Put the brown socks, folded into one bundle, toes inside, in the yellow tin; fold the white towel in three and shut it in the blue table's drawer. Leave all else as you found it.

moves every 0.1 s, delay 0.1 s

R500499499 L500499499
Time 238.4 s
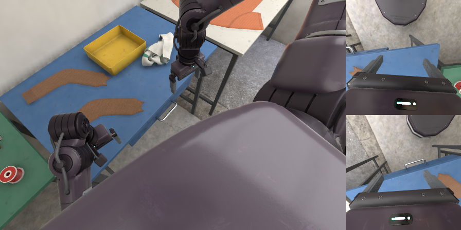C563 R509632354500600500422500438110e564513337 L437644290500600500422500438110e451621206 E461563

R500496499 L500497499
R500489498e499491500 L500490499e500491502
R500481498e498482501 L500481498e500482501
R500477498e498478501 L500477498e500478501
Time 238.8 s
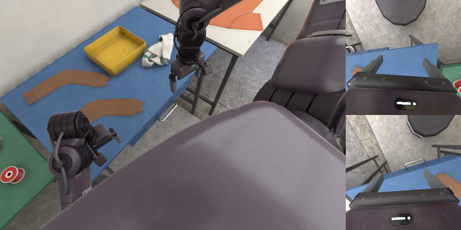C563 R509631353500600500422500438110e564512336 L437643290500600500422500438110e451621207 E461563

R500477498e499479501 L500478498e500479502
R500481499e498481502 L500481499e500479501
R500488499e496487503 L500488499e500485500
L500497499
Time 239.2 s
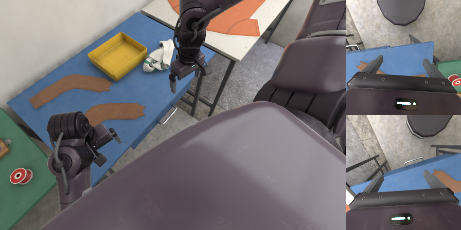C563 R509631354500600500422500438110e564514337 L437644290500600500422500438110e451622207 E461563

hold
hold
hold
hold
B502498501
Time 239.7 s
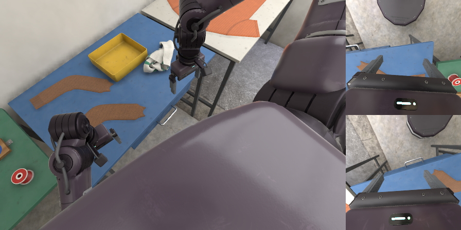C563 R509632354500600500422500438110e564513337 L437644290500600500422500438110e451621206 E461563

B509494505
B518488511
R499501502 B528481517
B536475521
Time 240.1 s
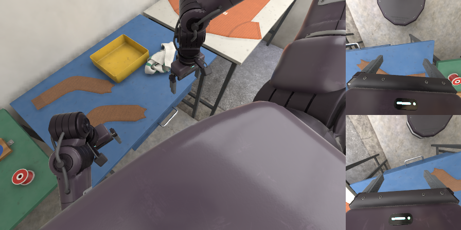C562 R509631355500600500422500438110e562513342 L437644291500600500422500438110e450621211 E461563

B543472525
B547469528
B549467529
B550467530
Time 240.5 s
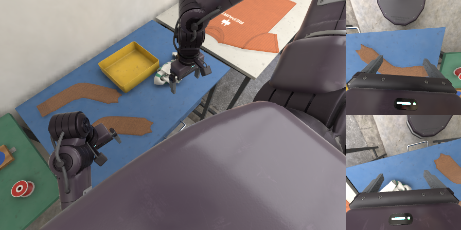C563 R509632354500600500422500438110e562513341 L437644291500600500422500438110e451621209 E461563

L500499497 B549468529
B546469527
B541472524
B535477521
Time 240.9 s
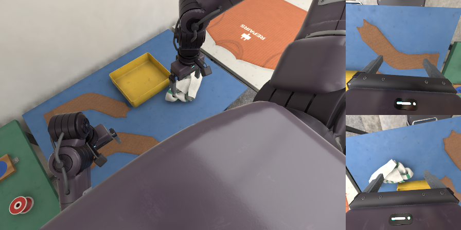C563 R509632353500600500422500438110e563513339 L437644290500600500422500438110e451621208 E461563

B527482516
B517488510
B507495505
hold
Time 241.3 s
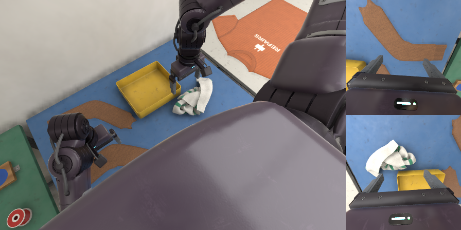C563 R510632352500600499422500438110e564512335 L437644289500600499422500438110e451621204 E461563

hold
hold
hold
hold
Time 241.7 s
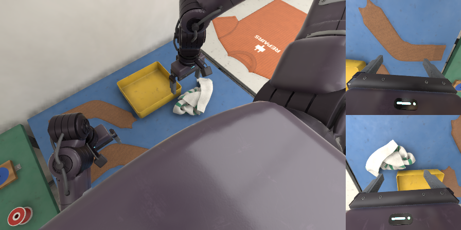C563 R509631354500600500422500438110e563513338 L437644290500600500422500438110e451621207 E461563

hold
hold
hold
hold
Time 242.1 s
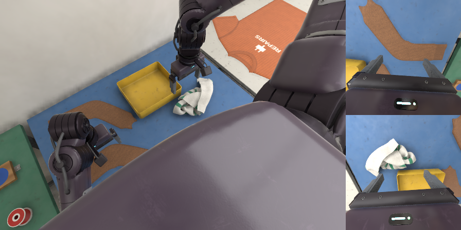C563 R509632353500600500422500438110e564513337 L437644290500600500422500438110e451621206 E461563

E501500
E514498
E541495
E575490
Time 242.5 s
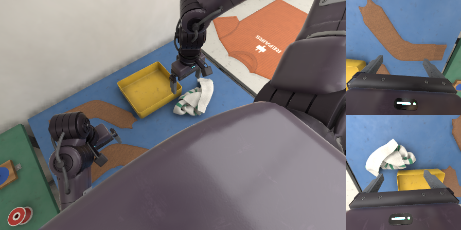C563 R513632353500600500420500440110e567513335 L439644292500600500420500440110e450621208 E463563

E602487
E613486
E606487
E580490
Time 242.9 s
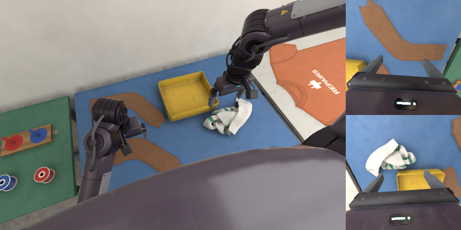C559 R559632335500600500402500478110e601514296 L467645310500600500402500478110e442622229 E487560

E547494
hold
hold
hold
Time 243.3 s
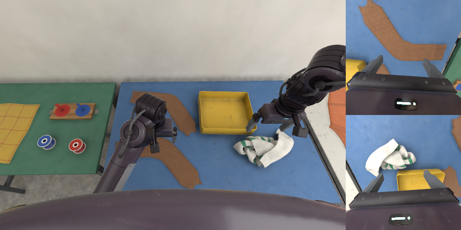C558 R579633319500600500400500500110e611514272 L483645314500600500400500500110e442622240 E500558

hold
hold
hold
R488493505508496504460 L508497514508500495470
R476485511516491509460 L516494529516501491460
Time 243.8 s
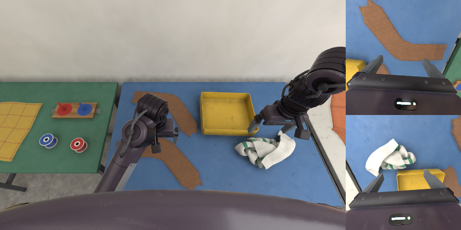C558 R578632320497600504400497498110e613514269 L485645317503600504400503500110e442622240 E500558

R466478514523487514460 L514491539521506492460
R459474518528484517500e529534449 L507490544522512496460
R455475519530483517460e523538455 L495491540519522506500
R453478519530484517470e513528469 L484492536516530516460
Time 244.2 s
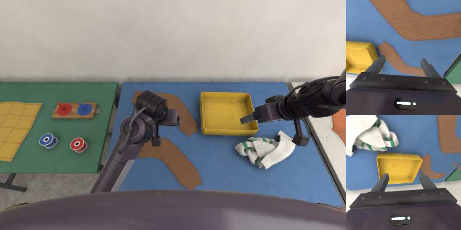C558 R561622328470587538406481471070e624527250 L488641335510594531402503521083e439622246 E500558

R452486519530482516500e509529484 L476494535515533521467
R454496517528481514500 L473494535515534523500
R466506511518481505500 L477495530513530520500
R480512505507481494500e498585493 L483497523510524516500
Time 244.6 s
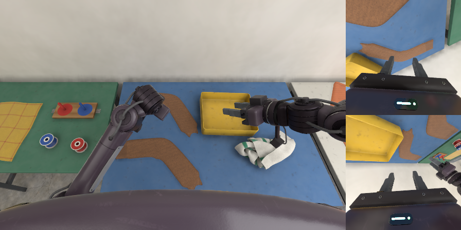C558 R543620335443562554423482439050e628548243 L479640350500587549428466561050e426619255 E500558

R486513501502482488500e488580504 L486498519509520514500
R484514500501480485500 L485499519509520514500
R482520501500477482500 L483502522508524515500
R480524503500475480500 L482504524508528517500
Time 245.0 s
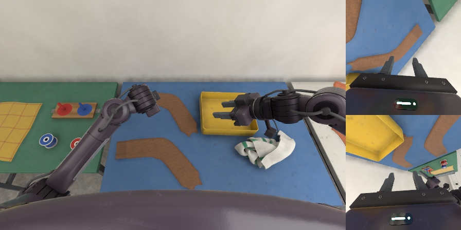C558 R536627336443573537444499417050e621577252 L472639359499580560462444574050e413614262 E500558

R478531504500472477500 L482507524506532519500
R477538504500469475500e462519563 L483510523502536522500
R477541504500467474500e462500566 L484512521500538523500
R479542505501467474500e460486565 L484514521500538524500
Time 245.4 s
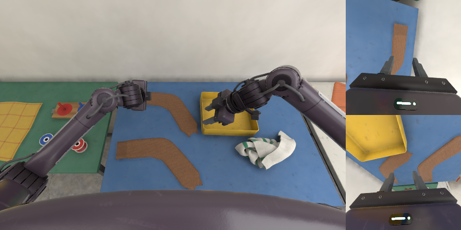C558 R526643338461591514489511401050e606585277 L465644369507578562523438575050e403604270 E500558

R481541505501469475500e456479561 L483516521499538524500
R482539505501471476500e450476556 L483518521499538524500
R487530505501476480500e452479543 L483519520500538523500
R492521504501483485500e461485528 L483519520500539523500
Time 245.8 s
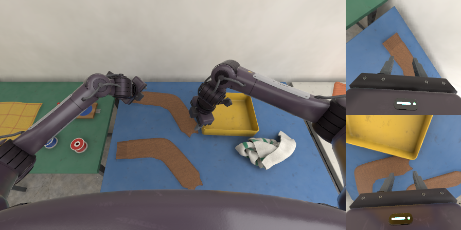C558 R519660341491599505536508407050e587576299 L458653379512582556579458544050e399594280 E500558

R496512501501490492500e476492515 L483518520500538523500
L485518519500535523500
L488514515500529519500
R501499498500500500500 L492509510500521513500
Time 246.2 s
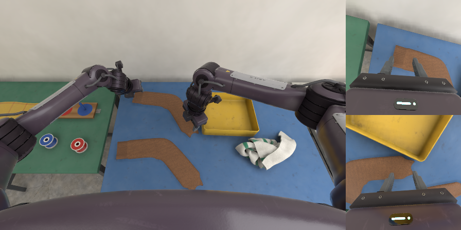C558 R518663342497600505545505411050e581574303 L451661388512586549599489496050e402586290 E500558

L495505505500512507500
L498501501500504503500
hold
hold
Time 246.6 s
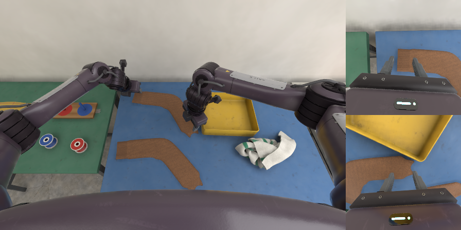C558 R518663341498600505545505411050e581574303 L450663389511587547599495485050e404585292 E500558

hold
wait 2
R501500498 L501498498
hold
R501499498
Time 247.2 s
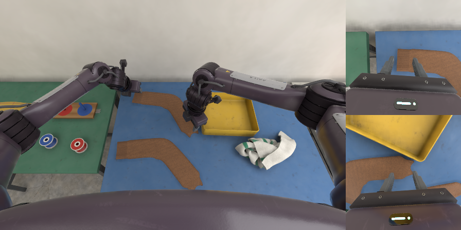C558 R518663341498600505545505411050e581574303 L450662389511587548599495486050e404585292 E500558

hold
hold
R500509499 L501510498
R501519498 L501519498
R501522498 L501521498
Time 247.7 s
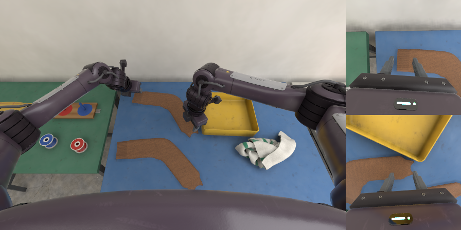C558 R518666341498600505545505411050e580576303 L450665389511587547599495486050e405586292 E500558

R501519499 L501518499
R501516499 L500516498
R500513498500500500487 L501512498500500500487
R499507500 L503506498
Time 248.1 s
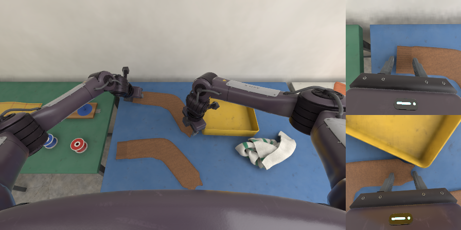C558 R518675341498600504545505411050e579579302 L450673389511587547599495486050e408588292 E500558

R498501503501500500490 L504502498500500500475
R497500505501501501490 L506501498
R498500505500500500490 L508501498500501500490
R498501505500500500490 L505501498500500501490
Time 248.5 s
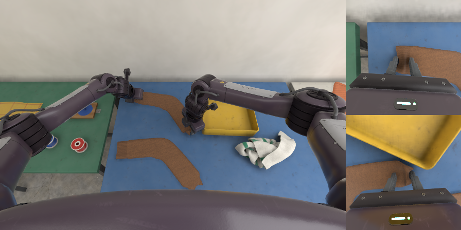C558 R517675343498600505544505411037e577579303 L452674389512587547599495485025e409589293 E500558

R498500505500500500490 L506501498500500500490
R497500506501500501490 L507501498500500500490
R498500504501500500490 L506501498500500500490
R500500502500500500490 L504501497500500500490
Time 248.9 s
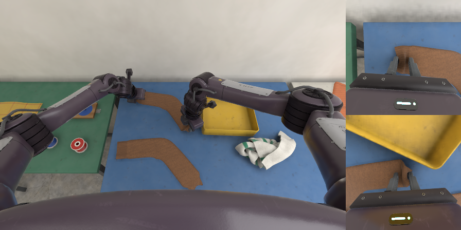C558 R516675345498600505545505411027e575579303 L454674389512587548599495485026e410589293 E500558

R501500500500500500490 L500501498500500501491
R501500499500500500490 L500501498499500501491
R500500499500500500490 L500501498499500500491
R501500499500500500490 L499501498500500500494
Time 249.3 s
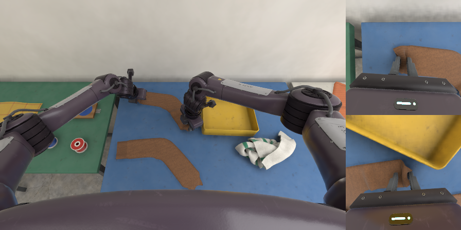C558 R516675345498600505545505411021e575579303 L455674389512587547599495485009e410589293 E500558

R501500498500500500490
R501500498500500500490 L498501498500500501495
R501500498500500500495
R500500499500500500495
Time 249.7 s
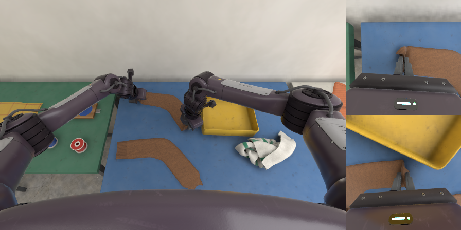C558 R516675345497600505545506411005e575579303 L455674389512587548599495485003e410589293 E500558

hold
hold
R500488492 L498489493
R500476485 L497477484499499500500
R500476475501499500500 L495476470496498499500
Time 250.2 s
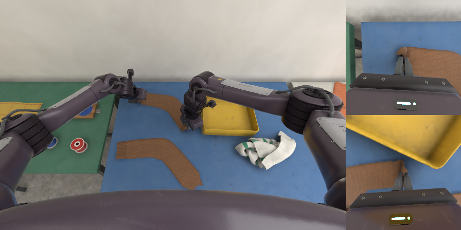C558 R516673344497600505545505411004e576578303 L455673387511587548599495485003e408589292 E500558

R499485465501497500500 L494485457493497499500
R499493460501495501500 L493493449491496499500
R499498458501494501500 L493498446490495499500
R499500457501494501500e513502492 L493500444489495498500
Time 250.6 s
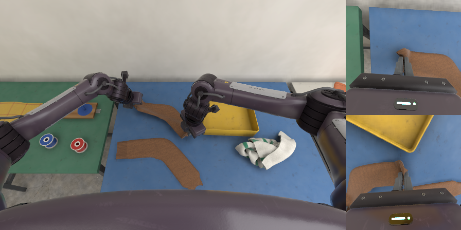C558 R515666329496600507550508413004e586578299 L452666368511592539599492491003e395587282 E500558

R499500457501494501500 L493501444489495498500
R499500457501494501500 L492501444489494499500
R499500457501494501500 L492501443489494499500
R499501460502495501500 L493501446490495498500
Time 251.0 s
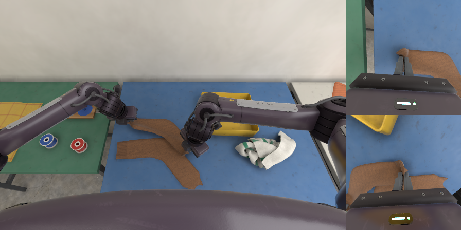C558 R515666310494599508557510419004e590580295 L449666344510596525599489500003e387586274 E500558

R499503464502495501500 L494503452491496498500
R499507468 L495507461493497499500
R499510474 L497510471
R500513477 L498513477
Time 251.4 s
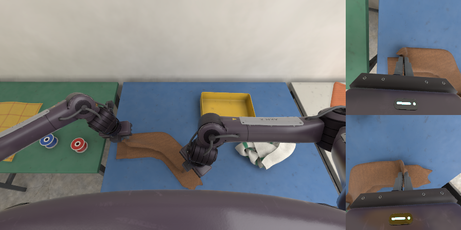C558 R514669295493599510562512422004e592584293 L446668325511598515599488507003e382585267 E500558

R500513480500500500513 L497513481500500500513
R502508485 L496508488
R504502492500500500529 L494502495500500500530
R505500494 L494500498
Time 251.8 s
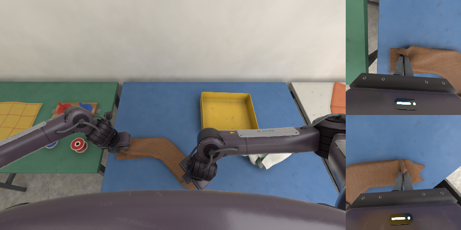C558 R514673288493599510561512422004e592586290 L444673319511598515599488507008e380584263 E500558

R505499494500499500540 L494499499500500500535
R506499493500499500540 L493499499
R505500494500500500540 L494500498
R503504495500500501529e502498499 L497503497
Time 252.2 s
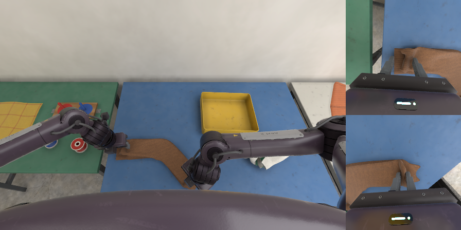C558 R516673286493599509562512422028e594586289 L441673318511598514599488507050e378582262 E500558

R501507496 L499506496501500500487
R499505499500500500494 L502505498
R498502501500500500476 L505501499500500500475
R497502503 L507501499
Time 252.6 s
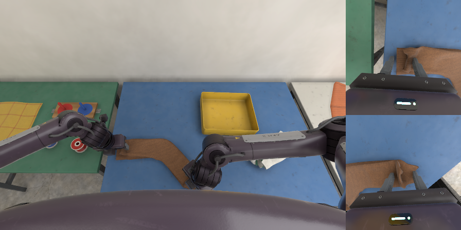C558 R516675285493599509562512423050e594586289 L441674318511598515599488507050e378582261 E500558

R497502505500501500463 L507501500500500500469
R497502505 L507500500
R497501504501500501470 L506500500500500500485
R497500503 L506500500
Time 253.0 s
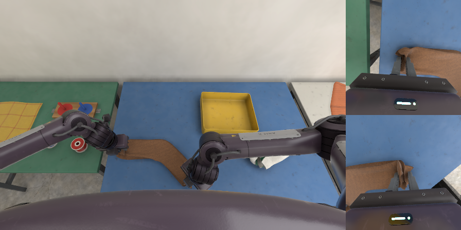C558 R515675287493599509562512422009e592586290 L444675318511598515599488507008e380584262 E500558

R498500503500500500500 L505500499
hold
hold
hold
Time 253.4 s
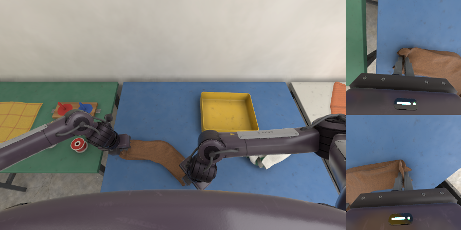C558 R514675288492599509562512422005e592586291 L445675318511598515599487507006e380585263 E500558

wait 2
R497488502499499499500 L501500498501501490500
R493476504498497498500 L501499498502503479500
R488472508497496497500e476483525 L499498497502504476500
R484473512495495495500e466472534 L499497498502503478500
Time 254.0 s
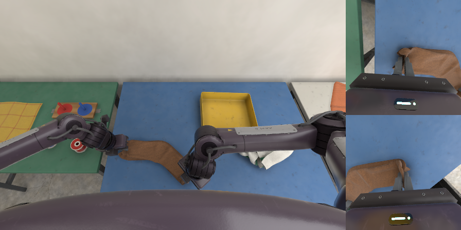C558 R512670289493599508563510423005e589585293 L445674318526595515596473505006e376581258 E500558

R482478517493494493500e457467535 L499497499502502486500
R480483519491494491500e452467531
R479488521490493490500e448470524
R479493521490493490500e447472517
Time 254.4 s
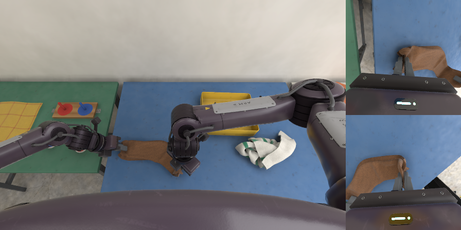C558 R503660297505600496570493429005e566569310 L445674317546587516589453501006e374577253 E500558

R478500520491493491500e442474511
R478506520492493491500e438479504
R480510519493493491500e437486496
R482512518494493492500e440500489
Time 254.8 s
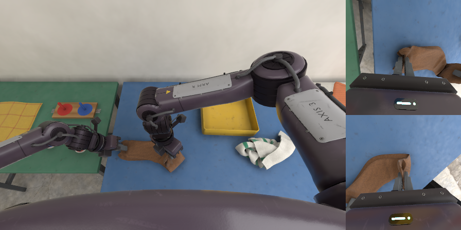C558 R495660306519597484575475438005e547561312 L445674317546588516589454501006e374577253 E500558

R486513514496496495500
R490514509499499499500
R493515508
R495514506
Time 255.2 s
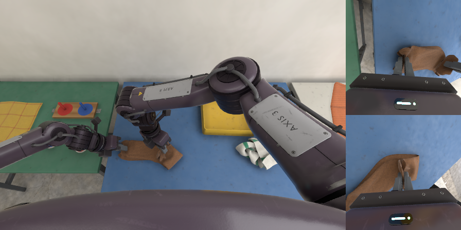C558 R488667313528594480576465445004e527564307 L446674317546587516589454501006e374577253 E500558

R497508503
R499503500
hold
hold
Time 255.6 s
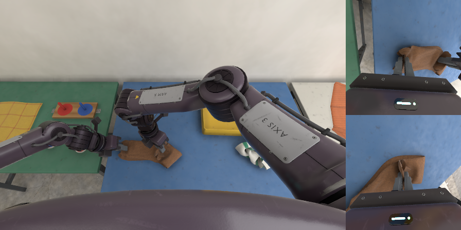C558 R486671314528594480576466445004e525566305 L446674317546587516589454501006e374577253 E500558

hold
hold
R502499499
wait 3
R502498499500500500520
hold
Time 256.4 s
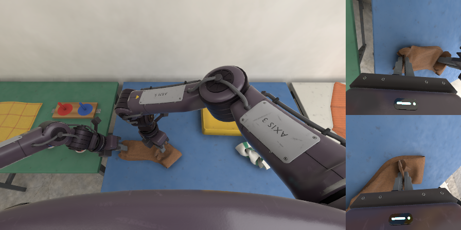C558 R486670314528594480576466445004e525566306 L446674317546588516589454501006e374577253 E500558

R501498498
hold
hold
R500498500501500501500
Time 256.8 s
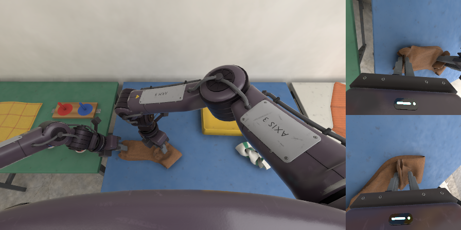C558 R486670314528594480576466445024e525565306 L446674317546588516589454501006e374577253 E500558

R492496506504500505500
R485493512508500511500
R486483511511499516500
R492472506513500519540
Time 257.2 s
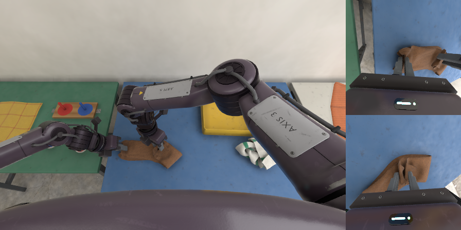C558 R481666318514599490580483442024e535561310 L446674317546587516589453501006e374577253 E500558

R504465501514502520540
R517464498512505519540
R532473495505510515540
R544485494497515509540
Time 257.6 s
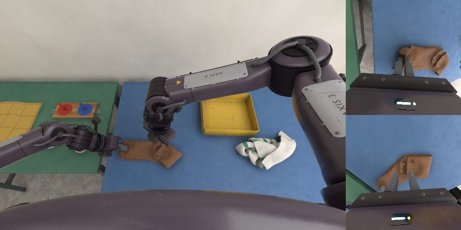C558 R487652319487599507575514435041e564554313 L445674317546588516589454501006e374577253 E500558

R549492495494517506540e561498485
R550494496493517506540e559497479 L501498500
R551494495493517506540e559495473 L504487499500500504500
R551494495494517506540 L510475499500500508500
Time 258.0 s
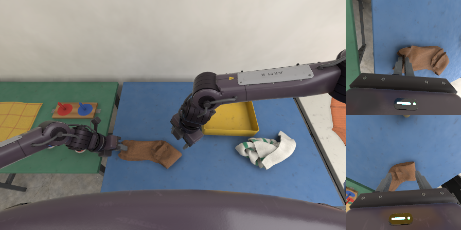C558 R506649317480598503557514419071e585553307 L445673317545588516589454501006e374577253 E500558

R551493496494517506531 L516470498499500511500
R551493496494517506500 L522471498498501513500
R549494497494517505500 L527475498499501515500
R545495497494515505500 L530481499499502516500
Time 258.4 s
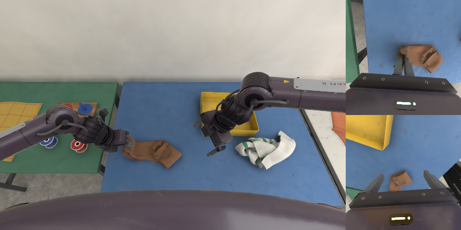C558 R530646316470596501529510405109e613552285 L454660317527595515596473501006e377580262 E500558

R533496498496511504500 L529486499499502515500e536522548
R522497498498507502500 L527488499500502513500e536508551
R513497498498505501500 L525490499500502512500e535487557
R506498499 L524494499500502512500e538468563
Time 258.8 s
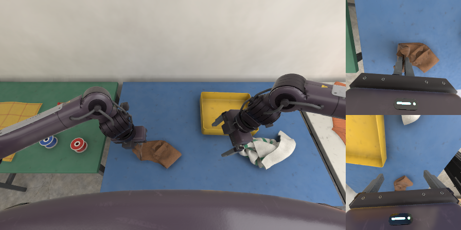C558 R541644315466594500516506402109e620551273 L466654317508599514600492498006e392583284 E500558

L523497499500501512500e545459561
R500500499 L523499498500501513500e557457555
L527503498501503516500e575461548
L530507498501503518500e590466537
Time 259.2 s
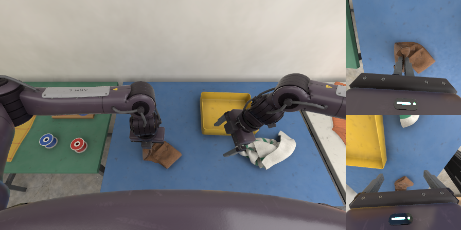C558 R542645315466594500516506401109e620551273 L478654316488598515599513495006e417565308 E500558

L531510498501503518500e594474521
L528511498502503515500e582481507
L523512498501502508500e556490499
Re499498502 L517513498e535497496
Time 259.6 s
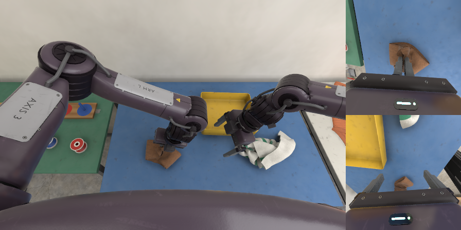C558 R541644315466594500516506401109e619551273 L489659316468593517594534493005e450556313 E500558

L513515498e526500495
L511514498e522501495
L507508498e513500497
hold
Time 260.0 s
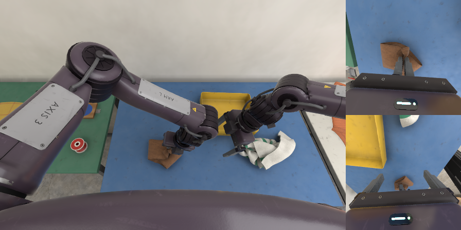C558 R541645315466594500516506401109e619550273 L494665316468593517594534492005e459556311 E500558

hold
hold
hold
hold
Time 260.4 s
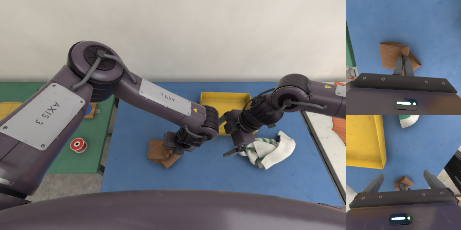C558 R541645315466594500516506401109e619550273 L494665316468593517594534492005e459556311 E500558

R498499499 L498499499
R497499499 L497500499
hold
hold
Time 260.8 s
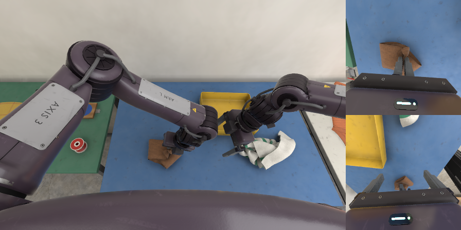C558 R541645315466594500516506401109e619550274 L494665316468593517594534492005e458556311 E500558

L499499499
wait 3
L499499499501500500520
L499498499
hold
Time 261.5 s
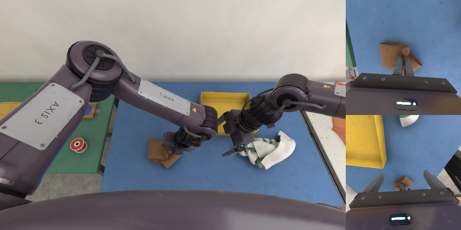C558 R541645315466594500516506401109e619550274 L494665316468593518594534492005e458556311 E500558

hold
hold
L501499499499500499500
L511497498499501493500
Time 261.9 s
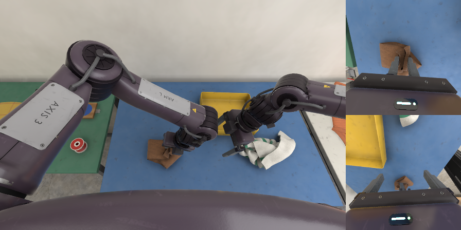C558 R541645315466594500516506401109e619550274 L494665316468593518594533492025e458556311 E500558

L521494497498502485500
L517481497497503479500
L505468499497503475525
L488462500495500475500
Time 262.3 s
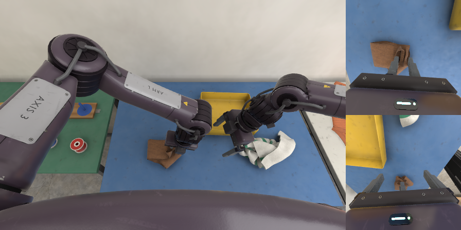C558 R540645315466594500516506401109e618550274 L500659315492599515599510488025e439550314 E500558

R496499499 L473463501493496478500
R486501500500501499500 L461472503491490484500
R473503501499502498500 L454482503489485490500
R460504502498502497500 L450488504488484492500e443496468
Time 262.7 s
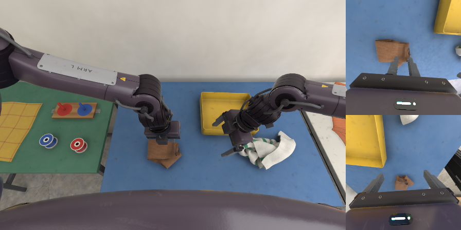C558 R537645316467594500515505401109e616551280 L488646317519598505598481499039e405545305 E500558

R452505502498503496500 L449491505487484493500e450495466
R449505501498503496500 L448491505487484494500
R450504502499503497500 L449490504488484494500
R460503501499503497500 L451490504489484494500
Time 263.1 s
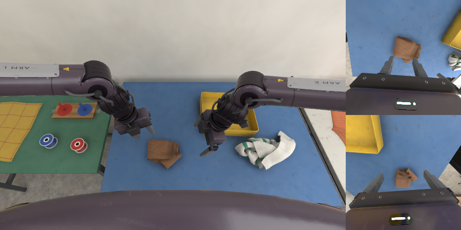C558 R516648317472596498511501401109e599555297 L466642319529595493592474527050e385544288 E500558

R472502500499502498500e471503520 L455490504489485495500
R486501499e483499511 L465492503491488496500
Re495500503 L476495502494492497500
L489497501497496499500
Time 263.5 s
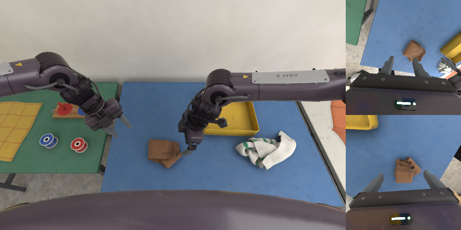C558 R506648317475597497509500400109e592555303 L450638321538591487583472548050e378544279 E500558

hold
hold
hold
R500499499
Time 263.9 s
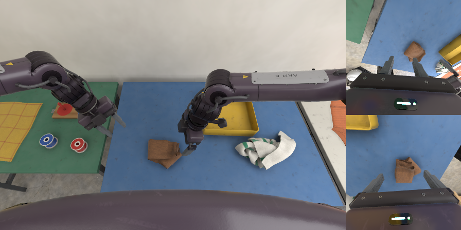C558 R506649317474597498509500400109e592555303 L447638321540591486581472552050e376544277 E500558

hold
R501499499 L502499499
R502499499 L503499499
hold
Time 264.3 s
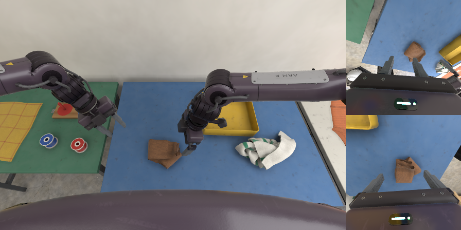C558 R506648317474597498509500400109e592555303 L447638321540591486581473552050e377544277 E500558

hold
R501500499
hold
R495503497
R484508495
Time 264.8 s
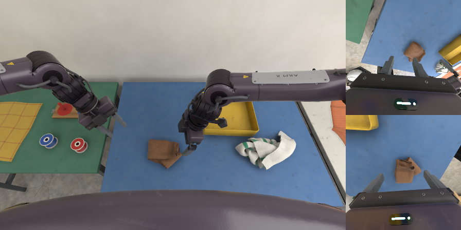C558 R506649317474597498509500400109e591556303 L447638321540591486581473552050e377544277 E500558

R474513493
R468518491
R470522492
R478525494
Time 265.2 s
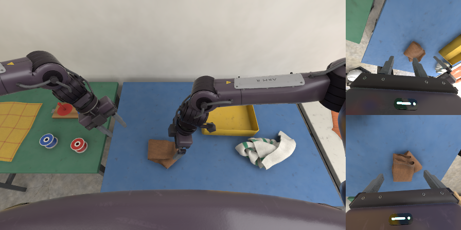C558 R494656314474597497509500400109e580562307 L447638321540591486581473552050e377544277 E500558

R486527496e480515503
R490529497e482513502
R493528498e485515500
R494525498
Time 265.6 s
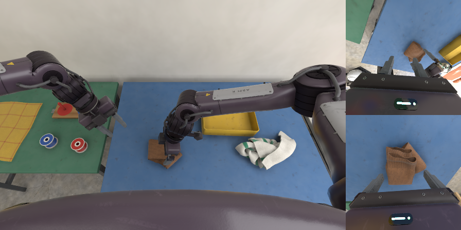C558 R488668313474597497509500400109e572569308 L447637321540591486581473552050e377544277 E500558

R496517499500500500460
R499507499500500500460
R500501499501500500460
hold
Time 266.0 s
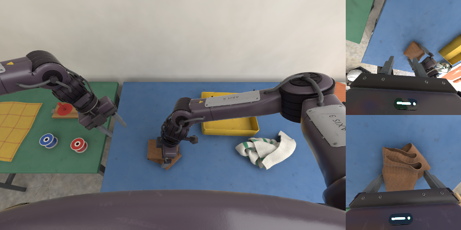C558 R486674313475597497509499400101e570572308 L447637321540591486581473552050e377544277 E500558

R501501500501500500490
R502501500501500500490
R502500499501500500490 L501499499
R502500499501500500490
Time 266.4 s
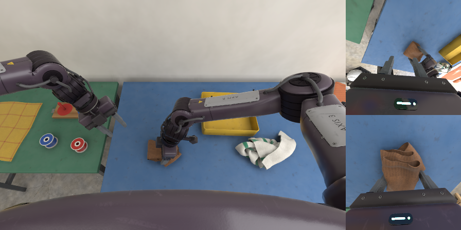C558 R486674313475597497509499400084e570571308 L447637322540591486581473552050e377544277 E500558

R502500499501500500490
R502500500501500500490
R502500499500500500490
R502500499500500500490
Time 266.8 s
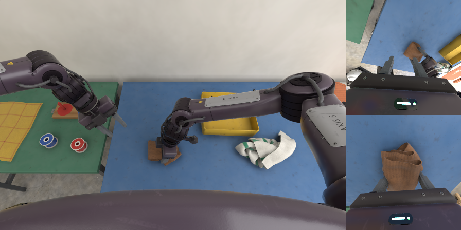C558 R486673313474597497509500400074e570571308 L447637321540591486581473552050e377544277 E500558

R502500499501501500490
R502500499501501500490
R502500499500500500490
R502500499500500500490
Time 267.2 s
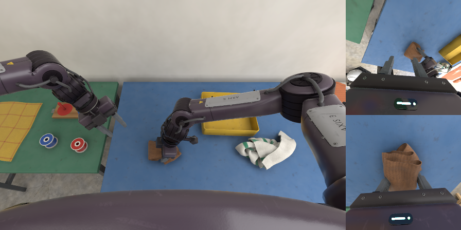C558 R486673313474597498508500400064e570572308 L447637321540591486581473552050e377544277 E500558

R501500500501500500490
R501500499501500500490
R502501499500500500490
R502501499500500500490
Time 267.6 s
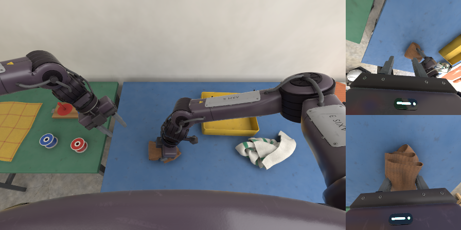C558 R486673313474597498509500400055e570572308 L447637321540591486581473552050e377544277 E500558

hold
R502500499500500500490
R502500500500500500490
R501500500501500500490
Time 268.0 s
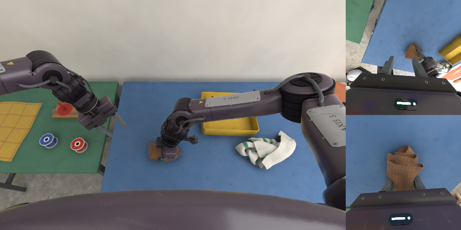C558 R486673313474597497509499400045e570572308 L447637321540591486581473552050e377544277 E500558

R501500499501500500490
R502500499500500500490
R502500499500500500490
R501501499500500500490
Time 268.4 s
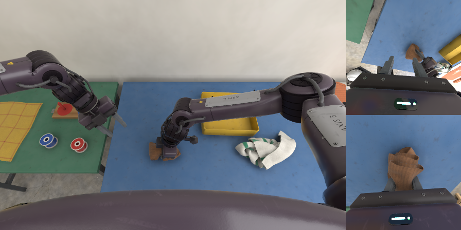C558 R486673313474597497509500400035e570572308 L447637321540591486581473552050e377544277 E500558

R501501499500500500490
R502500499501500500490
R502500499501500500490
R501501499500500500490
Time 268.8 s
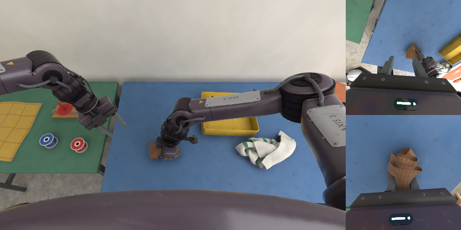C558 R486673313474597498509500400026e570572308 L447637321540591486581473552050e377544277 E500558

hold
R502500499500500500493
hold
hold
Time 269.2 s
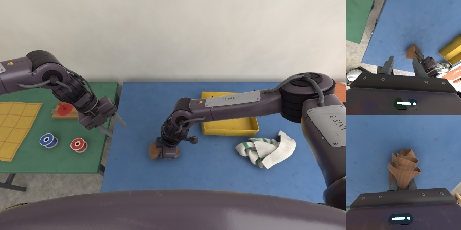C558 R486673313474597497509500400018e570572308 L447637321540591486581473552050e377544277 E500558

hold
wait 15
R504488501
R506473502
R508460503
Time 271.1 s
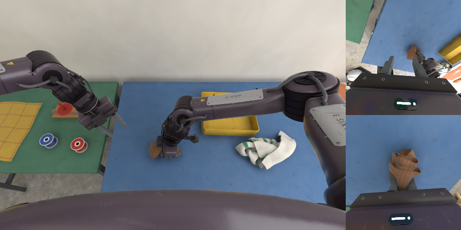C558 R487668314474597498509500400017e572569308 L447637321540591486581473552050e377544277 E500558

R512454505e514472503
R520456511501500499500
R529463516501501498500
R537476522501501497500
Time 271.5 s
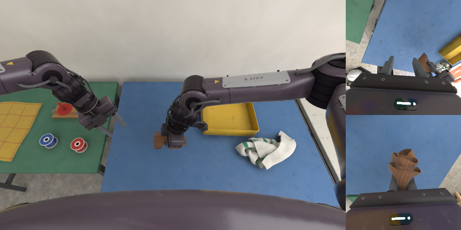C558 R495650319476597499508501400017e582557308 L447637321540591486581472552050e377544277 E500558

R543488526502501497500
R545495527503501496500
R546498526503502496500e520488490
R546498527503502496500
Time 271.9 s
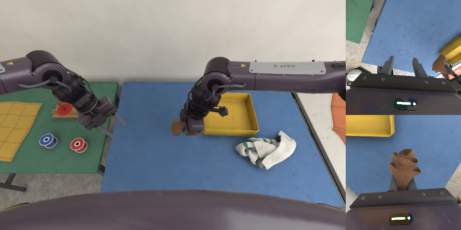C558 R512646329480598502507503400017e590553304 L447637321540591486581473552050e376544277 E500558

R546498527503501496500
R545498526503501496500
R546498527503502496500
R546498527503502496500
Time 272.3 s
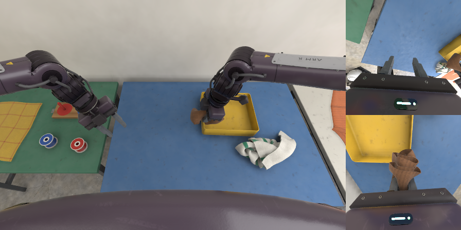C558 R534645343487599507504508400017e600549298 L447637321540591486581473552050e376544277 E500558

R545499526503501496500
R543503525503501496500e505496497
R539508523503502496500
R529515518
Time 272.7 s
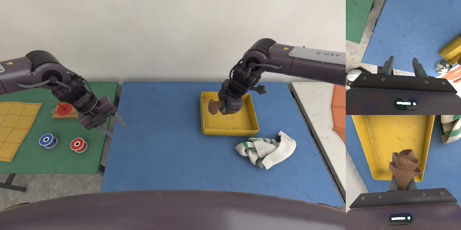C558 R553647354492599511503511401017e603547295 L447637321540591486581473552050e376544277 E500558

R519522511
R512525506
R507527503501500500500
R504528501
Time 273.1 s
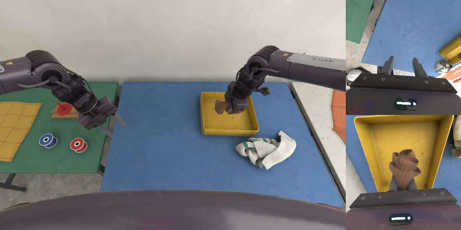C558 R559658358493599511503511401017e601553296 L447637321540591486581473552050e376544277 E500558

R503529501
R503526501
R503522500501500500500e490510506
R502513500e493505504
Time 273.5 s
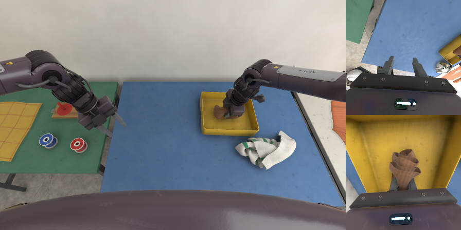C558 R560670359493599512503512401017e598558298 L447637321540591486581473552050e376544277 E500558

hold
hold
hold
hold
hold
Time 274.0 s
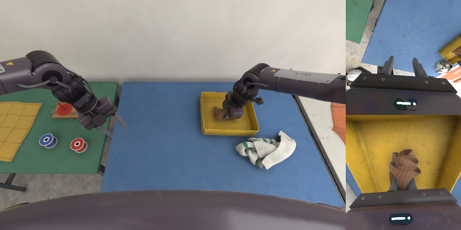C558 R560671359493599512503512401017e598559298 L447637321540591486581473552050e376544277 E500558

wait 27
R500499499500500500540
R500499499500500500540
R500498499500500500540
R501498499500500500540
R501499499501500500540
R501499499501500500531
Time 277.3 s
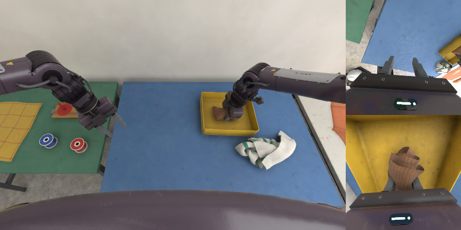C558 R561671359493599512503512401051e598559298 L447637321540591486581473552050e376544277 E500558

R500499498500500500500
R500496498
R499486498
R500474498
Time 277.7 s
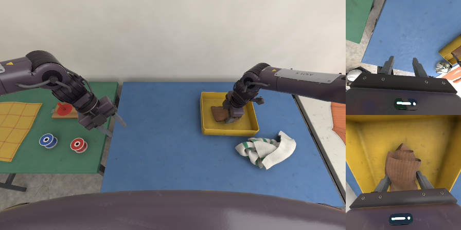C558 R561670359493599512503512401074e599557297 L447637321540591486581473552050e376544277 E500558

R502461497
R505455495500499500490
R516459490499494499470
R529467486497489498500
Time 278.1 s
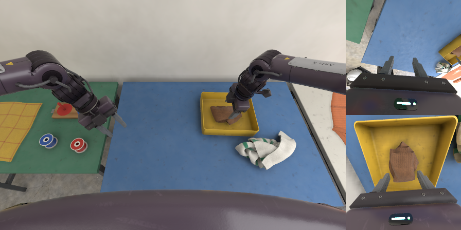C558 R562653357493599512505513401074e606549292 L447637321540591486581473552050e376544277 E500558

R539481482496484497500e514485485
R545493481496481497500e513490485
R547499480496480496500e513492485
R548500480496481496500
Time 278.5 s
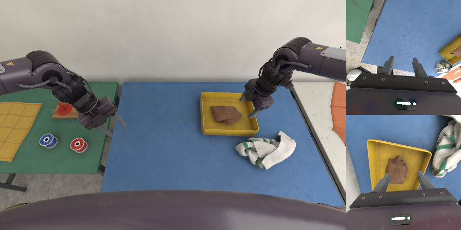C558 R580646350495600506530507405074e613544285 L447637321540591486581473552050e376544277 E500558

R548499480496481496500
R548500480496481496500
R547501480497480496500
R546505480497480497500e508505487
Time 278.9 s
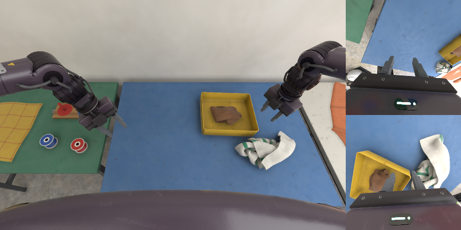C558 R601647342500600499556499417044e618543277 L447638321540591486581473552050e376544277 E500558

R542513482497487498500e506509491
R536521484499494498500e504513493
R527523488500498499500e503513497
R518519491
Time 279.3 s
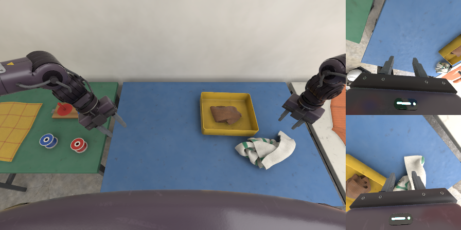C558 R618654334504600496569495428044e620548273 L447637321540591486581473552050e376544277 E500558

R508509495
R502502498
hold
hold
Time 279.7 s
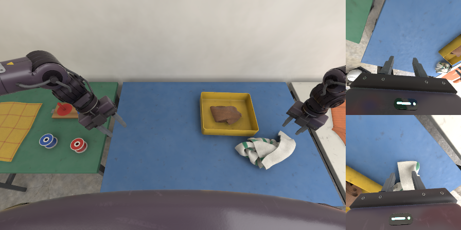C558 R622658333503600496569495428044e620548272 L447637321540591486581473552050e376544277 E500558

hold
hold
R498499499
hold
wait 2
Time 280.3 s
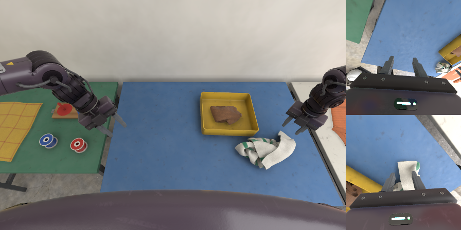C558 R621658333503600496569495428044e620548272 L447637321540591486581473552050e376544277 E500558

R499511499
R500524499
R500530498500501500500
R500529499
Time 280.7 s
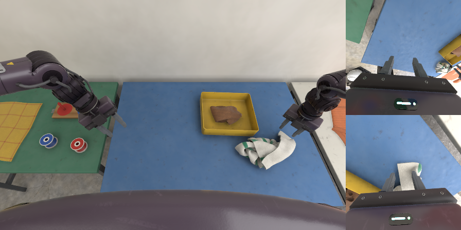C558 R621667333503600496569495428044e618552276 L447637321540591486581473552050e376544277 E500558

R500524499
R500517498500500500489
R501509497
R502502496501500499478
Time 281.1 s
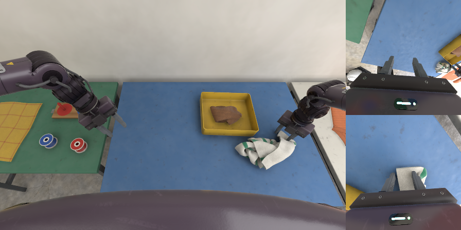C558 R622675333503600496569495428044e616556278 L447637321540591486581473552050e376544277 E500558

R503499495
R503499495500500500467
R503500496
R503500496500500500490
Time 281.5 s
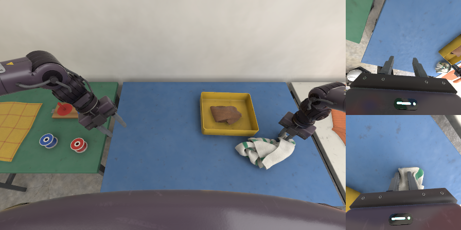C558 R623675331504600496569495428014e617556277 L447637321540591486581473552050e376544277 E500558

R503500495500500500494
R503500495500500500494
hold
hold
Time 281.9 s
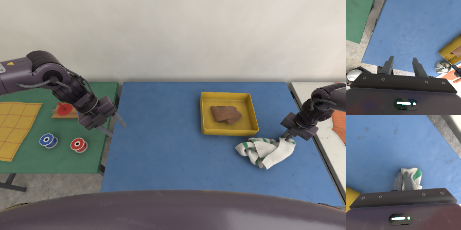C558 R624674331504600497569495428006e618556276 L447637322540591486581473552050e376544277 E500558

R500501497
R500501497500500500490
R500502497
hold
R498500497
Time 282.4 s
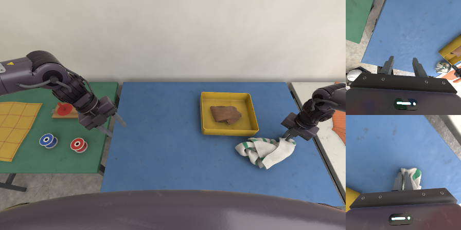C558 R625674331504600497569495427005e618555276 L447637322540591486581473552050e376544278 E500558

R497488495
R495475492
R492463490
R489458488499500501500
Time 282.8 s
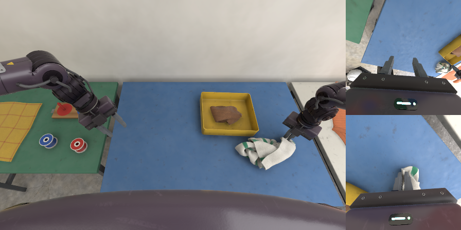C558 R623667328504600497569495427004e622551269 L447637321540591485581473552050e376544277 E500558

R483456485498499504500
R476455483497498508500
R472455482497497511500
R469456481497496512500
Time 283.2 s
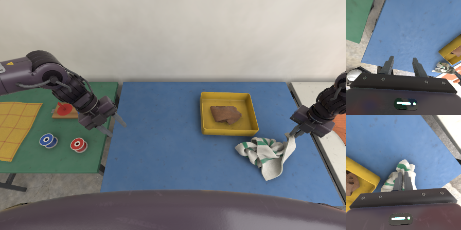C558 R615648322496600495570499429004e626547258 L447637322540591486581473552050e376544277 E500558

R468456481497496511500
R468458482497497511500
R473467486497497509500e501493495 Le501500501
R478477490497497507500e500488501 Le501500501
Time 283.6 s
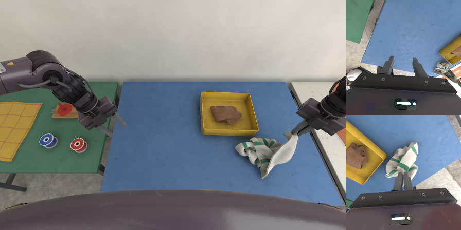C558 R602630315481598491573508432004e627546250 L447637322540591486581473552050e376544278 E500558

R480481493498498506500e499487502 Le501500501
R481482493499499506500
R475478492499498504500
R465473491500497502500e498482502
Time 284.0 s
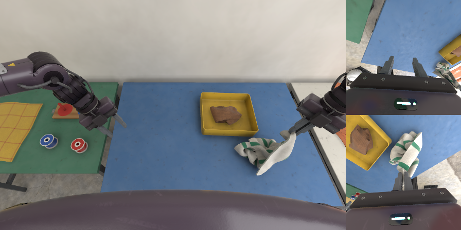C558 R593622312473595488574513434004e627543249 L447638321540591485581473552050e376545277 E500558

R457469492501497501500e497481505 Le502498503
R453470493501497501500e496484510
R451474495501497501500 L507501498495502500500
R450477496501497502500 L520505497488506500500
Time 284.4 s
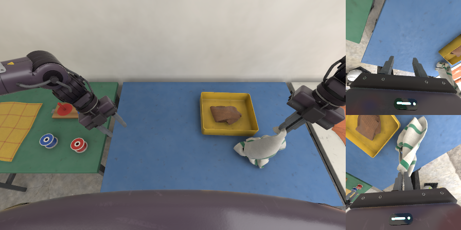C558 R575609309473595487577513438004e626535253 L447637322540591485581473552050e378544280 E500558

R449481498501497502500 L533508496481510499500
R449486499502497501500 L543509495476512499500
R451490499505497501500 L544508495475513500500
R454493499506497501500 L540507494477512500500
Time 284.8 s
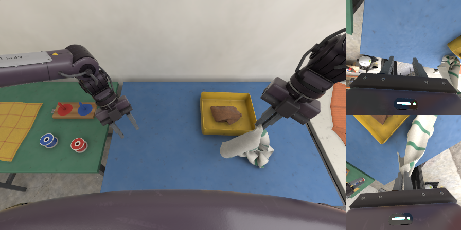C558 R553602308474596488580515441004e621525262 L463641320536580452589487544050e402547303 E500558

R456496498507497501500 L536505493480510500500
R452499498508497500500 L531504494483509499500
R447502499509497500500 L525503497486507499500e580505512
R446505498508497500500 L514501499493504500500e550501504
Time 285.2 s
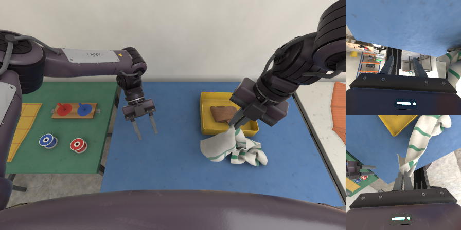C558 R533602307475597497582520446004e612517274 L477644318527562426594498533050e435552314 E500558

R450507496507498501500 L503499499
R455508494 L498499498
R461509493502499501500
R467511493
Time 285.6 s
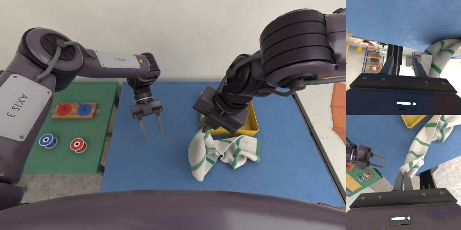C558 R514605306476597504583523450004e598513288 L480644318525559423595500530050e439552314 E500558

R470512492
R470512492e469501522
R470513491e468502520
R472513491e470505518
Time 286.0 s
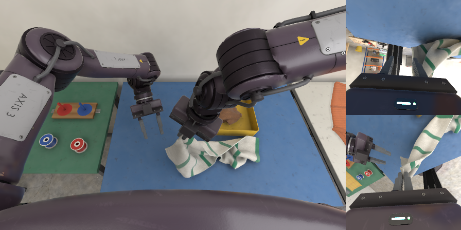C558 R500611303475597504583523450004e583513298 L480644318524559423595500530050e439552313 E500558

R476510491e475505514
R486505495
hold
hold
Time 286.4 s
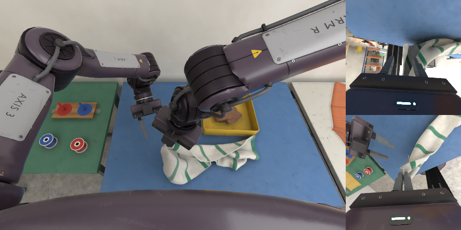C558 R493615300475597504583524450004e577514302 L480644318525559423595500530050e440551313 E500558

hold
hold
hold
R500500498
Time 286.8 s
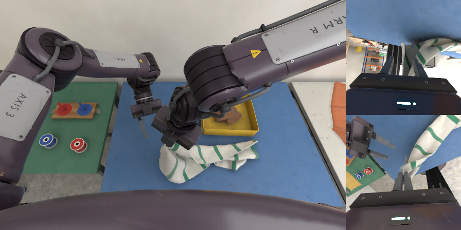C558 R492615300475597504583524450004e576514302 L480644318525559423595500530050e439552314 E500558

R501500498 L499500497
hold
hold
hold
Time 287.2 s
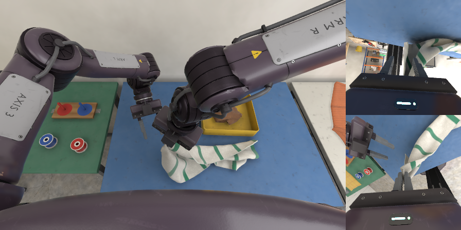C558 R493615300475597504583524450004e577514302 L479644318525559423595500530050e439552314 E500558

hold
hold
hold
hold
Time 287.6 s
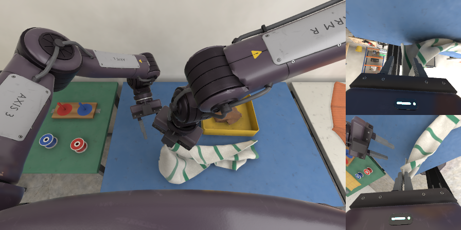C558 R493615300475597504583524450004e577514302 L479644318525559423595500530050e439552314 E500558

hold
hold
hold
hold
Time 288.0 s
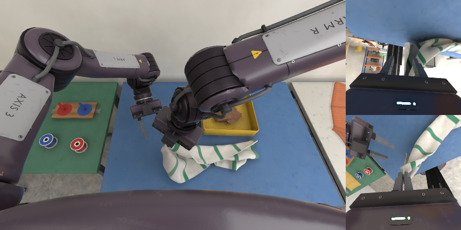C558 R493615300475597504583524450004e577514302 L479644318525559423595500530050e439552314 E500558

hold
hold
hold
hold
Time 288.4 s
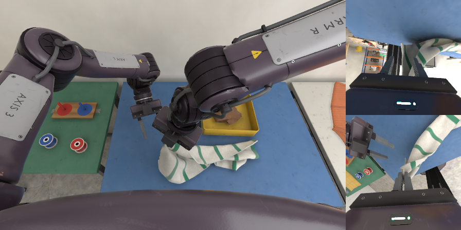C558 R493615300475597504583524450004e577514302 L479644318525559423595500530050e439552314 E500558

hold
hold
hold
hold
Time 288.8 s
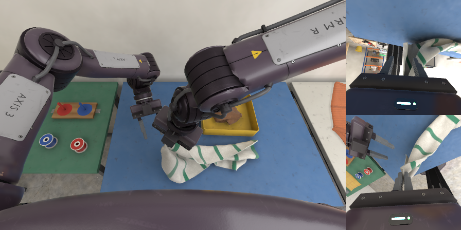C558 R493615300475597504583524450004e577514302 L479644318525559423595500530050e439552314 E500558

hold
hold
hold
hold
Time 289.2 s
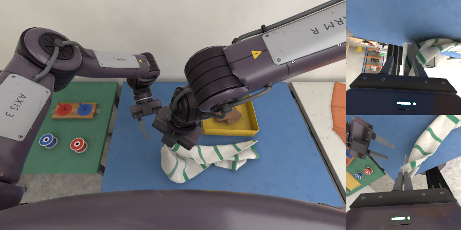C558 R493615300475597504583524450004e577514302 L479644318525559423595500530050e439552314 E500558

hold
hold
hold
hold
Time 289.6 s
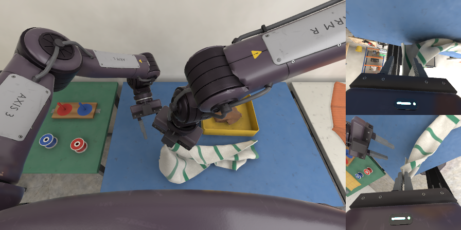C558 R493615300475597504583524450004e577514302 L479644318525559423595500530050e439552314 E500558

hold
hold
hold
hold
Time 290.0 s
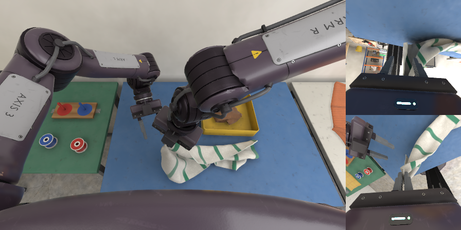C558 R493615300475597504583524450004e577514302 L479644318525559423595500530050e439552314 E500558

hold
hold
hold
hold
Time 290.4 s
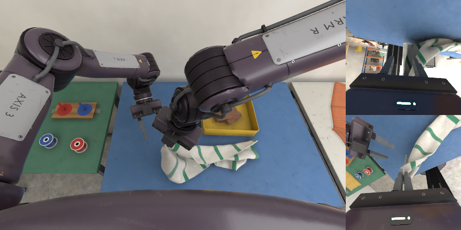C558 R493615300475597504583524450004e577514302 L479644318525559423595500530050e439552314 E500558

hold
hold
hold
hold
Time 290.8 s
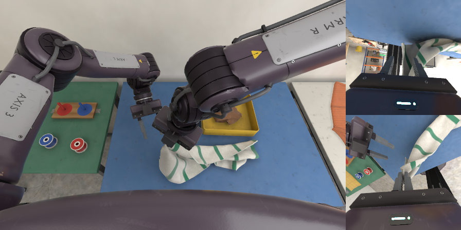C558 R493615300475597504583524450004e577514302 L479644318525559423595500530050e439552314 E500558

hold
hold
hold
hold
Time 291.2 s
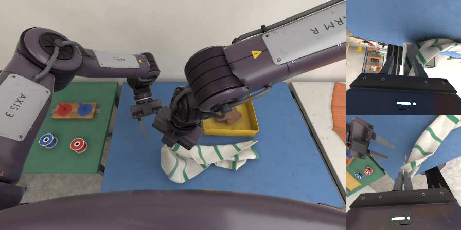C558 R493615300475597504583524450004e577514302 L479644318525559423595500530050e439552314 E500558

hold
hold
hold
hold
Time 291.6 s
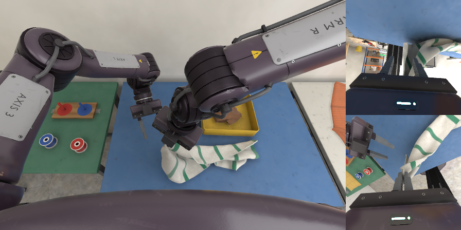C558 R493615300475597504583524450004e577514302 L479644318525559423595500530050e439552314 E500558

hold
hold
hold
hold
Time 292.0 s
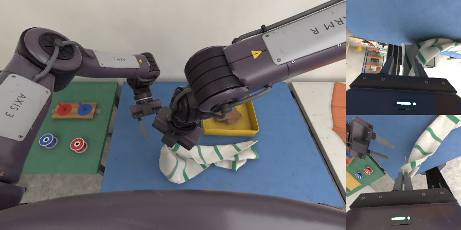C558 R493615300475597504583524450004e577514302 L479644318525559423595500530050e439552314 E500558

hold
hold
hold
hold
hold
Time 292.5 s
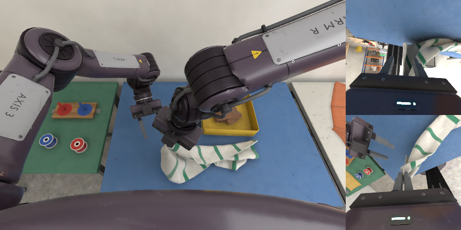C558 R493615300475597504583524450004e577514302 L479644318525559423595500530050e439552314 E500558

hold
hold
hold
L503506490500502500500
L507514483499504500500
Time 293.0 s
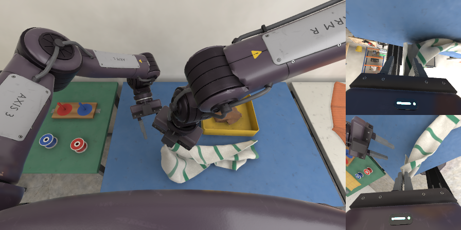C558 R493615300475597504583524450004e577514302 L480644318524559423595500530050e439552313 E500558

L510519478499506500500
L510519477500506500500
L508517477
L506515479
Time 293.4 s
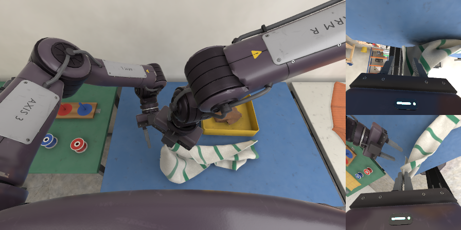C558 R493615300475597504583524450004e576514302 L484652309518558421597500522050e441558313 E500558

L504514480
L503513480
L503512481
L504511483500500500460
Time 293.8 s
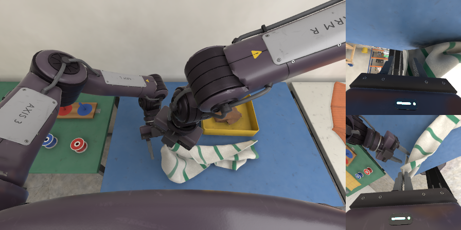C558 R493615300475597504583524450004e577514302 L486659301518558421597500522050e437564312 E500558

L503506489500501499460
L500501495501500500460
hold
L499498499500500500460
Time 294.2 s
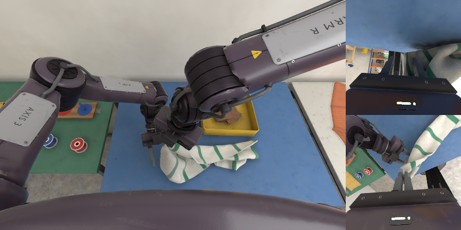C558 R493615300475597504583524450004e576514302 L486661297518559421597500522034e435565311 E500558

hold
hold
hold
hold
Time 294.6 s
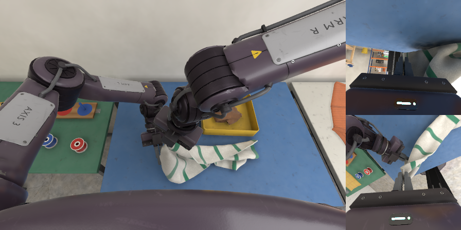C558 R493615300475597504583524450004e577514302 L486661297518558421598500522003e435565311 E500558

hold
L500499499
hold
R502497501501502501500 L498493501502498502500
R506492505501505501500 L494483505506493506500
R511486508501509500500 L490472510510488510500
R514482510501512499500 L487463513513485513500
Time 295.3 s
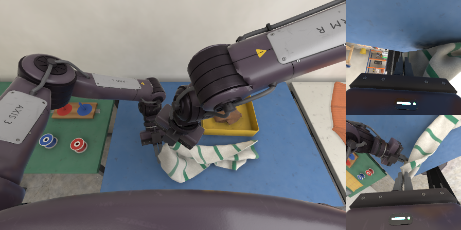C558 R495613302475597506580525446004e580513300 L485656299519564426596504529003e423560310 E500558

R515480512501514499500 L484457516515483515500
R516479513501515500500 L483455517515482516500
R517478515501515500500 L484455517515481516500e473458488
R517477515500515500500 L485455517516481516500e483451488
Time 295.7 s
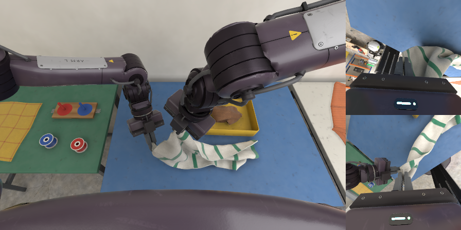C558 R502604308477597513567525430004e588510294 L478637307519583448582515555003e406545305 E500558

R515476515502515500500e509490487 L488454518517482514500e486455487
R513475516505515500500e505488488 L490453518518482510500e484465483
R510475518508515500500e503488489 L492452519520481505500e481470480
R509474518509515500500 L494451520522482502500e483468476
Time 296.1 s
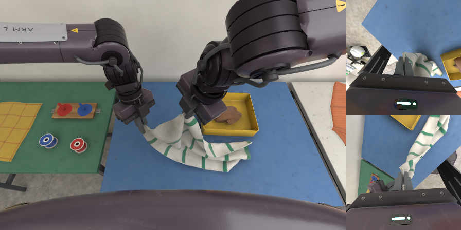C558 R508594316481596522550529418004e591506288 L473617315514597478561509579003e397528297 E500558

R508472519510515500500 L496450520523482501500e487469477
R508471520511515500500 L497450520523482501500e491473479
R507471520511514500500 L498450520523482500500e497469479
R507472521510514501500 L497449521523482500500e504463477
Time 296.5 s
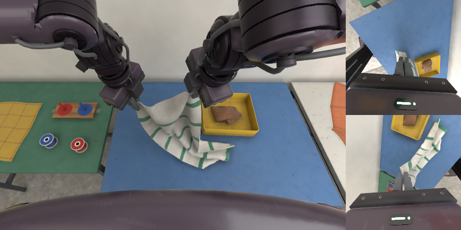C558 R512582325488591540531542415004e590500284 L471595325513598517537480591003e393514287 E500558

R506472522510515501500e485480489 L496449523523482501500e511458475
R506472524511516500500e480477488 L494450525523482501500e516460477
R505471526512513501500e483484493 L493453527522485500500e516466478
R503471528512508501500 L493459529518491499500e509479483
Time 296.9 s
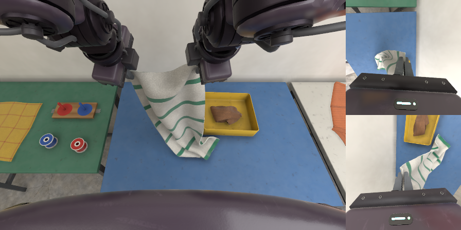C558 R514571334497585553514553416004e585493280 L469576335505588548515452586003e397501279 E500558

R502471532512504502500 L493464531515495499500e502492490
R500472534512502502500 L492468533513497498500e498499495
R499473535513502502500 L492470534513498498500e494505501
R498473534513502502500 L491471534513498498500
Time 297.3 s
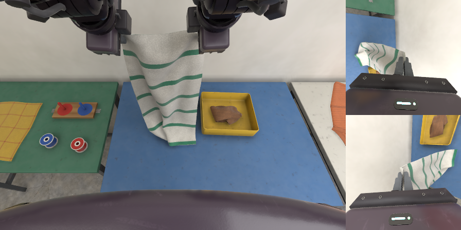C558 R515559348500574567506567426004e583491279 L466560349501574567506433574003e399495273 E500558

R498473534513502502500 L491472534512498498500
R498474534513502502500 L491472534512498498500
R499477531511501502500 L492475531512498498500
R500481524509501501500 L494479525510499499500
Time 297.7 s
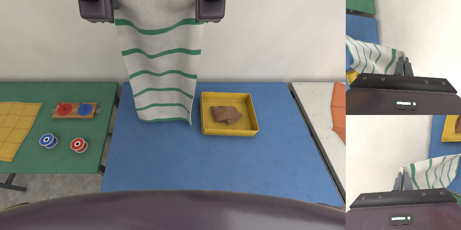C558 R514546366500559581501581441004e580491281 L461546366501559580501420559003e397498274 E500558

R500487515507501501500 L497486515506499499500
R500493505 L499493505
hold
L501499497501500500500
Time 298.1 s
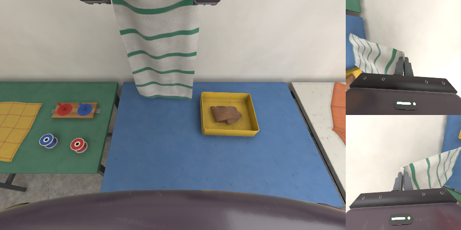C558 R513542372500553585500585447004e579491281 L460542372500554584500416554003e397498274 E500558

L501499498
R501500499
hold
hold
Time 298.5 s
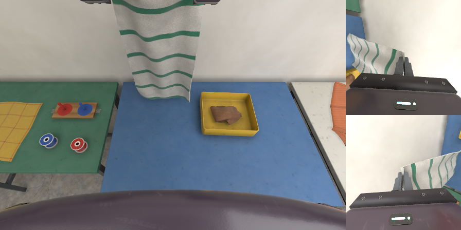C558 R513542372500553585500585447004e579491281 L460542372500553585500415553003e397498275 E500558

R502500499 L502499499
hold
hold
hold
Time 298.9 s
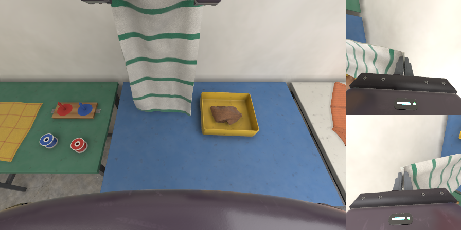C558 R514542372500553585500585447004e579491281 L460542372500553585500415553003e397498275 E500558

hold
hold
hold
hold
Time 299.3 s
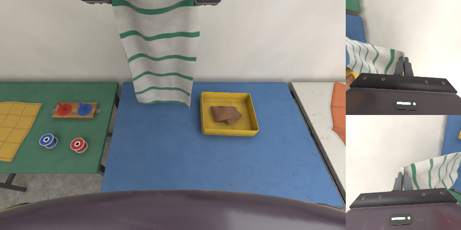C558 R514542372500553585500585447004e579491281 L460542372500553585500415553003e397498275 E500558

L501499498
hold
hold
hold
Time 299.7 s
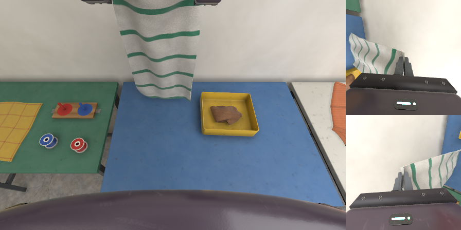C558 R514542372500553585500585447004e579491281 L460542372500553585500415553003e397498275 E500558

hold
hold
hold
hold
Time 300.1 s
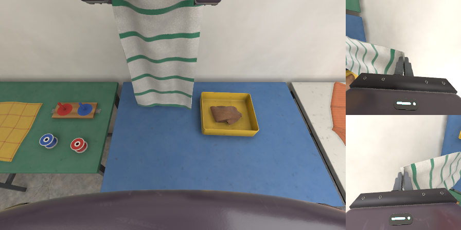C558 R514542372500553585500585447004e579491281 L460542372500553585500415553003e397498275 E500558

hold
hold
hold
hold
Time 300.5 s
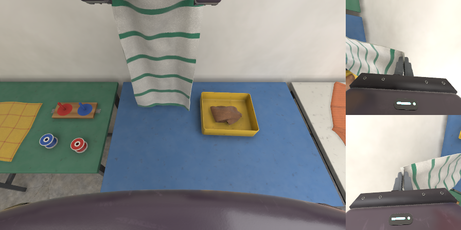C558 R514542372500553585500585447004e579491281 L460542372500553585500415553003e397498275 E500558

hold
hold
hold
hold
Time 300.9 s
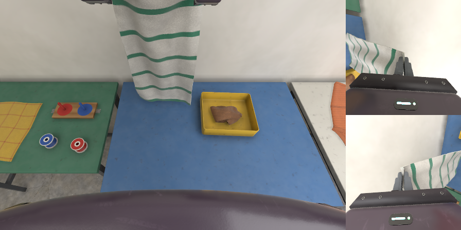C558 R514542372500553585500585447004e579491281 L460542372500553585500415553003e397498275 E500558

hold
hold
hold
hold
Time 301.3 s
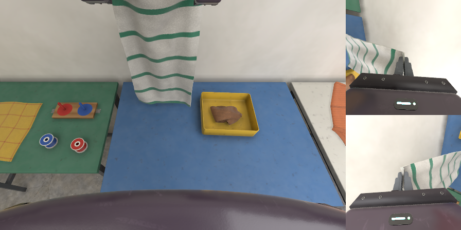C558 R514542372500553585500585447004e579491281 L460542372500553585500415553003e397498275 E500558

hold
hold
hold
hold
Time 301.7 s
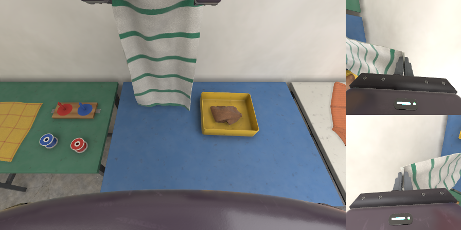C558 R514542372500553585500585447004e579491281 L460542372500553585500415553003e397498275 E500558

hold
hold
hold
hold
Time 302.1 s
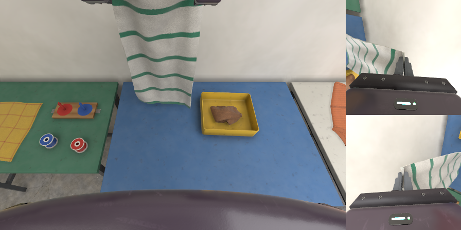C558 R514542372500553585500585447004e579491281 L460542372500553585500415553003e397498275 E500558

hold
hold
hold
hold
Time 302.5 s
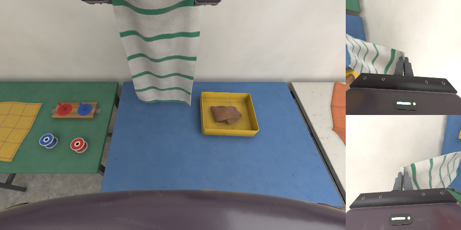C558 R514542372500553585500585447004e579491281 L460542372500553585500415553003e397498275 E500558

hold
hold
hold
hold
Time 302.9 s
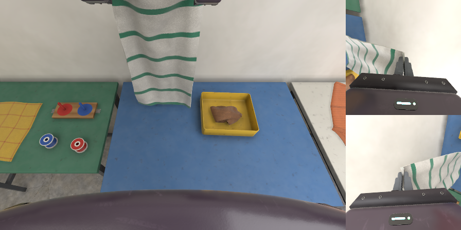C558 R514542372500553585500585447004e579491281 L460542372500553585500415553003e397498275 E500558

hold
hold
hold
hold
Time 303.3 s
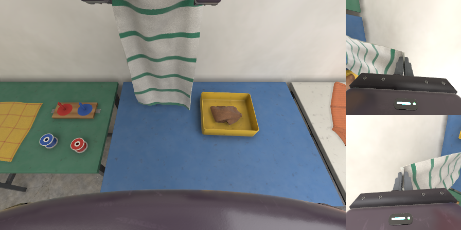C558 R514542372500553585500585447004e579491281 L460542372500553585500415553003e397498275 E500558

hold
hold
hold
hold
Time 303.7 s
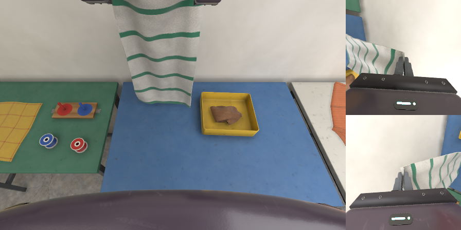C558 R514542372500553585500585447004e579491281 L460542372500553585500415553003e397498275 E500558

hold
hold
hold
hold
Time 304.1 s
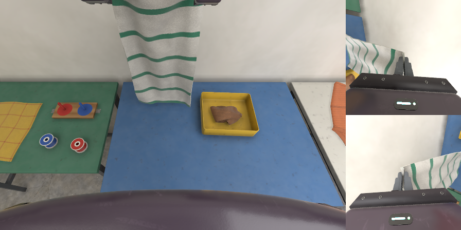C558 R514542372500553585500585447004e579491281 L460542372500553585500415553003e397498275 E500558

hold
hold
hold
hold
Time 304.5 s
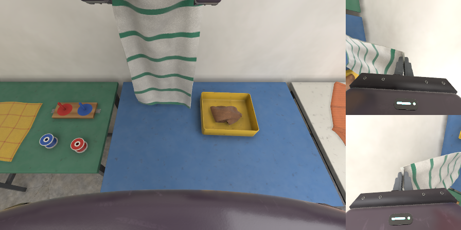C558 R514542372500553585500585447004e579491281 L460542372500553585500415553003e397498275 E500558

hold
hold
hold
hold
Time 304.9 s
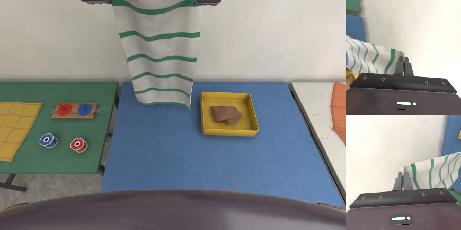C558 R514542372500553585500585447004e579491281 L460542372500553585500415553003e397498275 E500558

hold
hold
hold
hold
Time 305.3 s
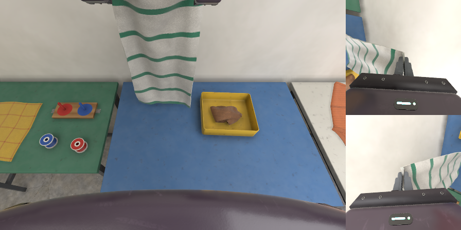C558 R514542372500553585500585447004e579491281 L460542372500553585500415553003e397498275 E500558

hold
R501505487498500500500 L500506487498500500500e499499497
R500511475495500500500 L500514476495500500500e496499495
R500514469494501500500 L500517469494500500500e495501495
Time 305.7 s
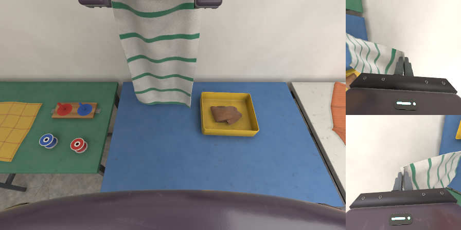C558 R514545367500556583500583444004e580491280 L460545367500556583500417556003e396498273 E500558

R501516466492501500500 L501519466493500500500e496501496
R501521462488500500500 L500523462489500500500e496501496
R500525458485500500500e502496492 L501526458484500500500e497501497
R501529455482500500500e500495492 L501529455481500500500e497502497
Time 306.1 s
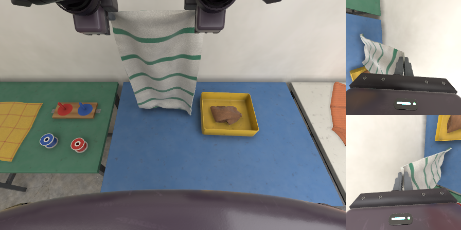C558 R514552353500567574500574433004e581490279 L460554354501567575500425567003e394498272 E500558

R501531453481500500500e503500499 L500531453481500500500e497502499
R500535454482500500500e503505506 L500535454482500500500e497504502
R500539457483500500500e502508510 L501539458483500500500e498506505
R500542461483500500500e501510513 L501541461484500500500
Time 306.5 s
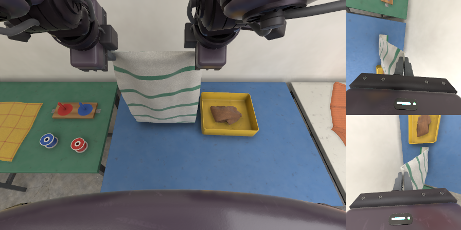C558 R514567334501583555500555417004e582490278 L460568335501584555500445584003e392499271 E500558

R500543463484500500500e500512515 L500542463484501500500
R500542463484500500500e499513517 L500542463484501500500
R500542463484500500500e499514518 L501542463485500500500
R500542463485500500500e498516520 L501542463485500501500
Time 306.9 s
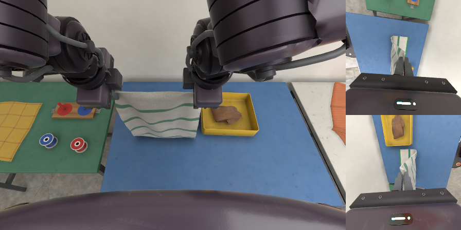C558 R513588316501595531499531405004e582496286 L460589316501595531500469595003e391504275 E500558

R501542463485500501500 L501542463485500500500
R501541463485500501500 L500541463485500500500
R500541463485500500500 L501541463485500500500
R500541463485500500500 L500541463485500500500e500533525
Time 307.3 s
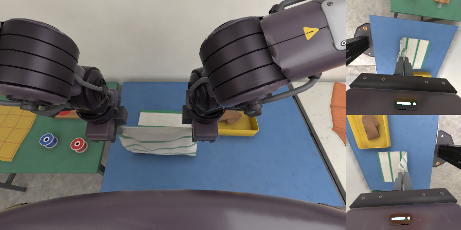C558 R513607300500600509499509400004e580505295 L460608301500600509500491600003e393511283 E500558

R500541463485500500500 L500540463485500500500e499538525
R500540463485500500500 L500540463485500500500e503531521
R501540463485500501500 L500540463485500500500e506525518
R501538465486500501500 L501537465486500500500
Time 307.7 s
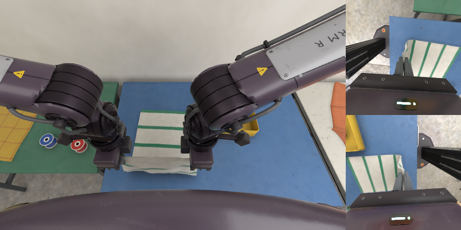C558 R513625284500599487499487401004e576518304 L460626285500599486500514599003e394525293 E500558

R501534468487500500500 L501533468488500500500
R500525475490500500500 L501526475490500500500
R500517483493500500500 L500517484493500500500
R500508491 L500508491e498513502
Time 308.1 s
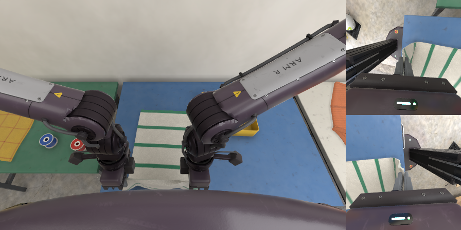C558 R513637274500596472499472404004e573529309 L460638274500596472500528596003e397534298 E500558

Le498507500
hold
hold
R501500500499500500500 L501499499499500500500
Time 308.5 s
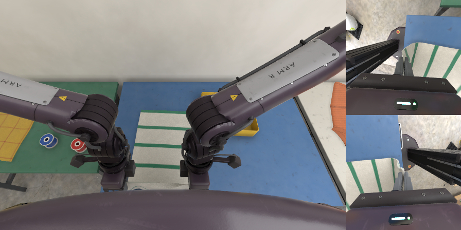C558 R513637273500596471499471404004e573530309 L460639273500596471500529596003e396536298 E500558

hold
hold
hold
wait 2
R501504511500501500500 L501503513501501500500
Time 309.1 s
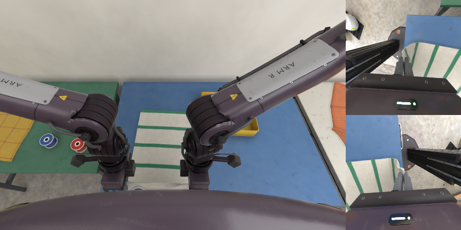C558 R513638273500596471499471404004e573530309 L460639273500596471500529596003e396536298 E500558

R502509524501502500500 L502507527502502500500
R503513532502503500500 L502512536502503500500
R503516535502503500500 L502515538502503500500
R502521533500502500500 L502520536500502500500e514506510
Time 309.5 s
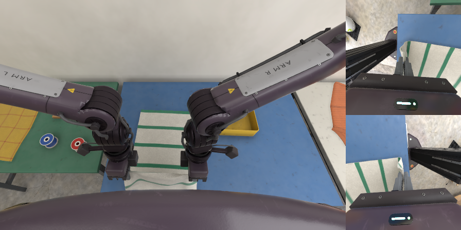C558 R514642284499596473496473404004e575532309 L460643286499596473504527596003e399538301 E500558

R502526530498501500500e493513504 L502524533498501500500e517509513
R502528529497501501500e494521505 L502528530497501500500e519515512
R502529528496500501500e496528504 L502529528497500500500e518521512
R502527522497500500500e494526504 L502527522497500500500e514526508
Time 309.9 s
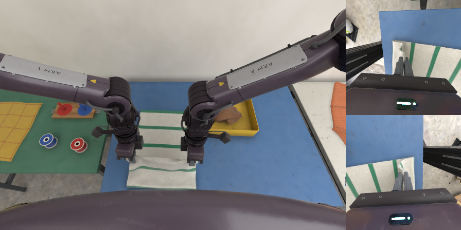C558 R515654298498595469495469405004e573541311 L461654300498595470505530595003e407544306 E500558

R501523516498500500500e493523504 L502523516497500500500
R501521512498500500500e494523501 L501520512497500500500
R501520510497500500500e492521501 L500519510498500500500
R501519509497500500500 L501519509498500500500
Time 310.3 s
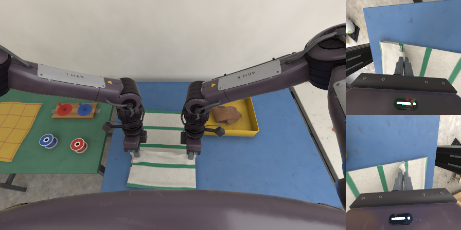C558 R515664305498594466495466406004e571549311 L462664307498594465505535594003e411550307 E500558

R501517508498500500521 L501517508498500500522
R501509505e495511500 L501510505
L500502501
hold
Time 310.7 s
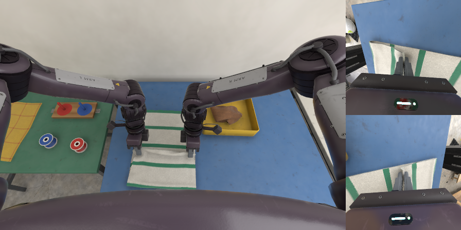C558 R515670309498593463495463407004e568555311 L462671311498593463505537593003e416555308 E500558

hold
hold
R500497501 L500497501
R500490509503500500500 L501490508503500500500
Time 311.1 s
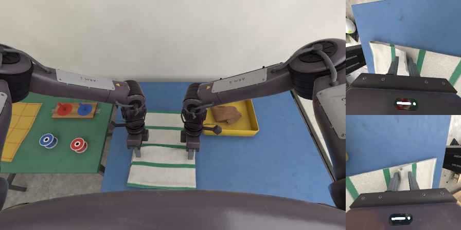C558 R515670309498593463495463407025e568555312 L462670311498593463505537593025e415555309 E500558

R501483517506500500500 L501483517506500500500
R502479522508500500500 L501479522508500500500
R502479525509500500520 L501479525509500499520
R502480530510500499500 L500480530510500499500
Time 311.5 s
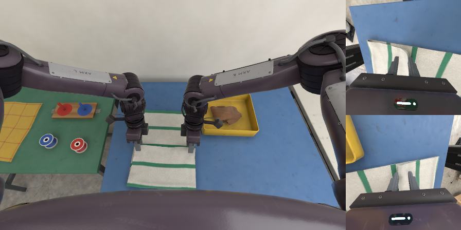C558 R516663317498596472495472404025e570548311 L462663319499596472505528596025e413548308 E500558

R502482536511500499500 L499482537511500500500
R502484541512500499500e496485501 L497484544512500500500
R502487545512500499500e494488501 L497486548513500499500
R502494548512500500500e489496502 L497494549512500499500e509495503
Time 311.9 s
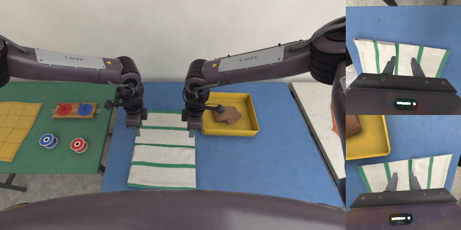C558 R517656334500599488495488401044e569542312 L461656337499599488505512599045e412544308 E500558

R502503547511500500500 L497503548510500500500
R503514543508500499500 L500514544508500500500
R503524537504500500500e480527504 L502524537
R502523529502500500500e482531502 L502523529503500500500
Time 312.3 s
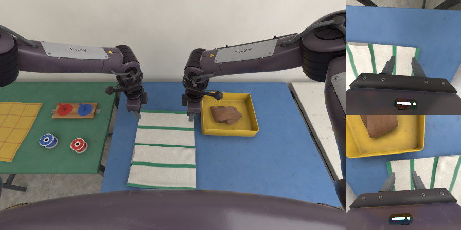C558 R517659354500600502495502400045e563548313 L461659357500600501505499600045e421548311 E500558

R502517520502500500500e486525500 L502517519e517523503
R501508508 L501509509e510518501
R500502500
hold
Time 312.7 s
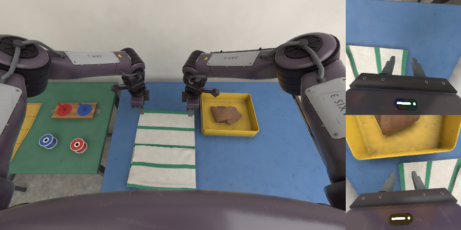C558 R518665361500600503495503400045e560553312 L461666365500600503505497600045e425554311 E500558

hold
hold
hold
R502510498497500500500 L501509497497500500500
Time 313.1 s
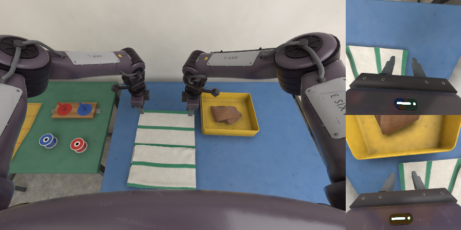C558 R518665362500600503495503400045e560553313 L461665365500600503505497600045e425554311 E500558

R503519497495500500500 L502519496495500500500
R503522496494500500500 L503523496494500500500
R503519497494500501489e481526495 L503519497494500500489e527526498
R502511495 L502511495e517518498
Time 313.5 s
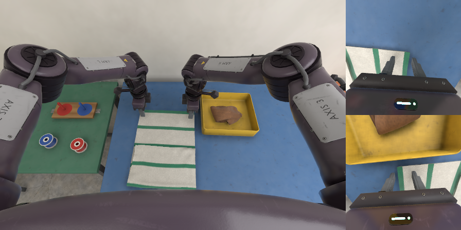C558 R519673361500600496495496400045e554562312 L462673364500600496505504600045e433562311 E500558

R501503493499500500477 L500503493499500501478e506507498
R500500493 L500500491
R500500493500500500470 L499500492500500500469
R500500495 L499501495
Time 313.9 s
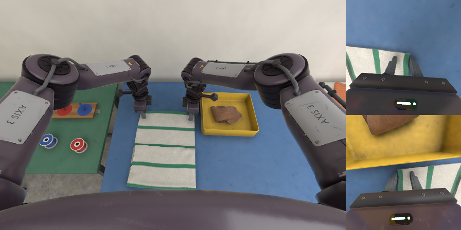C558 R519675359500600493495493400020e554563312 L462675362500600493505507600021e433563312 E500558

R501501496501500500494 L500501495501500500493
R501501494501500500494 L499501494500500500494
R501501494 L499502493
L499502494
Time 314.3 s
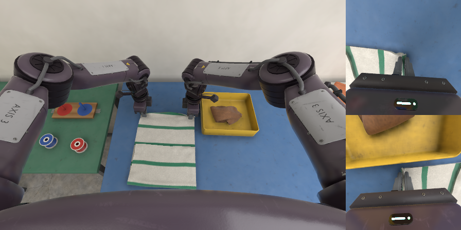C558 R519675357499600494495494400006e557562312 L462675361500600494506506600007e430562311 E500558

hold
R501501497500500500490
hold
hold
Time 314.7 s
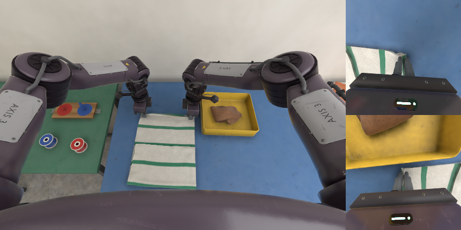C558 R519675357499600494495494400005e557562312 L462675360500600494506506600007e430562311 E500558

R500489491501500499500 L498491490501499500500
R500477485502500499500 L498478484503499500500
R499466481503500500500 L497467480504500500500
R499462475504501500500 L498461475504500500500
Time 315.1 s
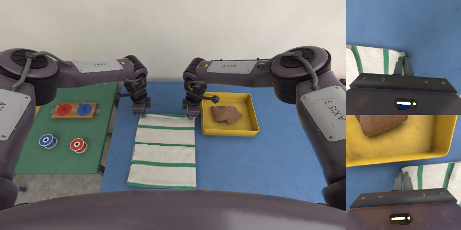C558 R519668353500600496495496400005e566556311 L462669356500600497505503600005e420556309 E500558

R500464469504501500500 L499463469504500500500
R500469463504500500500e523480495 L499468463504500500500e470479489
R499474459504500499500 L498474459504500500500e472483488
R498479456504500499500 L497479455504500500500
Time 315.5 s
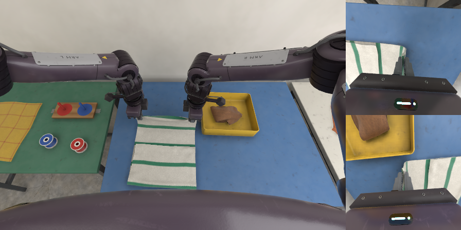C558 R518654339500600503495503400005e577546309 L461654342500600503505497600005e405547304 E500558

R497487454505500500500 L497487454504500500500
R498495454506500500500 L498495454505500500500
R498503455507500499500 L498503455507500500500e486503490
R498509456507500499500e492509503 L498509457507500500500e489507493
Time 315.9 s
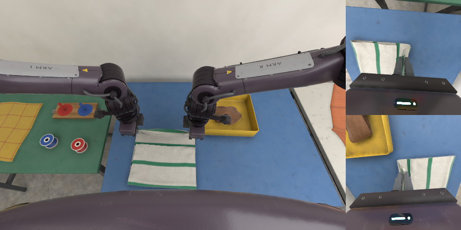C558 R517649320500599511495511401005e582547308 L460650323501599511505489599005e396546299 E500558

R498512457507500499500e487510505 L498511458507500499500e491510494
R498512459508500500500e482513506 L498513459507500499500e495511495
R499514465507500500500 L499514464506500500500e499515499
R499514472506500500500 L500514472506500500500
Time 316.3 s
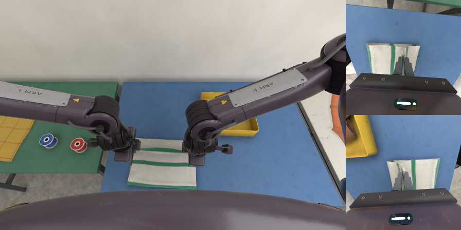C558 R516654302501597522495522403005e574552311 L459655305502598522505478597005e393551297 E500558

R500516478505500499500 L500516478505500500500e497522495
R500517482505500499500 L500517482505500500500e493526491
R499517483505500500500 L500517484505500500500e491526487
R499517483505499500500 L499518483505501499500e490521483
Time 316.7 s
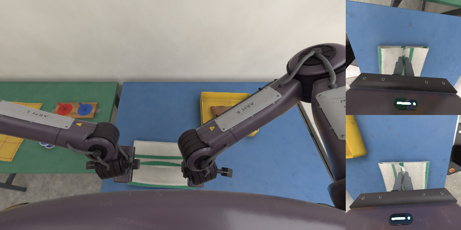C558 R516661294502596528495529404005e567559312 L459661297502596529505471596005e392559295 E500558

R500517484505499500500 L499517484504500499500e491516485
R500515486505500500520 L500514486504500500520e493513489
R501508491 L501508492e496507493
L500502497
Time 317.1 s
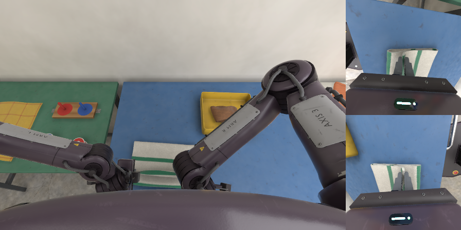C558 R515669287501593535495536407005e559569311 L459669290502594535505465593005e388568288 E500558

L501499499
hold
L501498499
R500497497499500500500 L501497497
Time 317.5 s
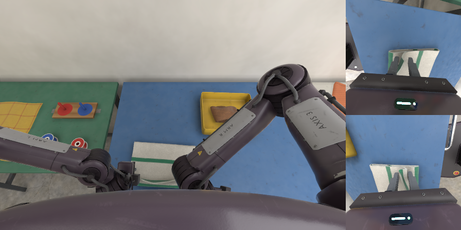C558 R515669287502593536495536407025e558569311 L459669290502594535505465593025e388568288 E500558

R500491489495500500500 L501492489496500500500
R500485481491500500500 L501486481490500500500
R499479478487500501500 L500479478486500501500
R500474480484500501500 L499474481484500501500
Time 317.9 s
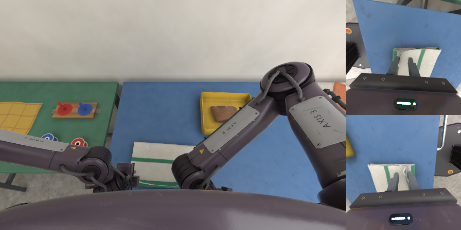C558 R515664281501596526495526404025e563566311 L459665284503597526505474596025e387570286 E500558

R501471489482500501500 L499470489482500502500e507483515
R501469497482500501500 L499469497482500502500e507469519
R500472502484500501500 L500471502484500502500e507466517
R500477502487500501500 L500477502487500502500e507471513
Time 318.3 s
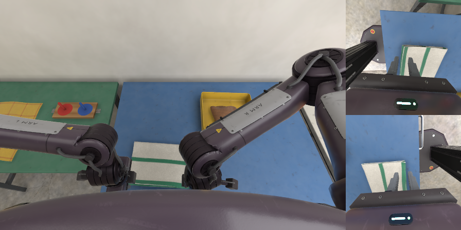C558 R515651278500600501495501400025e576555310 L458652281501600501505499600025e389559292 E500558

R500487501493500500500 L500486500492500501500e505482507
L500495499
hold
hold
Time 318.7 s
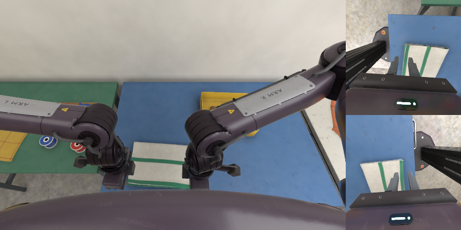C558 R515647278500600492495492400025e579553309 L458647281500600491505509599025e389555293 E500558

hold
B494498500
B484495500
R501499496 B472492500
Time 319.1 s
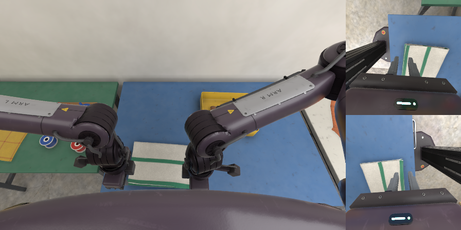C558 R515647278500600491495491400025e579553307 L458647281500600491505509599025e390555290 E500558

B462490500
B453487500
B446484500
B441483501
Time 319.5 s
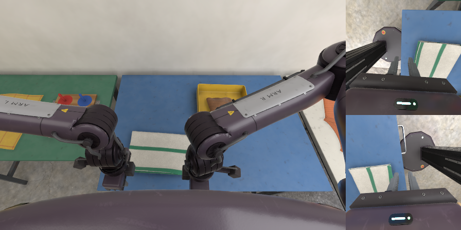C558 R515647277500600492495492400025e580553306 L458647280500600491506509599025e391555289 E500558

B439483501
B439483500
B440483500
B442483500
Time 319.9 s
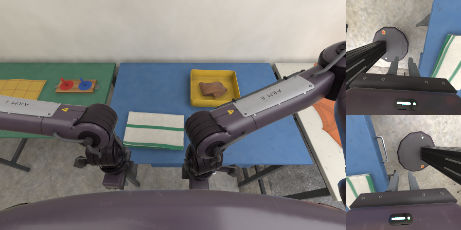C558 R516647277500600492495492400025e582554304 L459647280500600491505509599025e393555288 E500558

R508500491500500501500 B449484501
B457487500
B466490500
R491502511 B478494500
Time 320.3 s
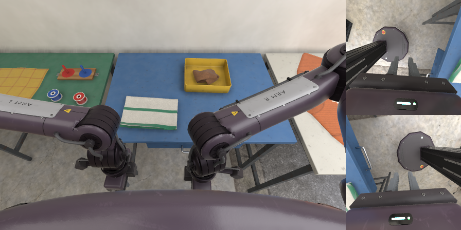C557 R514647279499600492495492400025e576554312 L457646282499600492506508600025e387555296 E500558

B490498500
hold
hold
hold
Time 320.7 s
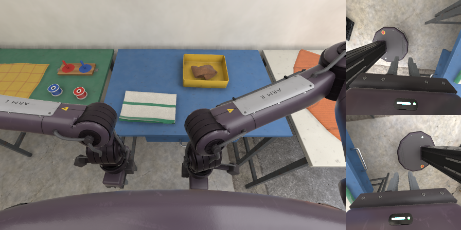C558 R515647279500600491495491401025e580553309 L458647282500600491505509599025e390555293 E500558

hold
hold
hold
hold
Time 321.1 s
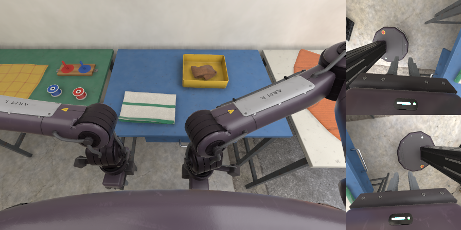C558 R515647278500600491495491401025e579553310 L458647281500600491505509599025e389555293 E500558

hold
hold
R501501500501500500510
R502508508505500500500
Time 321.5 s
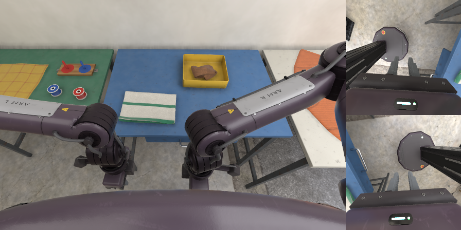C558 R515647278500600491495491401025e579553309 L458647281500600491505509599025e389555293 E500558

R503517518509499500500
R504526528513499500500
R505531536517499500500
R506533539519499499500e494513500
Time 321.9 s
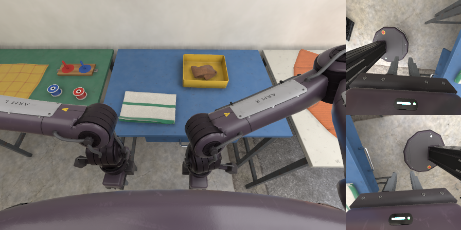C558 R516656288500600507496507400035e578558309 L458647281500600491505509599025e390555293 E500558

R506534539519499499500e495514500
R505534539519499500500e496515498
R505533539519499500500e501520495
R505533539519499500500e507525491
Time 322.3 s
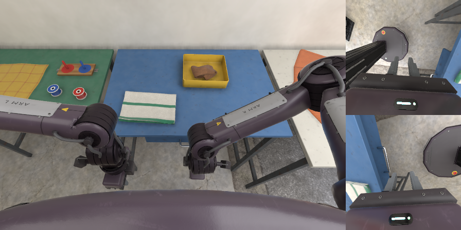C558 R518671306501594534498534406035e576565308 L458647281500600491505509599025e390555293 E500558

R506533537519499500500e506524491
R506529532515499500500e502518493
R504525525510499500500e498515495
R501522521e498513495
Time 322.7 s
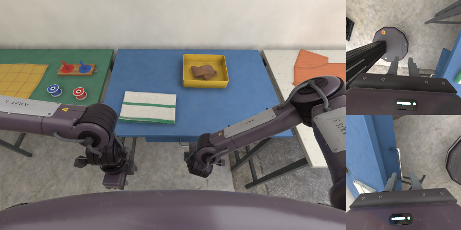C558 R520685321501583555499555417035e577575305 L458647281500600491505509599025e389555293 E500558

R500522518e500515493
R500521516e500515493
R500519512e499515493
R500510507e499509496
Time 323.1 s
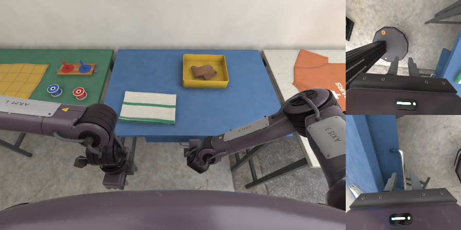C558 R521695329501582557500557418035e577581302 L458647281500600491505509599025e389555293 E500558

Re500502499
hold
hold
R500500499
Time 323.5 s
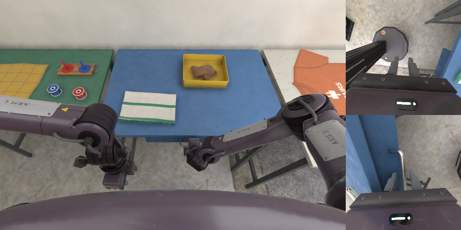C558 R520697330501582557500557418035e577582301 L458647281500600491505509599025e389555293 E500558

hold
R500499499501500500465
Re503503497
hold
R501499499e506503496
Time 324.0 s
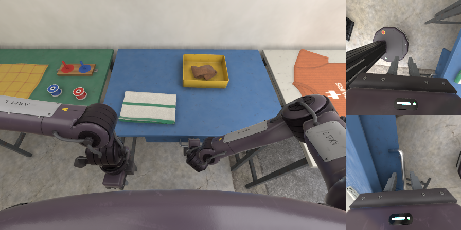C558 R520696330501582558500558418035e578583301 L458647281500600491505509599025e389555293 E500558

Re505503496
hold
R500498494
R500498483
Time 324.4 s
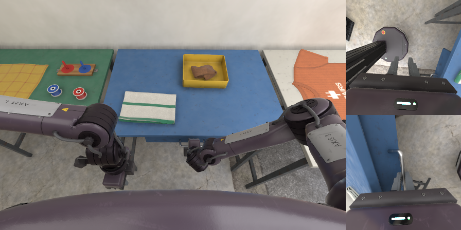C558 R520697329501582558500558418010e579584299 L458647281500600491505509599025e389555293 E500558

R500498467
R500498455
R500499449
R500499449e493506499
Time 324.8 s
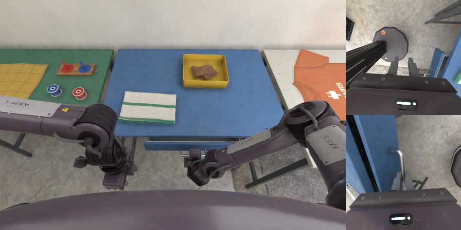C558 R520697313501581558500558419010e579585298 L458647281500600491505509599025e389555293 E500558

R499499450e490507500
R499499450
R499500456
R500500466
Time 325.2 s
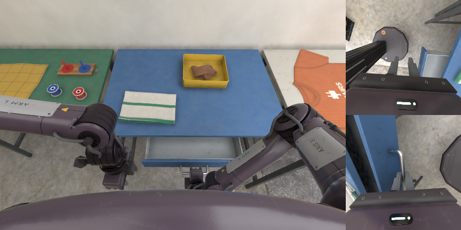C558 R520696293501581558500558419010e573589298 L458647281500600491505509599025e389555293 E500558

R499500475e491504500
R499500477e481501504
R500500478e476502504
R499500471e479510498
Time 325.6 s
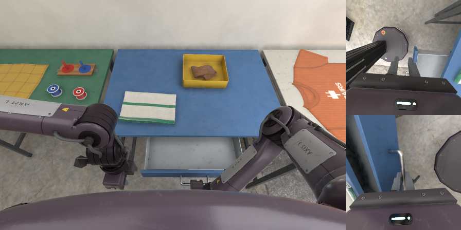C558 R520697284501581558500558419010e565591299 L458647281500600491505509599025e389555293 E500558

R499500460499500501500e487517489
R499500459e493518486
R499500467e495514488
R499500481
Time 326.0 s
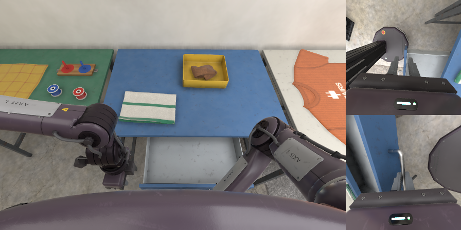C558 R520696270501581558500558419010e561598293 L458647281500600491505509599025e389555293 E500558

hold
hold
hold
R499500499499501501525
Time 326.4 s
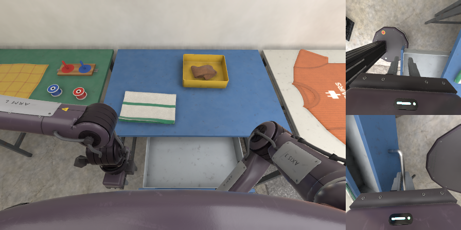C558 R520696268501582558500558418010e561599293 L458647282500600491505509599025e389555293 E500558

hold
R499499499
R499499499500500501500
hold
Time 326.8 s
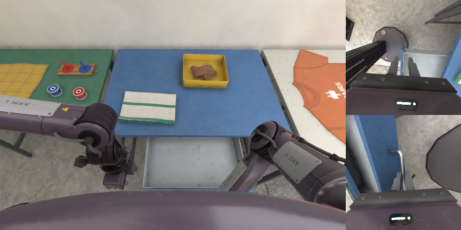C558 R520696268501582558500558418018e561599293 L458647282500600491505509599025e389555293 E500558

R501497498 L500499501501501500525
R501488492 L496499513503506501500e502488503
R501478488500500500515 L492499527506512501500e500482501
R504469498498496498500 L489498540508519501500e496484497
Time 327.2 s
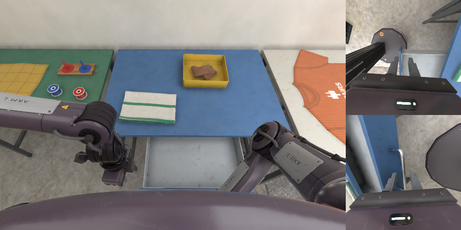C558 R520693266500582557500557418041e563599293 L457647286499600494512506599034e390553294 E500558

R507464512496491495500e536481508 L486498548510523502500
R508462525495489493500e542471508 L486497553511524502500
R509463531495488493500e546468502 L485497554512525502500
R508466533494487493500e551476490 L486500552512525503500
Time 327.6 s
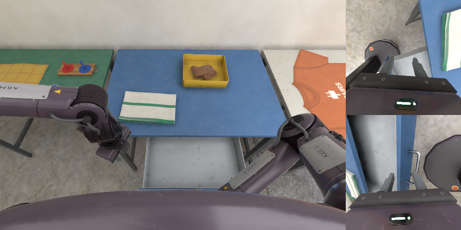C558 R523675274499586551518550415050e583589294 L450646311497599512549490587050e386545290 E500558

R506467532495487493500e553485472 L487501550511524503500
R504476527496490494500e544497466 L491502539509519502500
R502485521498492496500e528505467 L494503526506513501500
R499489517499493497500e517511467 L496503520505511501500
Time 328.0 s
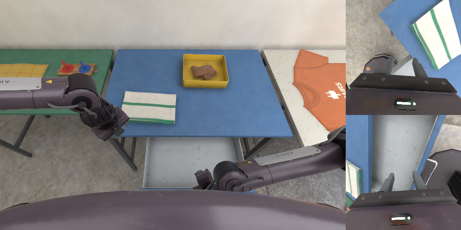C558 R525665285500589545534542416050e599586284 L445647327499597525571483569050e384545288 E500558

R498490517499494497500e511519463 L496503520504511502500
R498490519499494496500e503525460 L496504522504511502500
R495489530500489495500e491527471 L495508532506517502500
R491489543502484493500e483524488 L492513544508523504500
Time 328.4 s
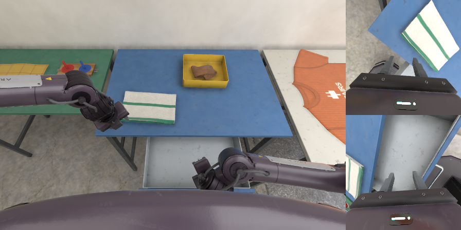C558 R523661296500591542549537421050e603597265 L443650340503595532585481550050e384545288 E500558

R486493550503483493500e480513510 L491516550509526505500
R482498549502483493500 L492517551509527504500e507513507
R480500549503483493500e483491538 L493517550509526504500e507518507
R480501547503483494500 L493515546509525504500e512517510
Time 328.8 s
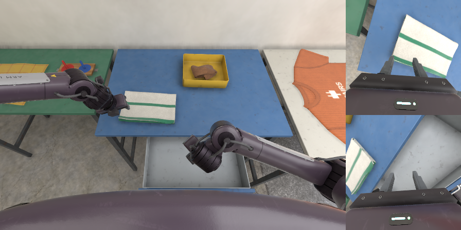C558 R516659317498589545572533438050e595600273 L440657362511591541598484511050e387550291 E500558

R481500547503483494500 L495511537508521504500e512514510
R481501546502483494500 L498508526506515503500e509514507
R481501547502483494500 L500504514503508501500e505510503
R481501547502482494500 Le503505502
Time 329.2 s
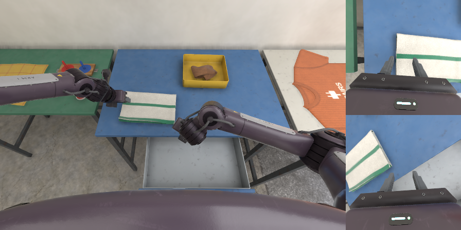C558 R508661339495588546588526460050e587593287 L438662375517588545598488486050e391555294 E500558

R481500547503482493500
R481501546503483494500 L501498498501500500500
R482501545502484494500
R484501542502485494500
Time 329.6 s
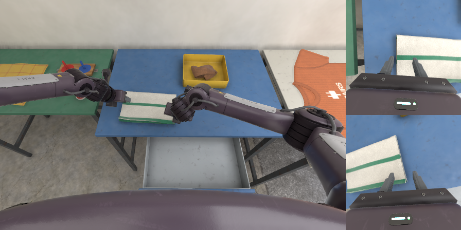C558 R499662359492588547597517485050e576587298 L438662375517587546598488486050e390555293 E500558

R487500533502488496500
R492500522501492498500
R497500510501496499500
hold
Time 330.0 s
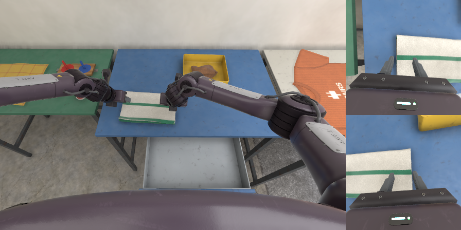C558 R495662370490588547599512499050e569583302 L438662374517587546598488486050e391555293 E500558

L501499499
hold
hold
hold
R502510498 L502510497
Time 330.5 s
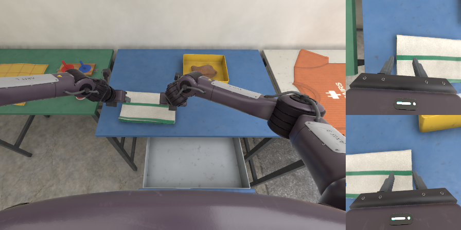C558 R495662370490587548599512499050e569583302 L438662375517587546598488486050e390555293 E500558

R502521496 L503521496
R502525495 L503525496
R502522497500500500488 L503522497500500500487
R500513498 L504513497
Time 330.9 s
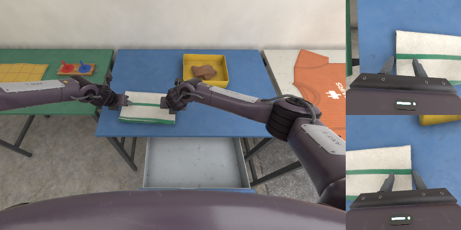C558 R495671369490588547599512499050e568586301 L439671374517587545598488486050e394561295 E500558

R496503498500500500490 L505503497500500500475
R495500498 L506499497
R495500499 L507500498500500500462
R496500500500500500490 L506500499
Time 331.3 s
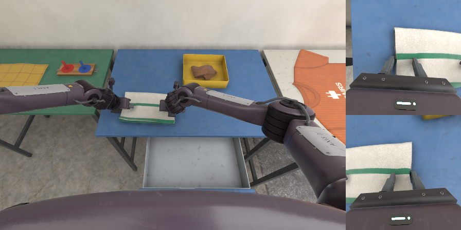C558 R493673369490588547599512499040e565587301 L441673373518587545598487486035e394562296 E500558

R495500500500500500490 L505500499500500501490
R495500500500500500490 L505501499500500501493
R496500499 L505501499500500500493
R499500499500500500490 L504501498500500500493
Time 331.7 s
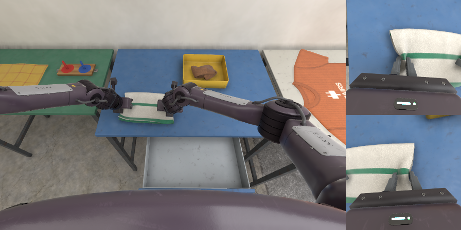C558 R491673370490587547599512499030e563587302 L443673373518587546598488486014e395562296 E500558

R500500499500500500490
R501500499500500500490 L501501498500500501494
L500501499499500500495
R501500499500500500490 L500502499499500500495
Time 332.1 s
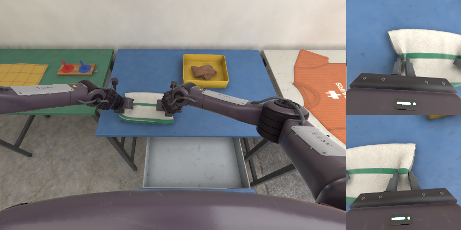C558 R490673370490587547599513499020e563587302 L444673373518587546598488486010e395562296 E500558

R502501499500500500490 L500502499500500501495
R502501499500500500493 L500501499500500501495
R502501499500500500493
R502501500500500499495
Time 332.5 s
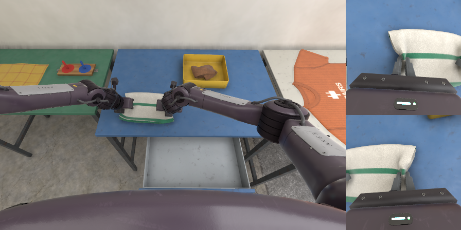C558 R490673370489587548599513499010e563587302 L444673373518587546598488486009e395562297 E500558

R502501499500500499495
R502501499500500500495
hold
hold
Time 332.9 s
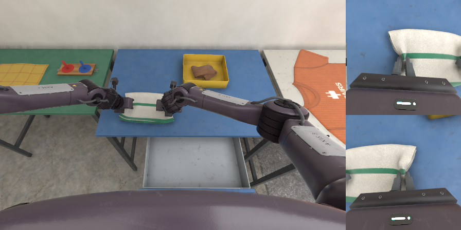C558 R490673370489587548599513499010e563587302 L444673373518587545598487486009e396562297 E500558

R506489496 L503489495
R510476492 L506476491
R513467489 L509468489e491482496
R514466486 L511466485e492482496
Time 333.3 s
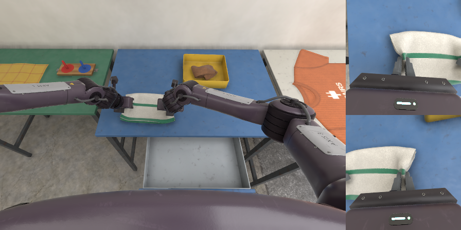C558 R493666367489587548599513499010e570585301 L445666370518587545598488486009e392557294 E500558

R520471480 L516470479e492486495
R526478474500499499500 L523478472500499500500e497491498
R531488468 L529488467
R534495465500499500500 L533495463500499500500
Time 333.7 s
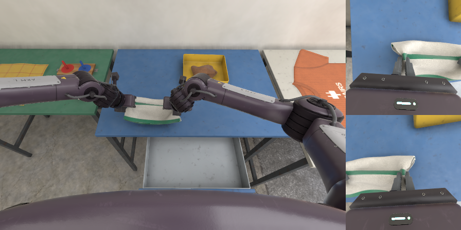C558 R502655358489587548599512500010e584583297 L454655361517587546598487487009e389552292 E500558

R536499464500498500500 L536499461500498500500
R536500463 L536500461
R535500463499499500500 L535500461500499501500
R535501463499498500500 L534500461500498501500
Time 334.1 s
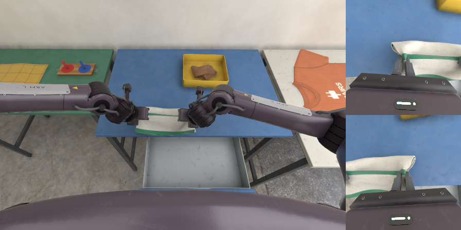C558 R517654342488587548599512502010e601580286 L468655344516587546599487488009e393556296 E500558

R535500463 L534499461e524510517
R535500463500499500500 L535500460500499500500e529511518
R534501463500498500500 L534500461500498500500
R533503464 L533503462
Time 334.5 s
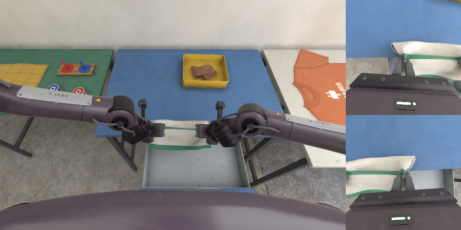C558 R532655326487587547599512503010e616573271 L483655327515587546599488491009e405561303 E500558

R530511466501498500500 L530512464500498501500
R525522470 L525522469
R517531478 L516531477
R508537486 L507537485
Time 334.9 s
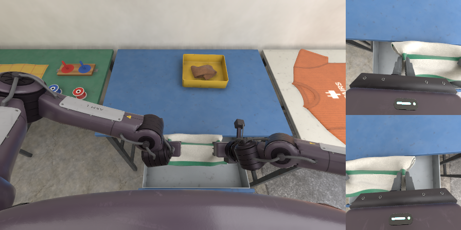C558 R544662313487587547599512505010e622568258 L496661314514587547599488493009e419573307 E500558

R501541491e492516509 L501541491
R500542494e490519512 L499542494
R500539496e489521509 L499540495
R500536495 L499537496
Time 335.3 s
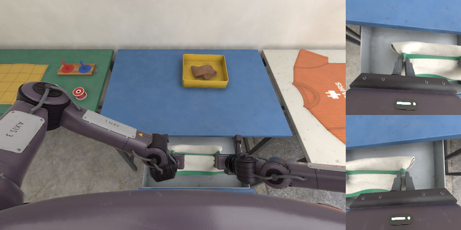C558 R546680309487587547599512505010e619576261 L497680309514587547599488493009e426578306 E500558

R499530496 L498530497
R499525497 L498525498
R499522498 L498522499
R499519499 L499520500e502512494
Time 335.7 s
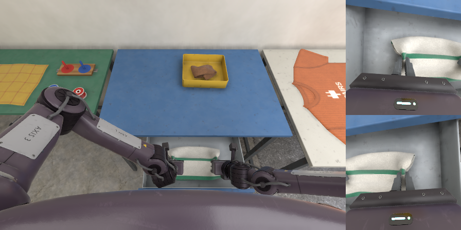C558 R546693308487587547599512505010e614583263 L497693309514587547599488493009e431582305 E500558

R499512499 L498512499e497509494
L498503499e498503498
L499500500e499500500
hold
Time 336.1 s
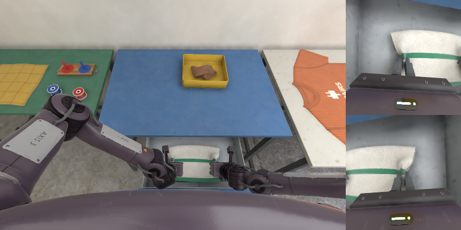C558 R546697308486587547599513505010e613585264 L497697309514587547599488493009e431585304 E500558

hold
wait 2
R498499500
hold
hold
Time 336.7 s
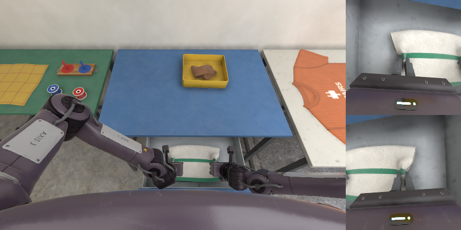C558 R546697309486587547599513505010e613585264 L497697309514587547599488493009e431585304 E500558

L499500499
hold
R499499499
R500499499500499500510 L498499499500500499510
R503498499500499500503 L496499499500500499505e493500499
R505498499500500500517 L494498500500500500518e490502497
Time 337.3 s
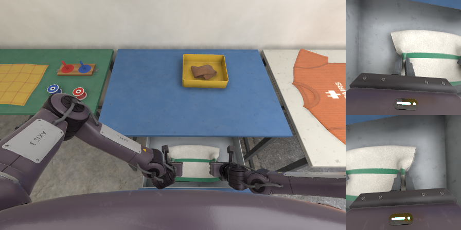C558 R546697308486587547599513506010e613584264 L497697309515587546599487492009e429585303 E500558

R505498499 L492498499e490502497
R505497499500500499530 L493498499500499500521e490501497
R506497499 L494498499e491501497
R507491500500500499500 L492492500e486500496
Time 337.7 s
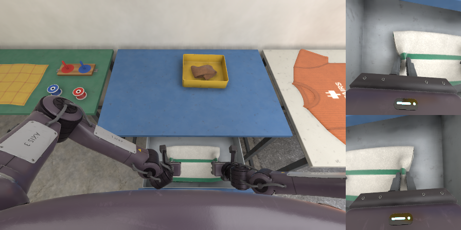C558 R548696308487587547599512505029e615583263 L494696309514587546599487493028e425585302 E500558

R502478499 L497479499e482497497
R499466499 L499469499
R499459499 L499462500
R498458496500501500495 L497459500
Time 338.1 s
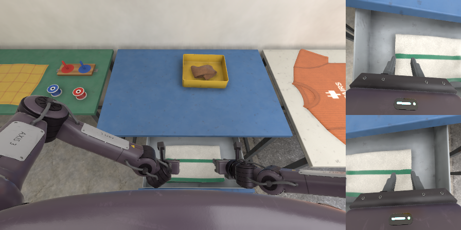C558 R549683308486587547599512506040e620575259 L493684309514587546599487493040e417582301 E500558

R495459492500502501500 L495459500
R490469483498511504500 L491460499498495499500
R484483473496525509500 L484462499495486498500
R478494464496534513500 L475463499492479497500e482521476
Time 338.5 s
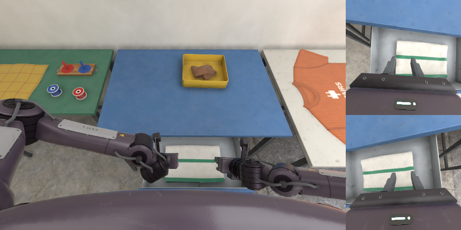C558 R545670301489588546597519486035e623570255 L490666309512589544599485503040e406584295 E500558

R474501458495538514500 L468464500490474495500e490509487
R474504456495538513500 L467465501490473495500e495481509
R476505458495535512500e474543511 L469469501491475497500e496456523
R479505462495532511500e469542512 L472472500491478498500e493449521
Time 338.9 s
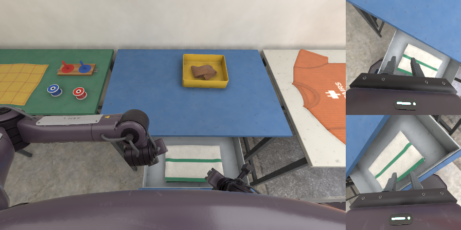C558 R535671283496590543569534436035e615586257 L477651309504594535590481540040e402577296 E500558

R484503470497525509500 L479480498493484498500e493463510
R489502478498517506500 L488489497496491499500e496482503
R491501484499514504500e480523495 L493494498498494500500e498490502
R490501485499513504500e482523485 L495495499498495500500e498491502
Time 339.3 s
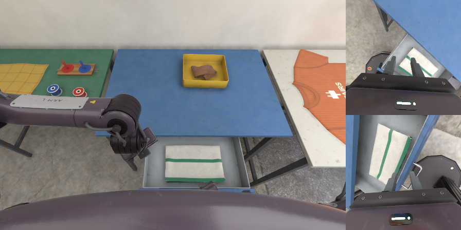C558 R529672273498592540542537417035e605599258 L470645309501596529581482556040e399566299 E500558

R490502485498512504500e487522463 L496495499498496499500e497492500
R490501485498512504500e491519442 L496494499498496499500e496493499
R491505482499517506500e488515436 L496495499499497500500e497495500
R488512478499524508500e483511442 L498497499
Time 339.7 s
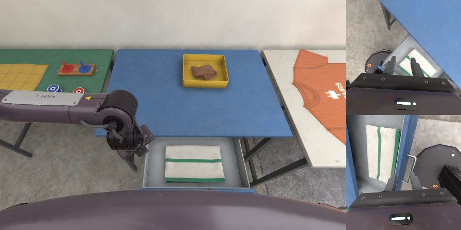C558 R525673266499593537520536409035e599607237 L469643309500596526577483561040e398563299 E500558

R487520483500522508500e484506455
R491528496505511504500e490501472
R496532507508502501500e495501490
R499532511508500501500
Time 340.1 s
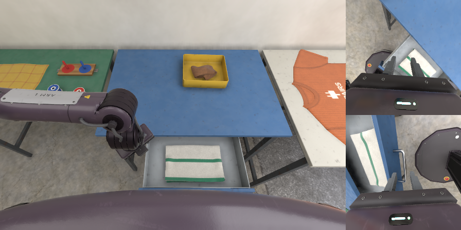C558 R521685264501591542499542409035e594609224 L469643309500596526577483561040e398563299 E500558

R500530512507499501500 L500500499
R500526511506499500500
R500518507504500500500
R500508502
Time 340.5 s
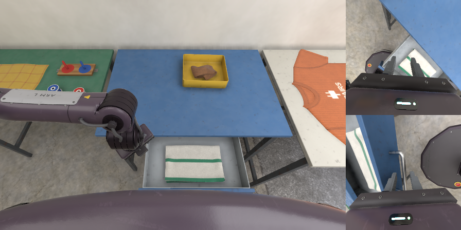C558 R521696268501587550499550413035e591611225 L468643309500597526577483561040e398563299 E500558

hold
hold
hold
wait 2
L499499500
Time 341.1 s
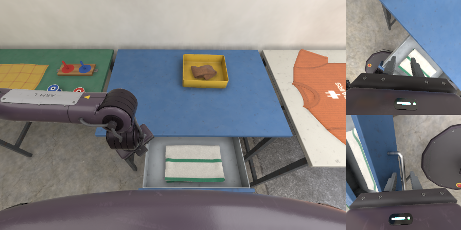C558 R521697268500587550499550413035e591611225 L468643309500597526577483561040e398563299 E500558

hold
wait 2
R500499500500500500465
hold
hold
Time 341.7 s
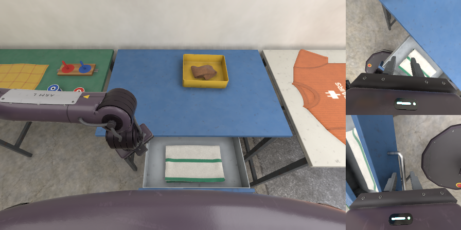C558 R521697268500587550499550413035e591611225 L468643309500596526577483561040e397563299 E500558

R500499499
hold
R500499501
R500498513502500500500
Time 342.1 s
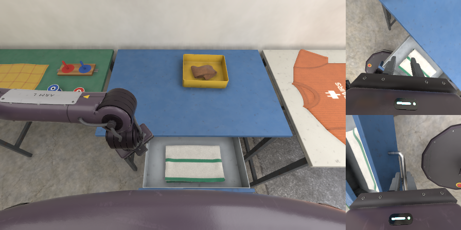C558 R521697268500587549500549413010e591611225 L468643309500596526577483561040e397563299 E500558

R500498527
R501499540502501500500
R501499548503501500500
R501499551504501500500
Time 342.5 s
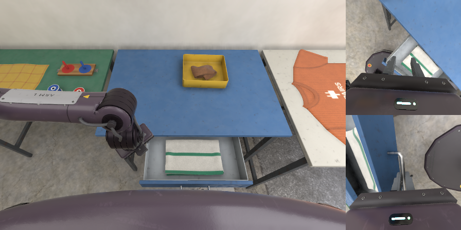C558 R521697281500586551500551414010e591612231 L468643310500596526577483561040e397563299 E500558

R501499551
R501499550503501500500e497503520
R501499550504501500500
R501499549
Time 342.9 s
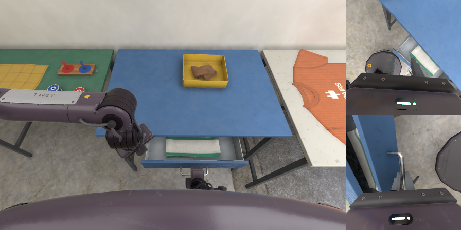C558 R521697302500584554500554416010e590613238 L468643310500596526577483561040e397563299 E500558

R501499548503501500500
R501500542503501500500
R501500535503501500500
R501500525
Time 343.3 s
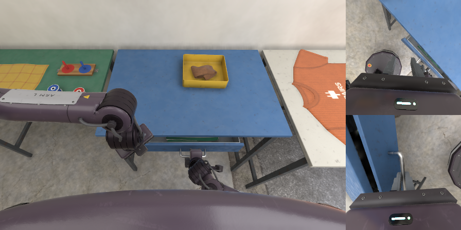C558 R521697322500583556500556417010e586615244 L468643309500596526577483561040e397563299 E500558

R501500518
R501500515
R501500514
R501500509
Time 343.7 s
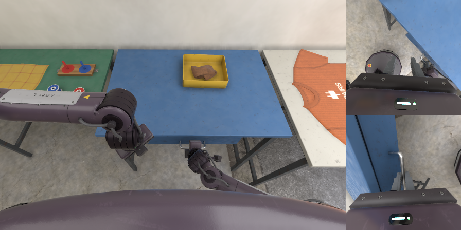C558 R521697330500582557500557418010e584616247 L468643309500596526577483561040e397563299 E500558

hold
hold
hold
R501499504501501501525
R501498504
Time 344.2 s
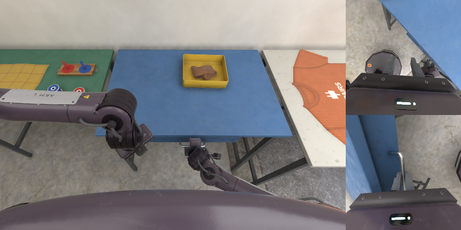C558 R521697331500582557500557418010e584616247 L468643310500596526577483561040e397563299 E500558

hold
hold
hold
R499497497
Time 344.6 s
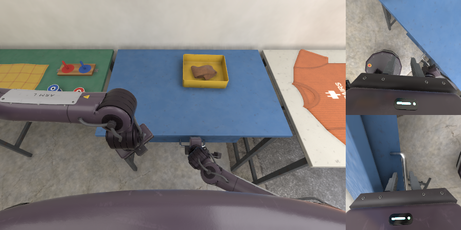C558 R522697331500582557499557418035e584616247 L468643309500597526577483561040e397563298 E500558

R499489490
R500480483
R502474479
R503470478499500499500
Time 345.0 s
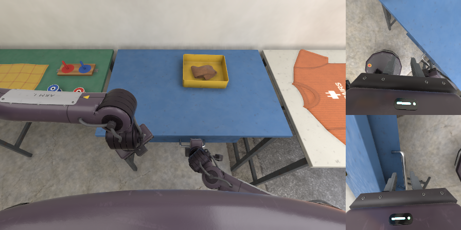C558 R522689325500582557499557418035e589613244 L468643309500596526577483561040e397563298 E500558

R504465478498500500500
R506462477497500500500
R508461477496500500500
R508461478496500500500
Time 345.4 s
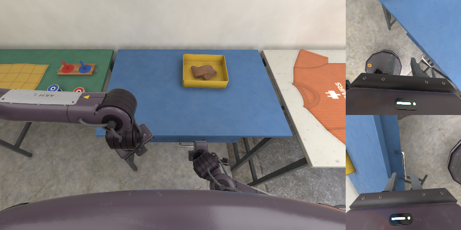C558 R524673316500584554499554416035e598608242 L468643309500597526577483561040e397563298 E500558

R506468482497500499500
R504477487497500499500
R502488494
hold
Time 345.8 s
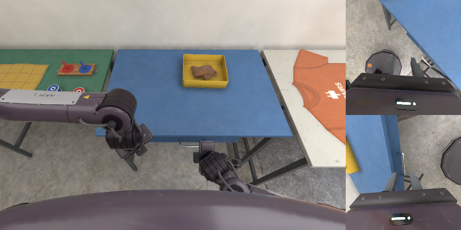C558 R526662310500587550500550413035e603604243 L468643309500597526577483561040e397563298 E500558

hold
hold
hold
hold
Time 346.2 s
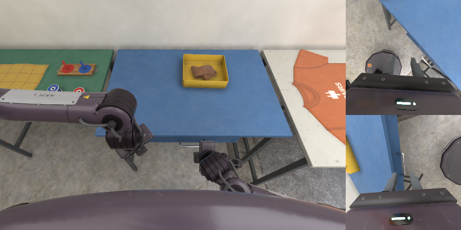C558 R526662310501587550500550413035e603604243 L468643309500597526577483561040e397563298 E500558

hold
hold
hold
hold
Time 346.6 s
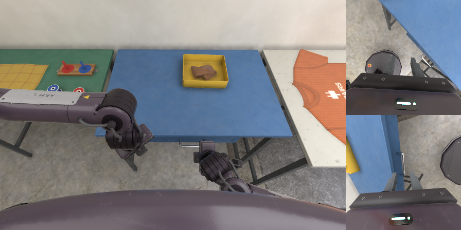C558 R526663310501587550500550413035e603604243 L468643309500597526577483561040e397563298 E500558

done
